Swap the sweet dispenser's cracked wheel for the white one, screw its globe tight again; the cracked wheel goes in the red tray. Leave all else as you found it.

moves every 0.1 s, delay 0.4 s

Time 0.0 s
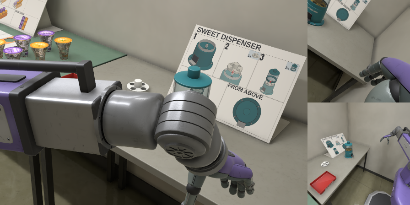C528 R531607367500600500572500569093t515490622i521603619m504605623r487605619l472601598e490561354

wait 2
Ri501500500r500493502l500498501
Ri502500500m501500500r500464501l501481507
Rm502500500r501441485l504457503
Ri502500500m502500500r503437465l509439482
Rr505459461l509450468
Rr503483470
Rr501497490l503491483
Rr500499493l502498494
R500499504t500504500i500497501m500496500l501499497
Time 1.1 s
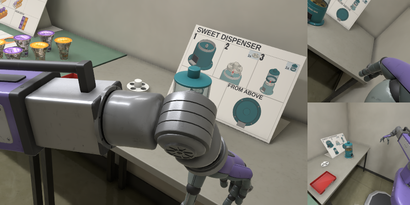C528 R531607367500600500572500569093t515490622i523603619m506605623r488549609l475561603e490561354

R500498510500501500500t500507500i500494502m500493500
R500496522500503500500t500510500i500491503m500490500
R500494534500505500500t500511500i500492502m500489500
R500492546500507500500t500511500i500491502m500489500
R500491554500508500500t500512500i500491501m500488500
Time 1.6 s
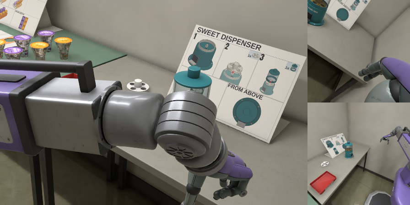C528 R531607367500600500572500569093t515491622i524603619m506604623r491532580l482533572e490561354

R500490558500509499500t500510500i500490501m500488500
R501490560500509499500t500508500i500489500m500489500
R501490559501508500500t500506500i500494500m500495500
R501490560501508500500t500505500i500495500m500497500
R500490559501508500500t500498500m500497499l501500500
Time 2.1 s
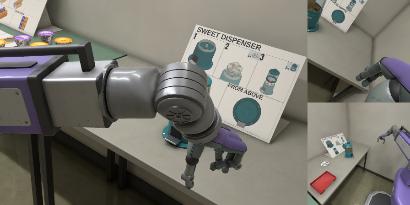C528 R532604385499600500578501562068t515506622i524590623m506588623r491532578l481532571e489559370

R500491558500509499500t501511498i499490500m500490498r500499496l501500497
R501490558500509499500t500498500i500498500m500499500r500499499l501500500
R501490559500509500500t500501500
R501490559501508500500t499497501r500500501
R500491558501508500500i500502500
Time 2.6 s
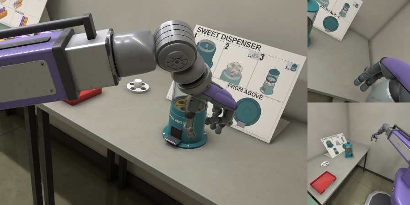C528 R534599414499600500587501550048t515516622i524579623m506578623r491532578l482532571e488555396

R500490558501508499500t500501500
R500490558500508499500
R501490558501509500500
R501491559501509500500
R501491558501508500500
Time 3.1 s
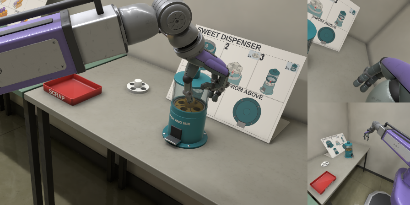C528 R535595443500600500593501537045t515517622i524577623m506577623r491531578l482532570e488551423

R500490557500508500500
R500490556500508500500
R501491555500508500500
R501492549501507499500
R500493541501506500500
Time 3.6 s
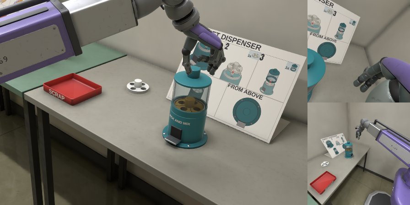C528 R537590472500600500597500522045t515517622i524577623m506577623r491531578l482532570e490547450

R500494529501505500500
R500496519
R500497509500501500500
R499498503
hold
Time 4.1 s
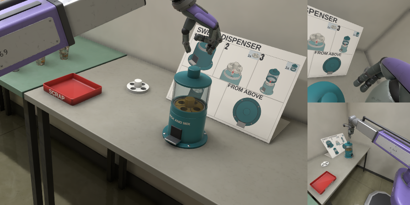C528 R539586497500600500600500510045t515517622i524577623m506577623r491531578l482532570e492543476

hold
hold
hold
hold
R500498497
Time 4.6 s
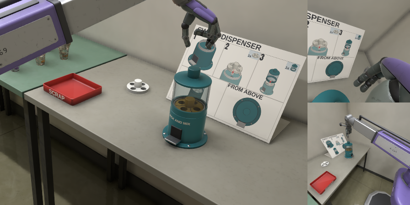C528 R539585503500600500600500507045t515517622i524577623m506577623r491531578l482532570e493542482

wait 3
R500502499500505500500
R499506499500510500500
R499512498500518500500
R499517497500524499500
R499521497500529499500
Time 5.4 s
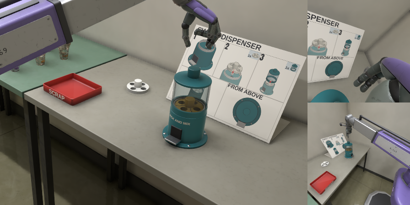C528 R539585502500600500600500507045t515517622i524577623m506577623r491531578l482532570e493542482

R498523498500532500500
R498523498500532500500
R498524498500531500500
R499523498500527500500
R500521498500523500500
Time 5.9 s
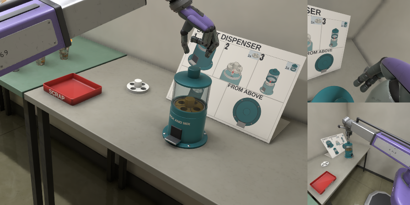C528 R539592502500600500597500475045t515517622i524577623m506577623r491531578l482532570e492548489

R500515499500516500500
R500509499499510500500
R500504499500505501500
R499501499500502501500
R499499499
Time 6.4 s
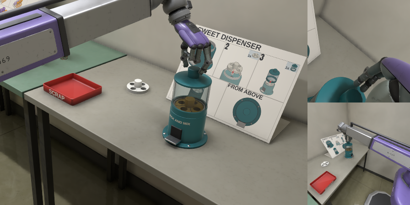C528 R538604501501600500574500433045t515517622i524577623m506577623r491531578l482532570e497557500

hold
hold
hold
R500499499t500502500i500498500m500498500
R501499499t500505500i500495500m500495500
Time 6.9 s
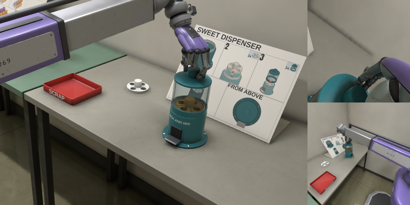C528 R538607502500600500567500426045t515517622i524577623m506577623r491531578l482532570e499560502

Rt500509500i500491500m500492500
R500499499500498500500t500511500i500489500m500490500
R500499499500486500500t500505500i500493500m500495500
R500499499500472500500t501513496i499495499m500494498r500499498l501500499
R499500498501456500500t502527489i498488497m500488495r500499496l501499497
R499499498501446500500t502537482i498483495m500483492l502499496
R499499498501440500500t499535484i498482495r500499496l502499496
R500498499501439499500t494536483i498478494m500481492r500499496l502500496
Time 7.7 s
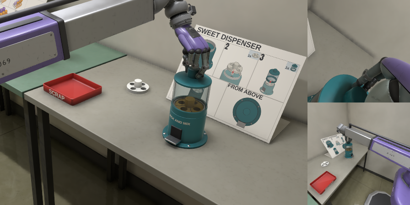C528 R538607502500600500571500430032t516523623i524570624m506570624r491531578l482532570e498560501

R500498499501439499500t492535484r500499496l501499496
R500498498501439500500t493535483r500499496l501499496
R501499498501439500500m501479492r500499496l501499496
R501499497501439500500
R502499497501439500500i497481495r500499496
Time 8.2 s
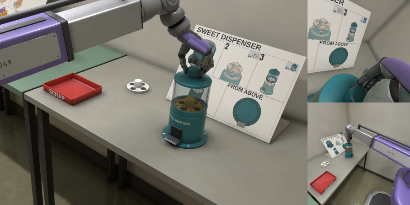C528 R538607502499600499600501509028t523527622i524569623m505569622r492530574l483531565e492560480

R502499498501440501500
R502499498501448501500t500537483i496482495r500499496l500501499
R502499499501458501500
R502499499500475501500
R503499499500490501500r500500497l500501499
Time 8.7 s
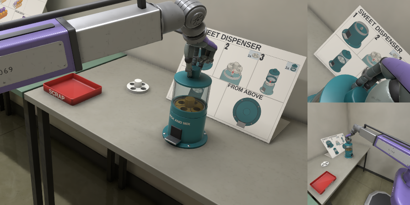C528 R538607502500600499543501590028t516525622i525567623m506570623r492529569l484530560e507560463

hold
hold
R500499499500500500500
hold
hold
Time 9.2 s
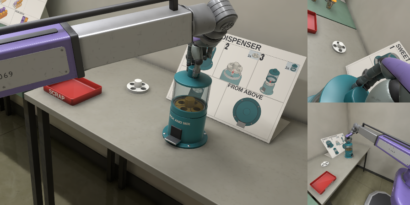C528 R538606501500600500486500599029t516525622i524568623m507570623r492528566l483531558e523560463

hold
R500499499500500500500
hold
hold
hold
hold
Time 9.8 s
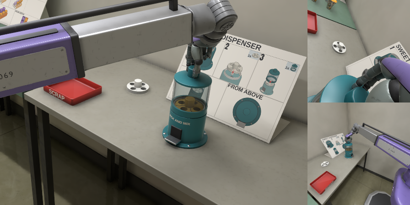C528 R537606501501600500485500599029t515525622i524568623m507570623r492528565l483531557e523560463

R500499499500500500500
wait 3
R502499500500501501500t501523492i498489498m499486495
R504499500499502501500t500504499i500498500m500498499r500500499
R504499500499502501500t500499500i500501500m500501500r500500501
R503499500499504500500r499500500
R502499500500514500500t498500500i499500500m500501500r500500499
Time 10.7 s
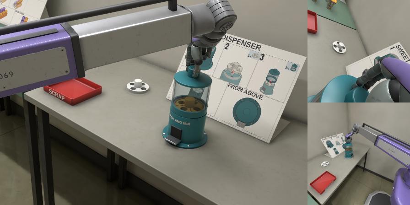C528 R537606501501600501485499599029t514525622i524568623m507570623r492528565l483531557e522560463

R501499499500527500500t498500500i499500500m500501500r500500499
R500500499500542500500t498497499i499503500m500504500
R499500499500553500500t499496499i499505499m500504500r500501505l500500502
R498499499500559500500t500497499i499505499m500502499r500501506l499500509
R498498499500561499500t501499500i500502499l499500507
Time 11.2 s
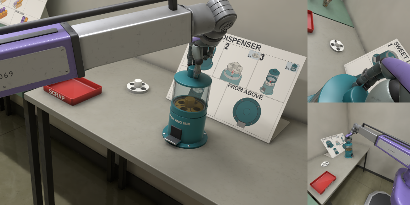C528 R538606502500600500493500600034t516522622i525570623m507572623r492528566l483531557e522560463

R499499500500561499500t501501500i501500500r499502508l499501509
R499499500500560499500r499501503l500500505
R500499500500561499500r500501503l500500505
R500499500499562499500i500499500r500501502l500501504
R500499500499561499500r500501502l500501502
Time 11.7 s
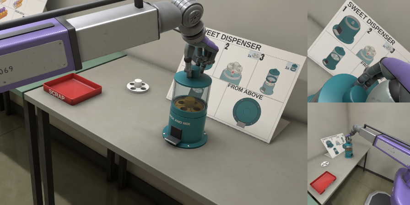C528 R538606501499600500571501570042t514519621i523576622m507575623r492529571l482531563e501560466

R500499500499559500500r500501502l500501502
R499499499499552500500
R499499499498542500500
R499499499498525500500
hold
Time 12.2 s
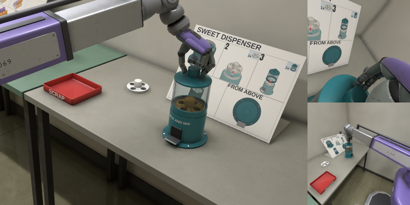C528 R539606502500600501597501476040t515520621i524575623m507575622r492531577l482532569e492560488

hold
hold
Rt500503500i500498500m500497500
R500499499500499500500t500506500i500495500m500494500
Rt500509500i500492500m500491500
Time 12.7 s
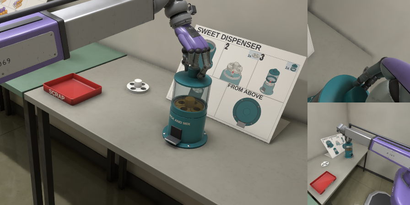C528 R538606502501600500567500426040t515520621i524574623m507575622r492531578l482532570e498560502

R500499498500498500500t501502500i499500500m499500500
Rt501509498i499499500m499497499r500499497l501500498
R499500499500496500500t502517495i499495499m499494497r500499496l502499496
R499499499501487500500t502520494i499492499m500492497r500499496
R500499498501475500500t501521494i499490498m500489497r500499496l502499496
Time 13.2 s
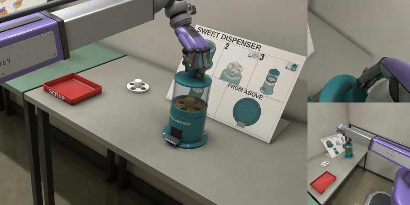C528 R538606502500600500568499427033t515523622i524570623m507571623r492531578l482532570e498560502

R500499498500460500500i499489498r500499496l501499496
R500499498500448500500r500499496
R500499498500440500500i499490498r500499496l501499496
R500499498501439500500i499491498r500499496l501500497
R500499498501438500500
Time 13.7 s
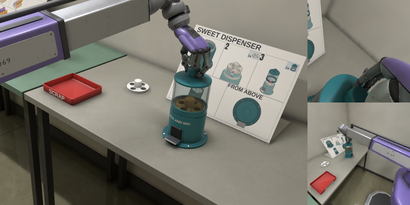C528 R538606502500600500583500445031t516525622i523570623m506571622r492530574l483531565e496560498

R500499498501440500500t500520493r500499496l500500498
R501499498501439500500
R501499499501439500500t499520494r500500496l500501498
R501499499501439500500
R501499499501440501500
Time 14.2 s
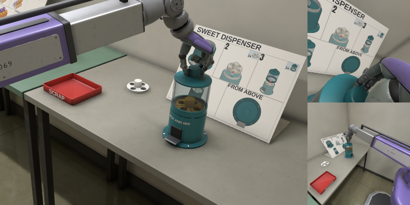C528 R538606502499600499592501540030t516525622i524570623m506570623r492529569l484530560e493560475

R501499499501447501500t499521493r500500497l500501499
R501499499501458501500
R501499499501476501500
R501499499500490501500
hold
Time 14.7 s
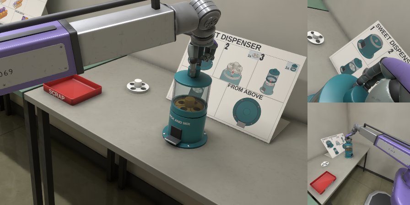C528 R538606501501600499515501599030t516525622i524570623m506570623r492528566l483531557e513559462

hold
Rt498515496i499493499m500493498
R500499499500501500500t499505499i500498500m500498500
R500499499500502500500t500499500i500501500m500501500r500500501
R500499499500504501500r500500501
R500500499500513501500t500499500i500501500m500501500r500500499
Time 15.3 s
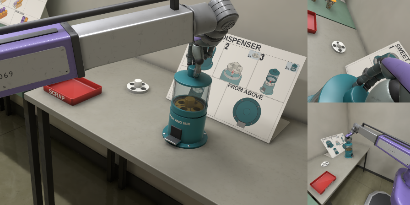C528 R538606501500600500486500599030t516525622i524570623m506570623r492528564l483531556e523559463

R500500499500526500500i500501500r500500499
R499499499500542500500t500498500i500502500m500502500r499500500
R499499499500553499500r500500501
R499499499500559499500
R499499500500561499500t500499500r500500503l500500503
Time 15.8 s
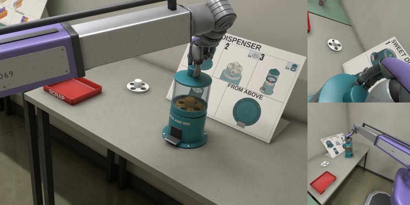C528 R538606501499600500498500600035t516523622i524572623m506572623r492528564l483531556e522559463

R499498500500561499500l499500505
R499498500500561499500t499499500r499502509l500500506
R499498500500561499500l500500509
R499499500499561499500t499500500i499501500r499501505l500500505
R500499500499562499500r500502505l500501506
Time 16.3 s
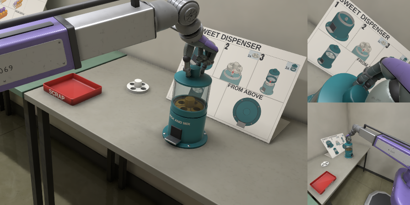C528 R538606501499600500578501563038t516521622i524574623m506574623r492528566l483531558e501560466

R500499500499561499500m500501500r500501503l500501502
R500499500499552499500l500501502
R499499500499541500500r500500501l500501502
R500499499499525501500l500500503
Rl500500503
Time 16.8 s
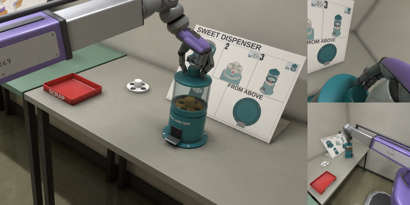C528 R538606501500600501594501466039t515521622i523574623m506574623r492530576l482532567e492559487

hold
R499499498499500500500
hold
hold
R500499499500499500500t500504500i500498500m500496500
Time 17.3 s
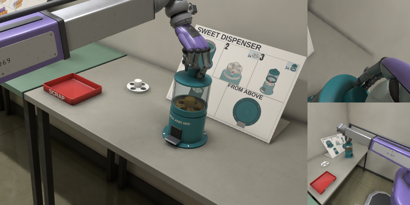C528 R538606502500600501567500426039t515521622i523575623m506575623r492531578l482532570e499559502

Rt500505500i500494500m500495500
R500498499500498500500t500505500i500491500m500495500
Rt500499500i500497500m500495500
R499499499501498500500t500504499i500501500m500498499
R499499499501496500500t501513497i500497499m500495498r500500497l501500498
R499499499500487500500t502521494i499492499m500492497r500499496l501499496
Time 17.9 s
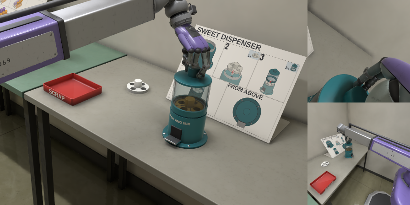C528 R538606501500600500568500426035t515522622i523573623m506572623r492531578l482532570e499559502

R500499499500475500500i499491498m500491497r500499496l502499496
R500498498500460500500i499491498m500490497r500499496l502499496
R500498498501447500500r500499496l502500496
R500498498501441500500t501520494i499490499m500489497r500499496l501499496
R500498499501439500500t501521493i499490498r500499496l501499496
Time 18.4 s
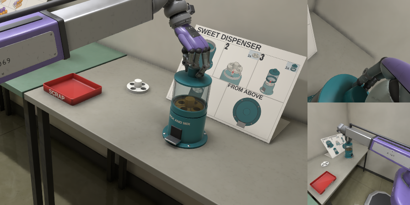C528 R538606502500600500573500432031t515524622i524570623m506570623r492531576l482532568e497559500

R500499499501439500500r500499496l500499496
R500499499501439500500m500489496r500499496
R500499499501440500500r500499496
R500498499501439500500t500521493r500499496l500501499
R500498499501439500500
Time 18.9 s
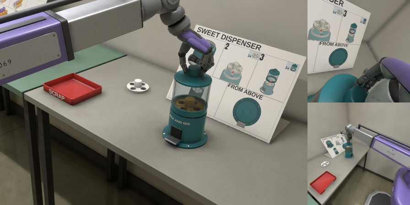C528 R538606502499600499599501510030t516524622i524570623m506570623r492529571l484530562e492559480

R500498499501441501500
R500498499501448501500r500500497l501501499
R500498499501458502500
R500498499501475501500
hold
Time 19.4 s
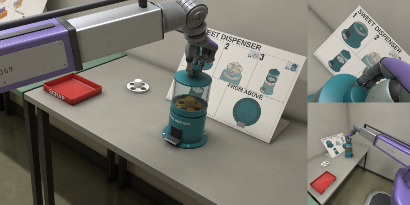C528 R538606501501600499543501590030t516525622i524570623m506570623r492528567l483530558e508559463

R499499499500498501500
hold
hold
hold
hold
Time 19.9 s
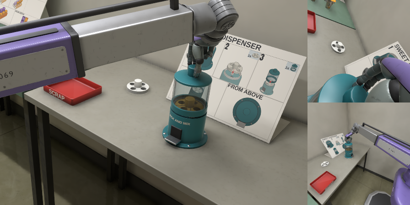C528 R538606501501600501486500599030t516525622i524570623m506570623r492528565l484531557e523559463

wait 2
R499498499500501500500t499511497i499495499m500494498
Rt501500500i501500500m501500500r500500501
R499499499500502500500t500499500i500501500m500501500r500500501
R499499499500504500500r500500499
R499499499500513500500t500499500i499501500m500501500r500500499
R499499499500526500500i500501500m500501500
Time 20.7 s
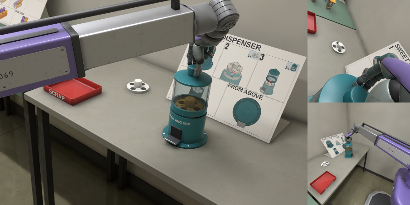C528 R538606501500600500486500599031t516524622i524570623m506570623r492528565l484531557e524559463

R499499499500541500500t501498500i500503500m500502500
R499499499500553500500i500502500
R499499499500559499500i500501500r500500501l500500501
R499498500500561499500t499499500m500501500r499501505l499500502
R499498500500561499500r499501506l499500509
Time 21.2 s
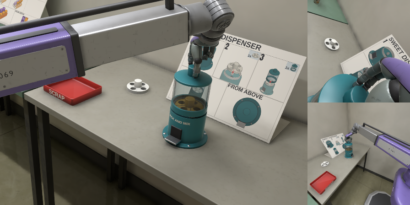C528 R538606501500600500504500600035t516522622i524572623m506572623r493528565l484531557e519559462

R499498500500561499500t499500500r499503509l499500506
R499499500499561498500i500501500r500502508l500501509
R499498500499561499500r500502505l500501506
R500498500499561499500r500501503l500501506
R500498500499560499500
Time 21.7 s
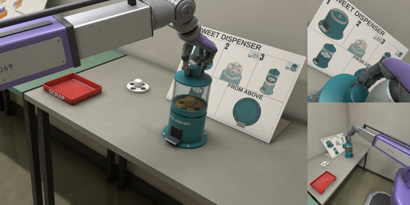C528 R538606501498600500584501555039t516520622i524574623m506574623r492528569l483531559e497559469

R500499500499552499500
R500499500499542500500
R500499499499525500500
hold
R499499498499502501500
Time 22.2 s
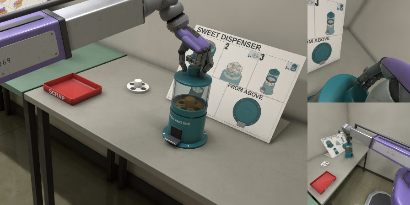C528 R538606501500600501590501457039t515520622i524575623m506574623r492531578l482532569e493559492

hold
R500499499
Rt500504500i500498500m500496500
R500499499500499500500t500505500i500494500m500494500
Rt500505500i500491500
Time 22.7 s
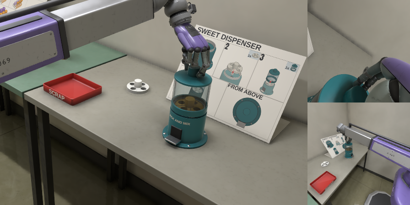C528 R538606502500600500567500426039t515520622i524575623m506574623r492531578l482532570e498559502

R500499499500498500500t499500500i500497500m500499500
R500499499500498500500t500505499i499500500m500497499
R499499499500498500500t501513496i499497499m500493497r500499497l500500499
R499499499500493500500t502521493i499492498m500489496r500499496l501499496
R500499499500483500500t502522493i499491498m500488496
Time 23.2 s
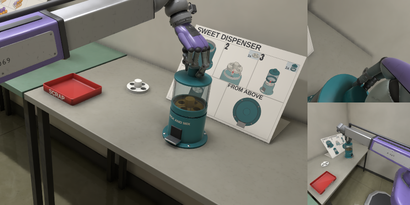C528 R538606502500600500568500426033t515523622i524571623m506571624r492531578l482532570e499559502

R500499499501468500500i499490498r500499496l502499496
R500499499501455500500r500499496l501500496
R500499499501446500500r500499496l501500496
R500499499501443500500t501521493r500499496l501499496
R500499499501442500500r500499496l501500496
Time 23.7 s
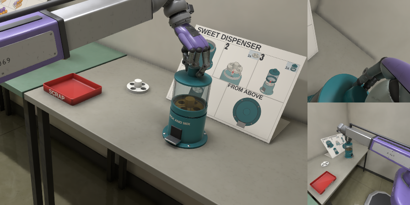C528 R538606502500600499576500435030t516525622i524570623m506570623r492530575l483531566e497559500

R500499499501442499500
R500499499501442499500r500499496l500500498
R500499499501442500500r500499496l500500498
R500498499500442500500
R500498499500442500500
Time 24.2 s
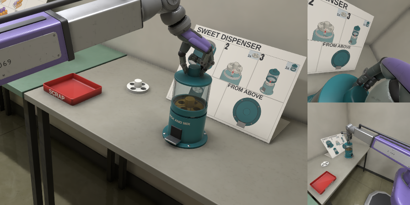C528 R538606502499600500599501515030t516525622i524570622m506570623r492529570l484530560e492559479

R500497499500446501500r500500497
R500497499500455501500
R499496499500468501500
R499497499500484501500
R499498499
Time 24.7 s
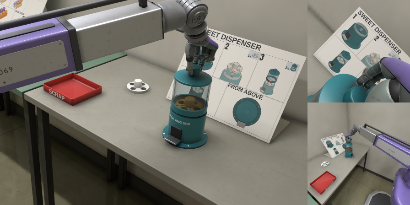C528 R538605501501600499543500590030t516525622i524570622m507570623r492528566l484531557e508559463

hold
hold
R499496499
R499492499
R499486499
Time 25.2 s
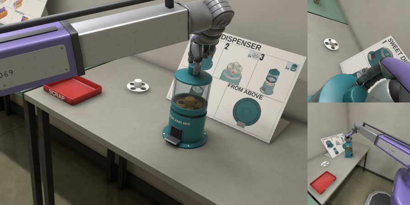C528 R538605502500600500498500600030t516525622i524570622m507570623r492528565l484531556e520558462

R500480499
R501474496500501500500
R502472491500502500500
R506477479500503500500
R511484467500503500500
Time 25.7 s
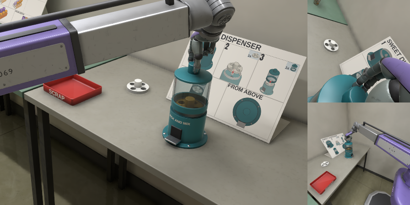C528 R538602502500600500498500600030t515525622i524570623m507570623r492528565l484531556e520556463

R515495456500505500500
R517503451500506500500
R517513450500507500500
R516522453500507500500
R514533459500507500500
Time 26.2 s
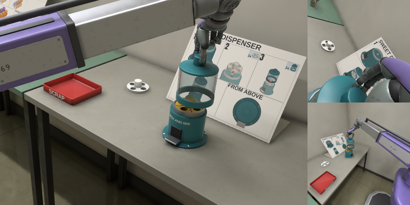C528 R541592492500600500502500600030t515525622i524570623m507570623r492528565l484531556e521547456

R511540466500507500500
R508546475500506500500
R505547482499506500500
R502545490499505500500
R501539494
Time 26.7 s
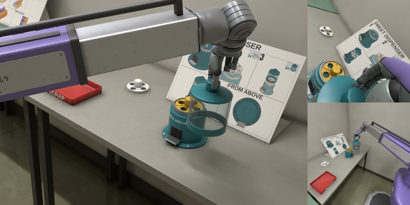C528 R548603470500600501514500599030t515525622i524570623m507570623r492528565l484531556e524555436

R500532497500502499500
R500525499
R499517500
R499510500
R499506499
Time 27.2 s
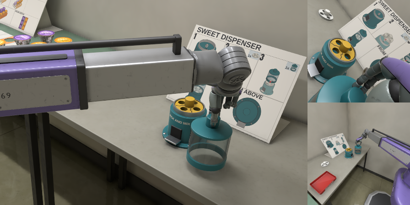C528 R550625463499600500521500598030t515525622i524570623m507570623r492528565l484531556e524574429

hold
hold
R501500500500500500500t503521494m499489497r500501498
hold
R500500500
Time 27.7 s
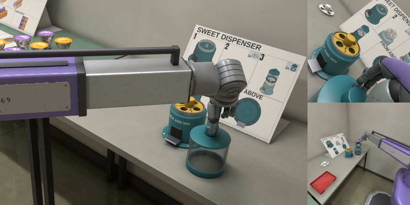C528 R550630463500600500522499597030t515525621i524570622m507569623r492528565l484531556e523581429

hold
R500499500
hold
hold
hold
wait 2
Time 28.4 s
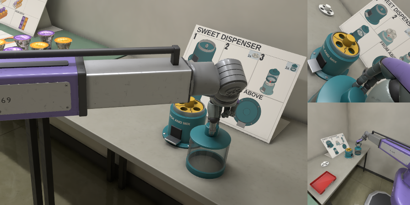C528 R550630463500600501522499597030t515525622i524570622m506569623r492528564l484531556e523580429

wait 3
R499503499t501512497i499495499m500494498
R499506499t500501500i500499500m500499500r500500499l500500501
R499507499t500499500i500501500m500501500r500499500l500499500
R499505500r499500500l501500500
R500498500t500499500i500501500m500501500r500501500l501500500
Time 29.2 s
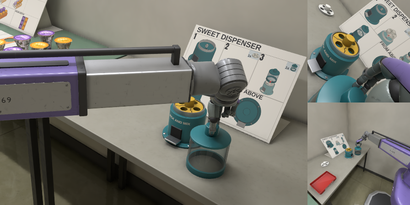C528 R550630463500600500522499597030t516525622i524570623m506569623r492528564l484531556e523580429

R500490500i500501500m500501500r500501500l500501500
R499479500t500497500i500503500m500504500
R498471503m500503500
R493468515i500501500
R488472531m500502500r500500504l500500506
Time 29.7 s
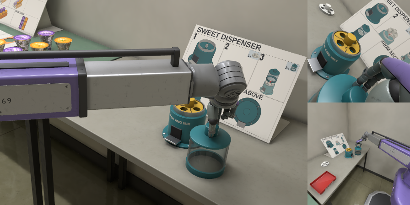C528 R550631463500600500522500597034t516522622i524572623m506571623r492528565l484530556e523581429

R483482545r499499506l500499508
R481492552i500501501m500501500r499502509l499500507
R480501554500499500500t499500500l499501509
R480506553i499501500r500502505
R482513549r500501504l500502506
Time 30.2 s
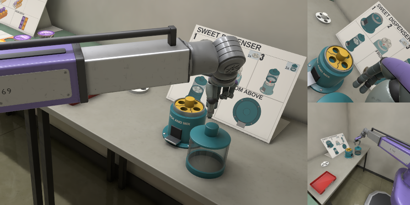C528 R548618471500600500522500597040t516520622i524574623m506575623r493529567l483531559e521571434

R485518540l500501502
R491523524l500501502
R496526509
R499522500
R499514498
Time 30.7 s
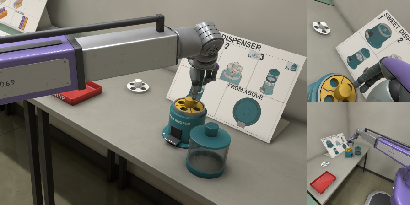C528 R540621497500600500522500598041t515520622i523575623m506575623r492531577l482532569e515571457

R500506499
hold
hold
R499499499
hold
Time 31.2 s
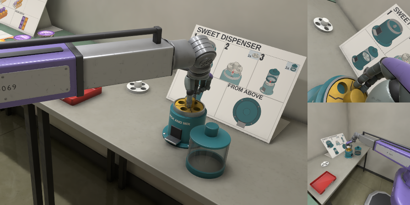C528 R538631502500600500522500598041t515520622i523575623m506575623r492531578l482532570e514581462

Rt500504500i500497500m500495500
Rt500507500i500494500m500492500
Rt500510500i500491500m500489500
Rt500511500i500489500m500494500
Rt500504500i500495500m500494500
Rt500503499i500499500m500497499
Rt501510496i499496499m500493497r500500498l501500499
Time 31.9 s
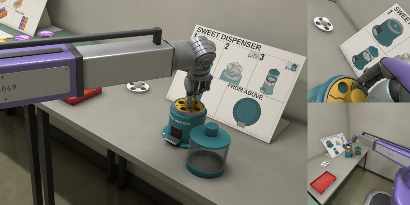C528 R538632502500600500522500598032t515524622i523571623m506570623r492531578l482532570e514581462

Rt502517494i499493498m500491496r500499496l501499496
R500497499t502519493i499491498m500490496l502499496
R499493499t502520493i499490497m500489496r500499496l502499496
R499486499t502519494i499490498r500499496l502500496
R499478499r500499496l501499496
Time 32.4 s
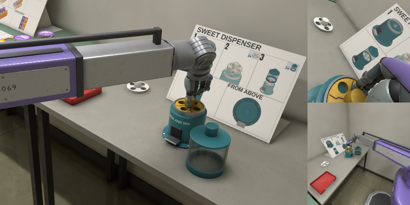C528 R538631502500600500522500598024t515527622i523566623m506565623r492531577l482532569e514581462

R495471502r500499496l501499496
R488465506r500499496l500499496
R477465512
R464470519r500499496l500500498
R454479524r500499496l500501498
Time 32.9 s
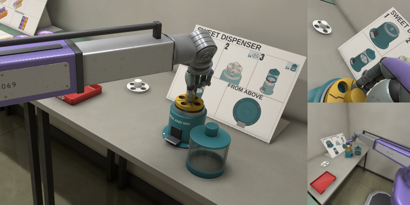C528 R538626502500600500522500598022t515528622i524566623m506565623r492529572l484531563e514577462

R449487527
R447494528500499501500
R447499529r500501497
R447503529
R448506529
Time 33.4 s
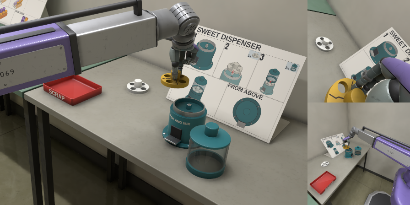C528 R524612511501600500522500598022t515528622i524566623m506565623r492528567l483531558e502565468

R448508528
R448510527
R448511527
R449513527
R450514528
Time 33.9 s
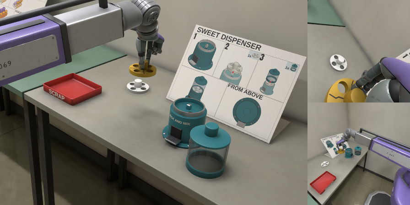C528 R498613526500600499521501598022t515528622i524566623m506565623r492529565l483531557e480566480

R450516527
R451518526
R451519526501499500500
R451521526
R452523526
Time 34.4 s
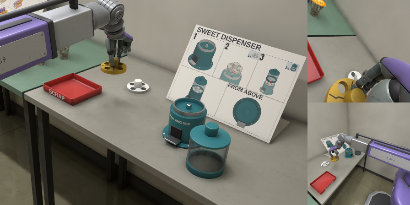C528 R474620542500600499521501598022t515528622i524566623m506565623r492529565l483531557e459571492

R455525524
R457527523
R464528519
R473527514
R484523507
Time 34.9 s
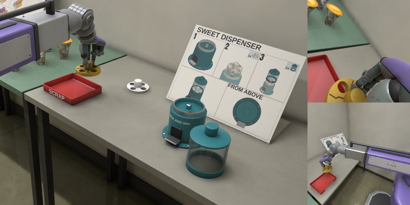C528 R450631556500600500520500598022t515528622i524566623m506565623r492529565l483531557e439580504

R493517503
R498510500
hold
hold
R500499499
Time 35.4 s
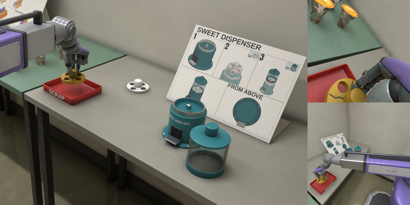C528 R436645564500600500520500598022t515528622i524566623m506565623r492529565l483531557e426591512

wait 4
R501498498
hold
hold
hold
R500504500
R501509500
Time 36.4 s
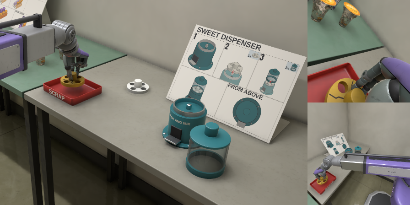C528 R436647565500600500520500598022t515528622i524566623m506565623r492529565l483531557e426594513

R501516499
R500519499
R500516499
R500511499
R500504499
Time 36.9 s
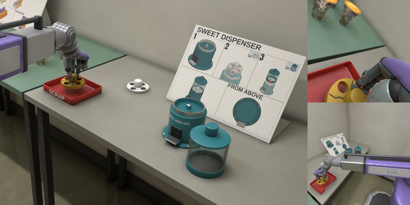C528 R437649565500600500520500598022t515528622i524566623m506565623r492529565l483531557e426595513

R500501499
hold
hold
R500499499500499500500t501510498i499495499m500495499
Rt499500500i500501500m500501500r500500499
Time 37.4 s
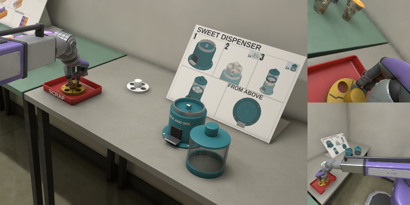C528 R436656565500600500520500598022t515528622i524566623m506565623r492529565l483531557e426601513

Rt500499500r500500499
R500498499500501500500i500501500r499500500
R500494499t500499500i500501500m500501500r499500500
R501488499i500501500r500500499
R503479499t500496500i500505500m500505500r500500501l500500501
R508472501t500494500i500507500m500508500r500500504l499501504
R522471505r499502509l500500508
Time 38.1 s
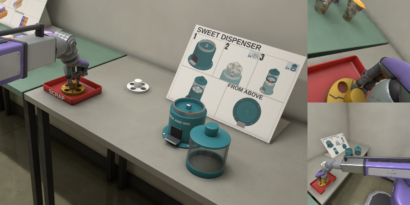C528 R436655565500600500520500598026t515526622i524567623m506566623r492529565l483531557e426601513

R538474510t500498500i499503500l500501510
R550481514r499501506l500500506
R555485515r500501503l500501504
R556489515r500501503
R557491515l500501502
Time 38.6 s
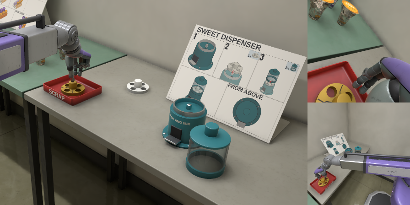C528 R440646565500600500520500598038t515521622i524574623m506574623r492529569l482531561e429593514

R558494516l500501502
R557497515r500500501l500500503
R555500514
R551502513
R543506511
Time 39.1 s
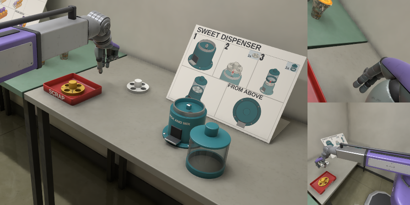C528 R466639572500600500520500598039t515521622i523575623m506575623r491531577l482532568e453588522

R534509508
R519510504
R508509501
R501505500
hold
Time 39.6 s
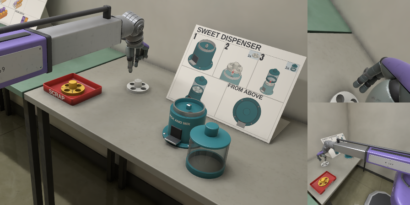C528 R492640578500600500520500598039t515521622i523575623m506575623r491531578l482532570e477588529

hold
hold
R500503498
R499508498
R499515498
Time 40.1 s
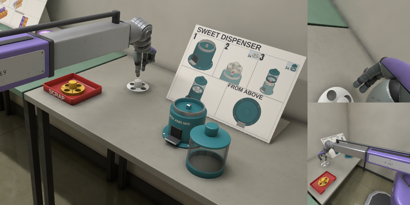C528 R498644580500600500520500598039t515521622i523575623m506575623r491531578l482532570e481592531

R499520498
R500521498
R500519498
R499514498
R500509499
hold
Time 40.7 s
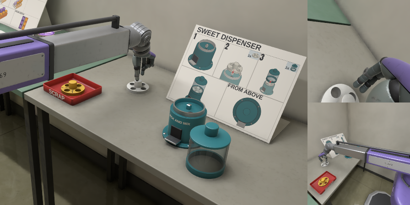C528 R497650579500600500520500598039t515521622i523575623m506575623r491531578l482532570e481597531

hold
hold
Rt500503500i500496500m500497500
Rt500506500i500492500m500493500
Rt500509500i500490500m500490500
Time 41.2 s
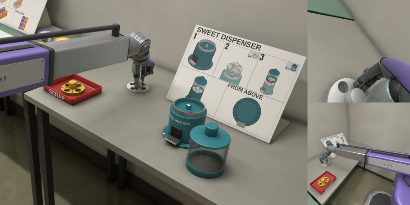C528 R497657579500600500520500598039t515521622i523575623m506575623r491531578l482532570e481603531

Rt500511500m500493500
Rt500505499i500493499m500493499
Ri500495499m500497498
Rt501510496i499492498m500493497r500499497l501500498
Rt502519493i498490498m499492496r500499496l501499496
Rt503520493i498490498m499492497l502499496
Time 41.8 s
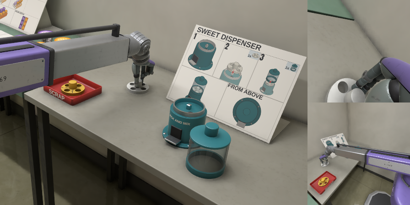C528 R497657579500600500520500598025t515527623i524567623m506567624r491531578l482532570e481603531

R500494499i498489498m499492497r500499496l502499496
R500489498r500499496l502500496
R501481496i499488497r500499496l501499496
R503473493r500499496l501499496
R507464487r500499496l500499496
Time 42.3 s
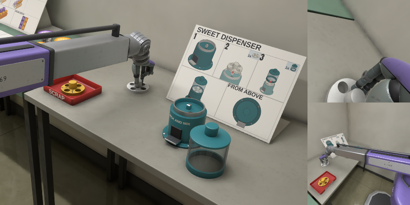C528 R497657579500600500520500598023t515528622i524566623m506565623r492530575l483531567e481603531

R512460479
R518459470t502519494r500499496
R521462463r500499496l500501499
R523466459
R525469457
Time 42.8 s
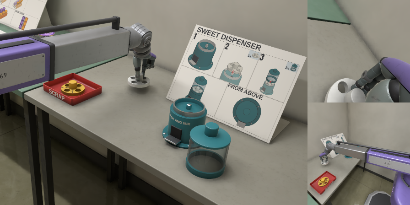C528 R498647577500600500520500598022t515528622i525565623m506565622r492529571l484530560e482595528

R526473455r500500497l500501499
R526476454
R526479453
R527481453
R527483452500501500500
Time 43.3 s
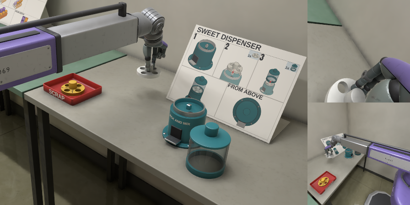C528 R508630559500600500520500598022t515528622i525565623m506565622r492528567l483531558e489580512

R528486451
R528488451r500501498
R528491451
R527494451
R526499453
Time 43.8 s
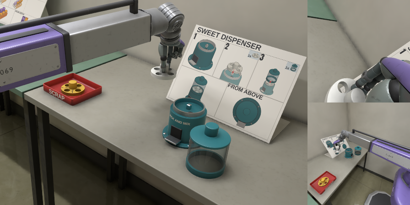C528 R520620536500600501520499598022t515528622i525565623m506565622r492528565l483531556e499571492

R524504458
R520510465
R513514476
R507516486
R503514493
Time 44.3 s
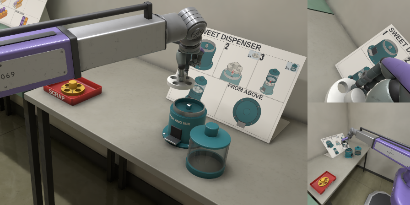C528 R532617512500600501521499598022t515528622i525565623m506565622r492528564l483531556e509569471

R501511497i497488497m501493498
hold
hold
hold
hold
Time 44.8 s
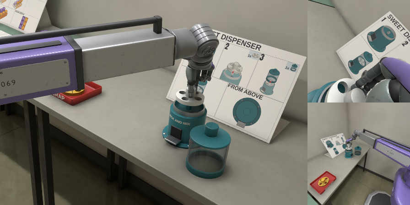C528 R538623501500600501521499598022t515528622i525565623m506565622r492528564l483531556e514575461

hold
R499499500
R498499500
hold
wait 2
R500500499500501500500
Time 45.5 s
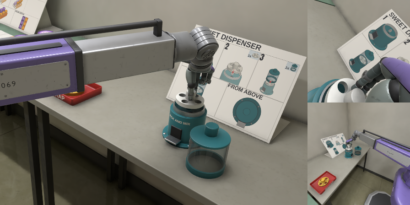C528 R538625501500600500521500598023t515528622i524565623m507565623r492528564l483531556e514576461

R501501500
R501503500500501500500
R501504500
R500505499
R499505499
R499505499
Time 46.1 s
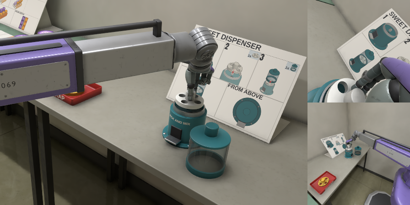C528 R538626502500600500522500598023t515528622i524565623m507565623r492528564l483531556e514576462

R499505499
R500505499
R500505499
R500504499
R499504499
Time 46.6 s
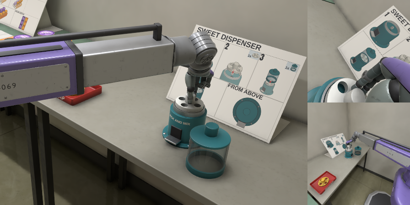C528 R539629502500600500522500597023t515528622i524565623m507565623r492528564l483531556e514579462

R499503499
hold
hold
Rt502514495i499491498m500495498
Rt501505499i500497500m500498500r500500499
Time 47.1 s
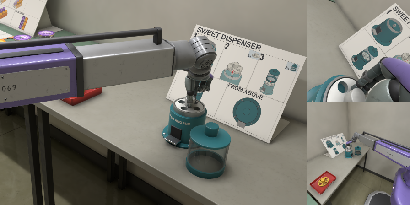C528 R539632502500600500522500598023t515528622i524565623m507565623r492528564l483531556e514581462

Rt500499500i500501500m500501500r500500501
Rr499500500
R500495499t500499500i499501500m500501500r500500499
R500489499i500502500m500501500r500500499
R500479498t500497500i500506500m500503500
R501472493t500494499i500507499m500507499r500500503l500499504
R506470479t500492499i500508499m500510499l500500504
R512473464t500495500i500505499m500508500r499502509l499500506
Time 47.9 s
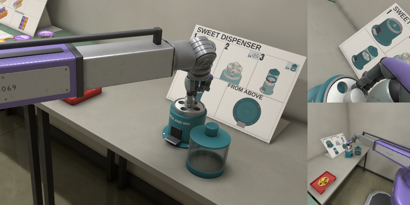C528 R539631501500600500522500597027t515525622i524567624m507566623r492528565l483531556e514581462

R517479452l499501510
R518484448r499501505
R518489446r500502505l500501507
R516493449r500501503l500501502
R514497457499501500500r500501503l500501502
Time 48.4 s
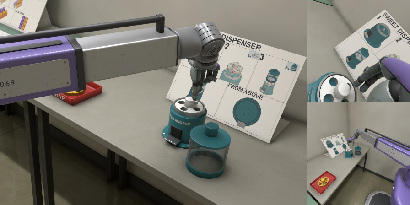C528 R541619492500600500522500598043t515518622i524576623m507576623r492529571l482531561e515571455

R511500466l500501502
R508504478
R504505486
R501504494
hold
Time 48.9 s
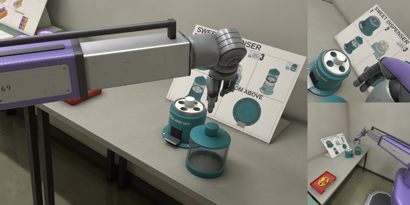C528 R549615468500600500523500597044t515518622i524577623m507577623r491531578l482532569e521567434

hold
hold
R500504500
R500510500
R500519500
R499525500
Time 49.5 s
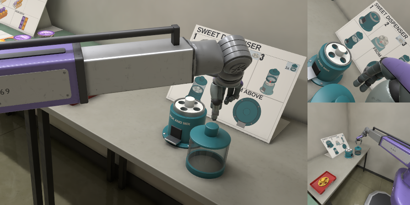C528 R550617463500600500523500597044t515518622i524577623m507577623r491531578l482533570e523569429

R499526500
R499524499
R500516499
R499511499
R499504500
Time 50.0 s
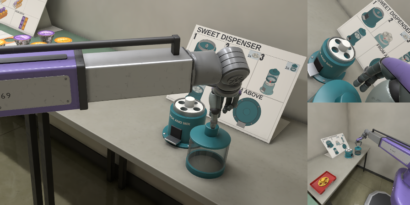C528 R550625463500600500523500597044t515518622i524577623m507577623r491531578l482533570e523575429

hold
hold
hold
Rt500504500i500497500m500496500
Rt500507500i500493500m500493500
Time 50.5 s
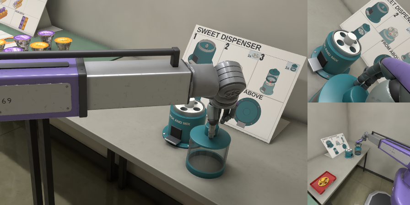C528 R550632463500600500523500597044t515518622i524577623m507577623r491531578l482533570e523581429

Rt500510500i500490500m500490500
Rt500502499i499500500m500499499
Rt501507498i499500500m499498499r500499497l501499499
Rt501515495i499496499m499494497r500499496l501499496
Rt502519494i499492498m499491497l502499496
Rt501516495m500491497r500499496l502500496
R500497499t501517495i499490498m500489497r500499496l502500496
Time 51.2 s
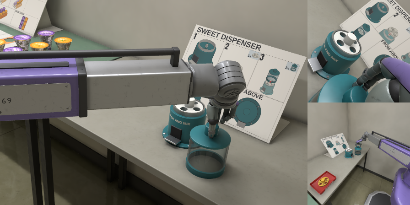C528 R550632463500600500523500597034t515523622i524572623m507571623r491531578l482533570e523581429

R500494499r500499496l501499496
R499488500500499500500m500490497r500499496l501499496
R499480500i499491499r500499496l500499496
R497472501500498500500
R496464502500496500500t501518495r500499496l500500497
R492458504500495500500r500499496
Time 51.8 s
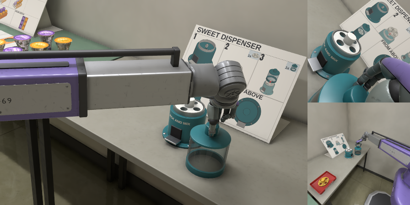C528 R550631463500600500523500597031t515525621i523571622m506570622r492530573l483531563e523581429

R489453507501494500500
R484451512501493500500r500500497l501501499
R480453517500492500500
R478457523500491501500
R477461528500491501500r500501497
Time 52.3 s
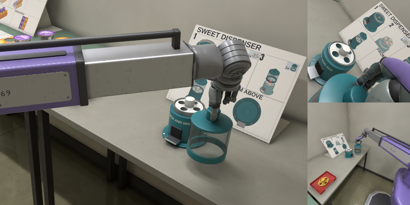C528 R549618464500600500518500598031t515525622i523571623m506570622r492528568l483530558e523569430

R479467535500492500500
R482474540500493500500
R489483545501493500500
R496492547501493501500
R501503543501494500500
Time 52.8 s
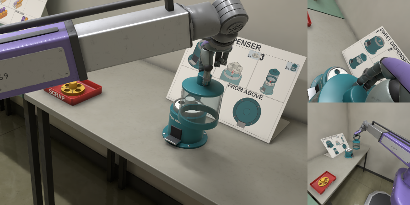C528 R540596474500600500505500600031t515525622i523571623m506570622r492528565l484531557e519551439

R504513533500496500500
R504519521
R502520510
R500518502501500500500
R500511499
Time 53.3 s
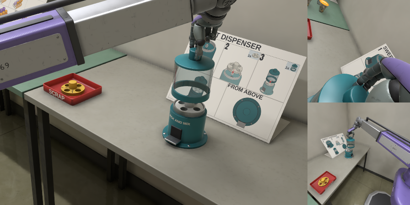C528 R537590496500600500493500600031t515525622i523571623m506570622r492529565l484531556e520546458

R500506498
hold
hold
hold
hold
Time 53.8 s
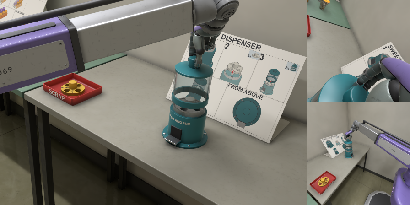C528 R538599502500600500491500600031t515525622i523571623m506570622r492529565l484531556e522553463

R499500499
R499502499
R499503499
R500503499
R500504498
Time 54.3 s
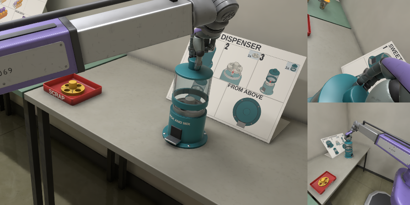C528 R538600502500600500491500600031t515525622i523571623m506570622r492529565l484531556e522554463

R500504499
R499504499
R499504499
R499505499
R500504499
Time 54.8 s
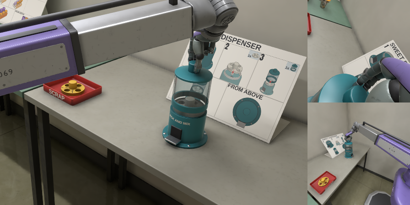C528 R538603501500600500491500600031t515525622i523571623m506570622r492529565l484531556e522556463

R499502499
R499500499
hold
hold
R499499500500513500500
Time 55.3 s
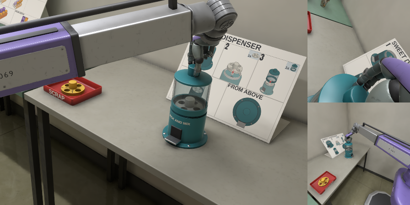C528 R538605501500600500491500600031t515525622i523571623m506570622r492529565l484531556e522559463

R499499500500529500500
R499499500500545500500t501519494i499491498
R499499500500555500500
R499499500500560499500
R500499499500562499500
R500499500500562499500t504519494
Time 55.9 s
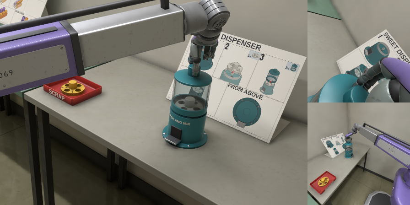C528 R538605501499600500515500599031t514525622i523570623m506570622r492529565l484531556e518559462

R500499500500562499500
R500499500499561498500
R500499499499562499500
R500499499499563499500
R500499499499561499500
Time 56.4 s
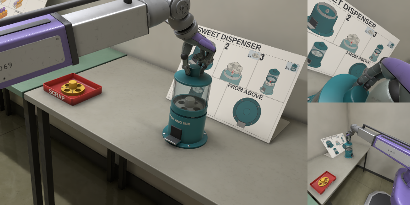C528 R538606501498600500592501540030t513525622i524570622m507570622r492529565l484531556e496559470

R500498500499552499500
R500498499499542500500
R500498499499525500500
hold
hold
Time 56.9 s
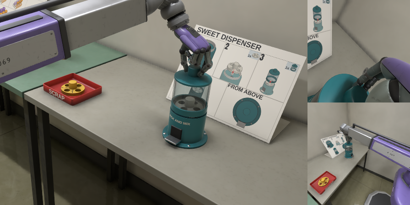C528 R538606502500600501582500443030t514525622i524570622m506570622r492529565l484531556e494559494

hold
hold
Rt504519494
R501498498
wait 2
R501499499t503515496i499493499m500493498
R501499499500499500500t501505499i500498500m500498500r500500499l500500501
Rt500499500i500501500m500501500r500500501l500501500
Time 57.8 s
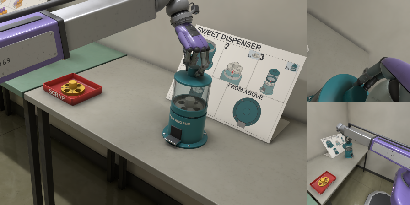C528 R538606502500600500562500422031t514525622i524570622m506570622r492529565l484531556e500559504

R501499498501497500500r499500500l501500500
R500499499501488500500i500501500m500501500r500500499l501500500
R500499499500477500500t501500500i500501500m500501500r500500499
R500499498500463500500t500499500i500502500m500502500
R500499498500453500500
R499499497501448499500i499500500
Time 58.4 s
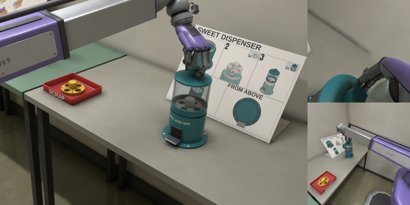C528 R539606502500600500565500424034t514522622i524571623m506571623r492529565l484532556e500559503

R499499498501446499500i500498500
R499499498501446500500
R500499499501446500500
R500499498501446500500r500500501l500500501
R500499498501446500500
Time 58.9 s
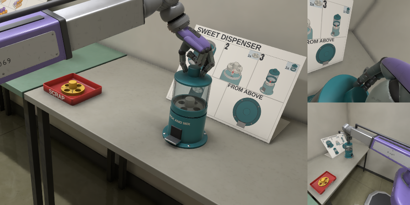C528 R538606502500600500599500483037t514521622i523573623m506573623r492529565l484532556e492559489

R500499498501446500500
R500499499501446500500
R500499499501446501500r500500499
R500499499501447501500
R500499499501454501500
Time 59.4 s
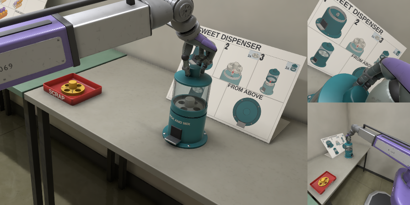C528 R538606501500600499574501567037t514521622i524572623m506574623r492529566l484532557e498559469

R500499499501463501500
R499499499501478502500
hold
hold
R499498499500500500500
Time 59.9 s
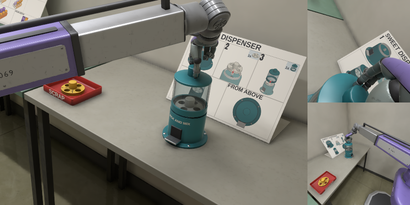C528 R539606501501600500499501600037t514521622i524572623m506574623r492529566l484532557e518559462

hold
Rt501504500i500502500m500497500r499503512l499501514
R499499499500501500500t501505500m500496500
R499499499500502500500t501505500m500496500
R499499499500502500500t501500500i500502500m500498500
R499499499500502500500t501508498i500497500m500497499r500500499l500500501
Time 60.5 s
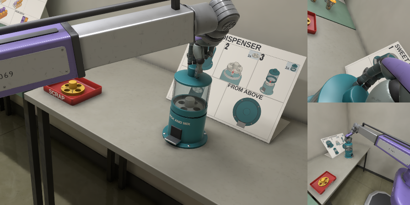C528 R538606502500600500486500599037t514521622i524572623m506574623r492529566l484532557e524559463

Rt502516495i499493499m500493497r500499496l501499497
R500499499500507500500t503522493i499489499m499490497l501499496
R500499499500516500500i499492499m499490497r500499496
R499499500500529500500i499492499m499489497r500499496l501499496
R499499500500542500500t501514496i499495499m500493498r500499496l501500496
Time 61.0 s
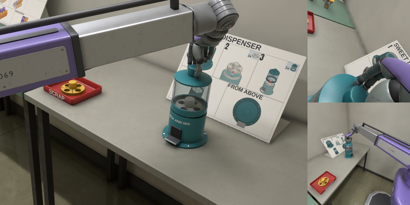C528 R538606501500600500488500599035t514523622i524574623m506571623r492532578l482532570e523559463

R499499500500550500500r500499496
R499500500500554499500t502517495i499494499m500492498r500499496l501500496
R499500499500554499500t502519494i499493499m500491497r500499496l501500496
R500499500500554499500t503521494i499492499m500490497r500499496
R500499500499554499500r500499496l500500497
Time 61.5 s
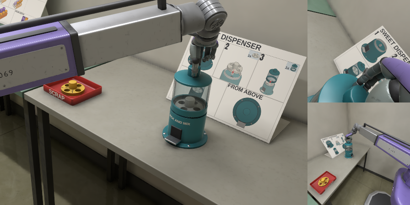C528 R538606501499600500523500597031t515525622i523571623m506570622r492530573l483531564e514559462

R500499500499554499500r500500496
R500500500499554499500t503521493r500500496
R500500500500554500500
R501499500499554500500
R501499500499554500500
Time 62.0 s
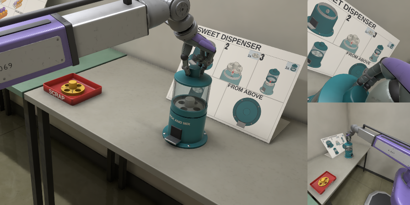C528 R538606501499600500591501542031t514525622i523571623m507570623r492529568l484531558e495560472

R501499499499551500500
R501499499499542500500
R501499499499530500500
R501499499499515500500
hold
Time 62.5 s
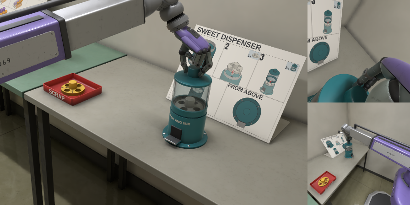C528 R538606502500600501589501454031t514525622i523571623m507570623r492529565l483531557e493559494

hold
Rt504516495i500495499m499492497r500500498
R500499499500499501500t501505499i500498500m500497499r500500499
R500499499500498501500t500499500i500501500m500501500r500500501
R500499499500496500500r500500501
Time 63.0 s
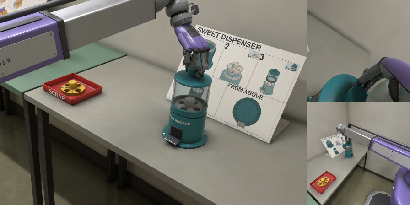C528 R538606502501600500562500421031t513525622i523571623m507570623r492529565l483531557e500559504

R500499499500488500500i500501500m500501500r499500500
R500499499500477500500t500500499i500501500m500501500r500500499
R500499499500463500500t500498500i500503500m500503500
R500499498500453500500i500502500
R499499498500447500500i500501500
R499499498501447500500t500499500r500500502l500500502
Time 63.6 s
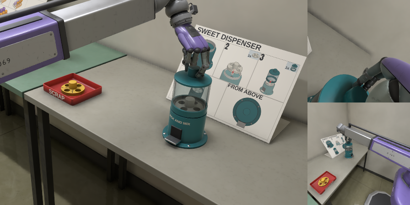C528 R538606502500600500567500426034t513523622i524572623m506572623r492529566l483531557e499559502

R499499498501446500500r500500503
R500499498501446500500t501499500r499501506l499500505
R500499498501446500500r499501506l499501509
R500499498501446500500t502500500r499502508l499501510
R500499498501446500500i500501500r500502505l500501508
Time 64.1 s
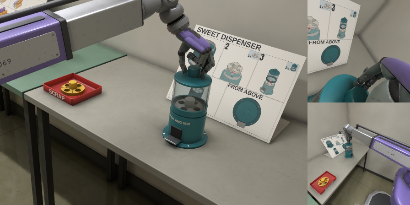C528 R538606502499600499600501492039t513521622i524574623m506575623r492528566l483531557e492560484

R501499499501446500500r500501503
R501499499501446501500r500501502
R500499499501447501500l500501502
R500499499501453501500
R500499499501463501500
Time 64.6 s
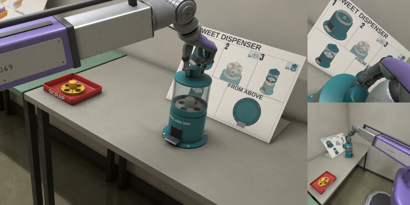C528 R538606502500600499567501574039t515520622i524574623m506575623r491530576l482531568e501560466

R499499499501478501500
hold
hold
R500499499
hold
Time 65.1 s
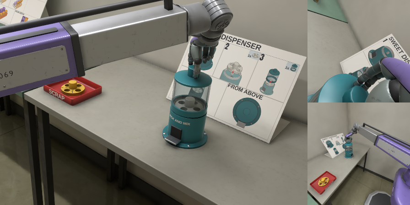C528 R538606502501600500494500600040t515520622i524575623m506575623r491532578l482532570e521559463

Rt500503500i500497500m500497500
R499499499500501500500t500505500i500493500m500495500
Ri500496500
R499499499500502500500t500499500i500495500m500495500
R499499499500502500500t500501500i500498500m500499500
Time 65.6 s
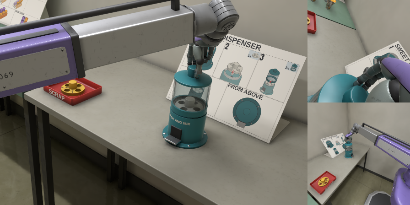C528 R538606502500600500486500599039t515520622i524575623m506575623r491532578l482532570e524560463

R499499499500502500500t501510498i499495499m500496499r500499498l500500499
R500499499500507500500t502519495i499492498m500493497r500499496l501499496
R500499499500516500500t503523493i499489498m500490497
R499499499500529500500i499489498m499490497r500499496l502499496
R499499499500542500500i499488498m499490497r500499496l502500496
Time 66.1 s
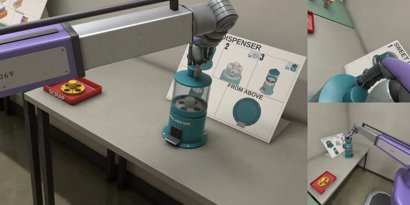C528 R538606502500600500488500599034t515522622i524571623m506570623r491532578l482532570e523560463

R499499499500550500500r500499496
R499499499500553499500r500499496l501499496
R499499499500554499500r500499496l500499496
R499499500500554499500
R499499500500554500500r500499496l500500497
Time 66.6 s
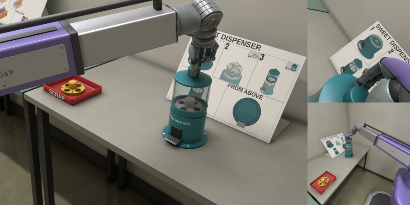C528 R538606501499600500532500595030t514524622i524570623m506569623r492530573l484531564e514560462

R499499500499554500500r500499496
R500499500499554499500
R500499500499554499500t504521493r500500496l500501499
R500499500499554500500
R500499500499554500500
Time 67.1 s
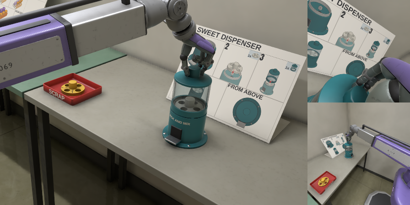C528 R538606501499600501594501534030t514524622i525569623m506570623r492529568l483530559e495560472

R500499500499550500500
R500499500499542500500
R500499499499530501500t506522493r500501498
hold
hold
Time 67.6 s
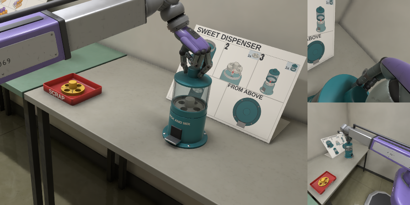C528 R538607501500600501585500447030t513524622i525569623m506569623r492528565l483531557e494560493

R500498500500501500500
hold
R500499500500500500500
R500499499500500500500
hold
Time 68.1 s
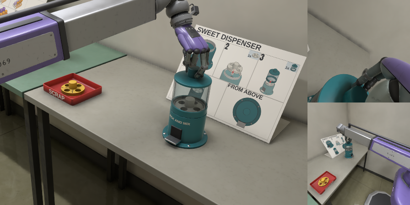C528 R538607501500600500562500422030t514524622i525569623m506569623r492529564l483531557e500560504

hold
hold
R500499499
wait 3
Rt506521494i497489498
R500499499500499500500t503510498i499495499m500496499r500500499
Rt499500500i501500500m500501500r500499500l501500500
R500499499500498500500t499499500i501500500r499500500l499500500
R500499499500496501500i500501500m500501500r500501500l499500500
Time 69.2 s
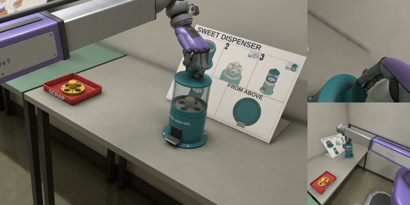C528 R538607501501600500561500421030t514524622i524569623m506569623r492529564l483531557e500560504

R500499499500488501500t500500499i500501500m500501500r500501500l500500501
R500499499500477500500t500499500i500502500m500502500l501500500
R499499499500463500500t500497500i500503500m500504500
R499499498501453500500t500497500
R499499498501448500500t500499500i500502500m500502500r500500503l500500502
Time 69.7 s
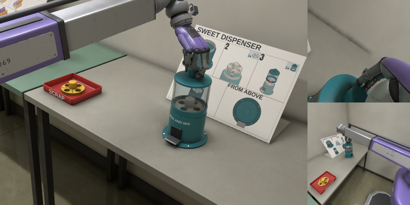C528 R538607501500600500565500424034t515522622i525571623m506571623r492529565l482531556e499560503

R500498498501447499500l500500508
R500499498501446499500i499501500r500499507l500500510
R500499498501446500500i499500500r499499507l500499508
R500499498501446500500r499500506l500501506
R500499498501446500500l500502505
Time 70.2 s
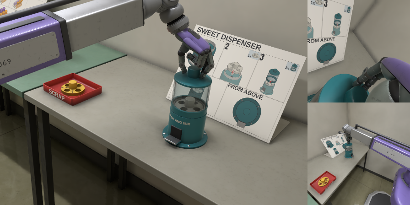C528 R538607502499600500599501483040t515519622i525574623m506575623r492529566l483531557e492560489

R500499498501446500500r500501502l500502504
R500499499501446500500r500501502
R500499499501446501500
R500499499501447501500r500501501l500500502
R500499499501454501500
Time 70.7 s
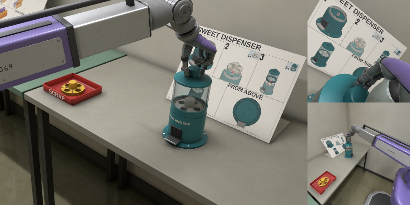C528 R538607501500600499574501567040t515520622i524574623m506575623r492529575l482532568e498560469

R500499499501463501500
R500499499500478501500
R500499499500490501500
hold
hold
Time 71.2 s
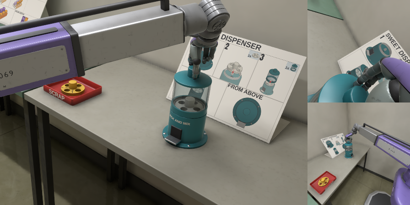C528 R538606502501600500499500600040t515520622i524574623m506575623r492531578l481532570e518560462

hold
R499499498500501500500t500504500i500494500m500496500
R499499498500502500500t500507500i500493500m500493500
R499499499500502500500t500510500i500493500m500490500
R499499499500502500500t500507500i500496500m500499500
R499499499500502500500t502513496i499490498m500494497r500500498l501500499
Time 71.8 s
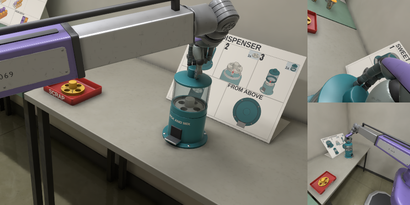C528 R538606502500600500485500599040t515520622i524574623m506575623r492531578l481532571e524560463

Rt504526490i498484496m500488494r500499496l502499497
R500499499500502500500t505535484i497478494m500481492l502499496
R500499499500503500500m500483493r500499496l502499496
R499499499500510500500t505535484i497478494m499482493r500499496l502500496
R499499499500520500500r500499496l502500496
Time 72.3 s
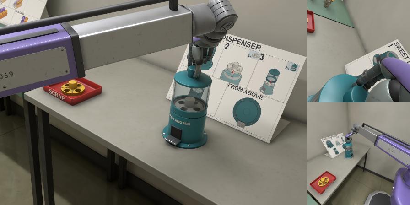C528 R538606501500600500489500599031t514524622i524570623m506571623r492531577l482532570e523560463

R499499499500534500500t506535484r500499496l501499496
R499499499500545500500r500499496l501499496
R499499499500551499500
R499499499500553499500r500499496l501500498
R499499499500553499500
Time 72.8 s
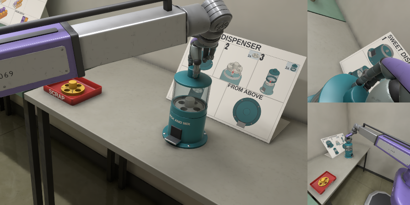C528 R538607501499600500507500600029t514525622i525569623m506570622r492529572l484531563e519560462

R499499499500552499500i496477494r500500496l500501499
R500499499500545499500
R500499499500537499500
R500499499499529500500r499500497l500501499
R500499499499524500500
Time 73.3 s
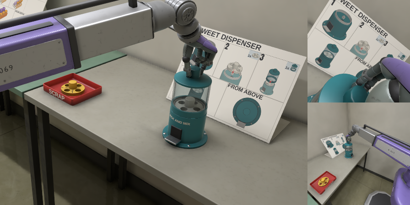C528 R538607501499600500580501560029t514525622i525569623m505569622r492528568l484530559e499560467

R500499499499521500500
R500499498500521500500
R500499498500521500500
R500499498500521500500t510535484r500501498l501500500
R499499497499521500500
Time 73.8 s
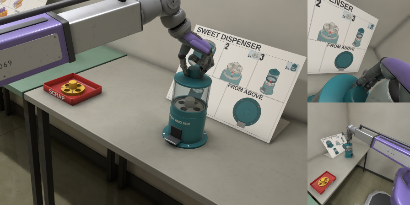C528 R538607502500600500600500509029t513525622i524568623m505569622r492528565l483531557e492560479

R499499497500521500500
R499499497500522500500t512536484i496479494
R499499497500521500500
R499499497499517501500t515536484
R499499497499512501500
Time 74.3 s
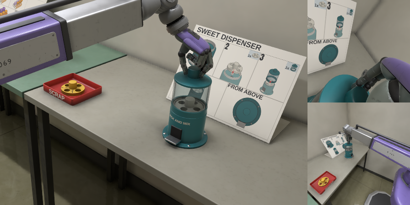C528 R538607502500600500597500475029t510525622i525568623m506570623r492529564l483531556e491560487

R499499497500509501500t519536484m499481493
R499499497500508501500
R500499499500499500500t520536483i495479494
hold
Rt522536482i495479493
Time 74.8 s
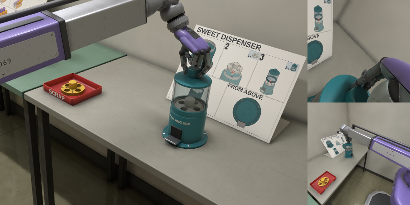C528 R538607502501600500587499451028t507526621i526567623m506570623r492529564l483531556e494560495

R500499499
hold
Rt516531488i496482495m500485495r500500499
R500499499500499500500t508512497i498493499m500494498
R500499499500497500500t500499500i500501500m500501500r499500500
R500499499500496500500r499500500
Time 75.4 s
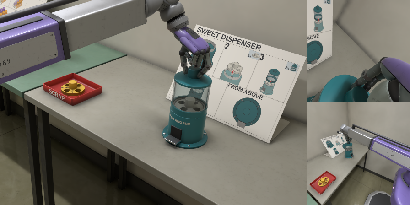C528 R538607502501600500587499452028t508526621i526567623m505569623r492529564l483531556e494560495

R500499499500496500500t500499500i500501500m500501500r500500499
R500499499500495500500m500501500r500500499
R500498499500494500500t501498500i500502500m500503500
R499496499501495500500t503494500i499506500m500506500r500500503l500500502
R499492499501496500500t506491500i499509500m501509500r500501507l500500508
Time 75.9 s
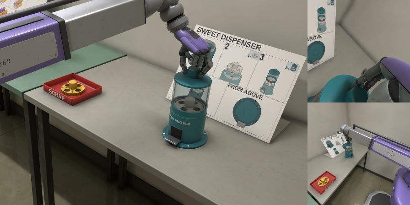C528 R538607502501600500590499456032t507523621i526569623m505571623r492529565l483531556e493560494

R499485499500496500500t506491500i498511500m501511500r500501505l500500506
R500478499500495500500t505491500i499511500m501511500l500501509
R500470499500494500500t503492501i499510500m500510500r499501503l499501505
R500465499500493500500m500506500l499501505
R499464499500493500500t501497500m500502500r499501503l500501504
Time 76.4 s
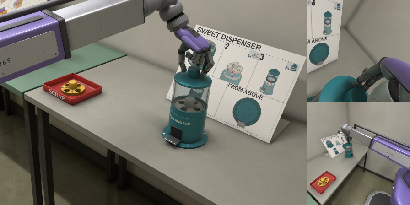C528 R538605502501600501593499463046t511516622i525576623m506579623r492529569l483531560e492559492

R499467498500493500500m500499500r500501503
R500475498500495500500r500501503
R500483498500496500500l501501502
R500491499m500499500r500500502
Rl500500502
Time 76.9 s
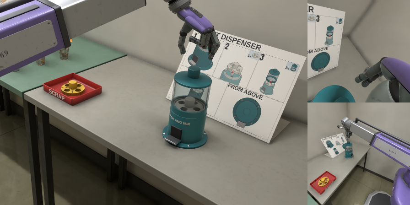C528 R538590502501600500596499474066t515507622i524588623m506589623r491531574l481532567e492548490

R500499499
Rl500500501
hold
hold
hold
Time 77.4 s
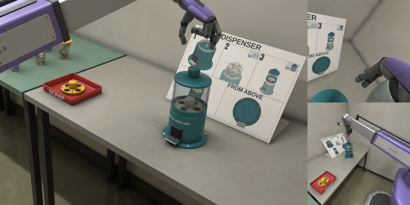C528 R538584502501600500598499478065t515507622i524588623m506588623r491531578l482532570e492541488

hold
hold
hold
hold
hold
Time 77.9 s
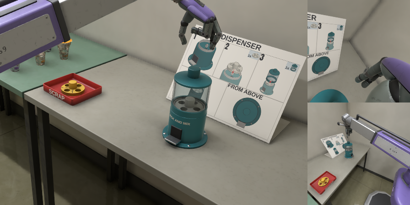C528 R538584502501600500598499478065t515507622i524588623m506588623r491531578l482532570e492541488

done
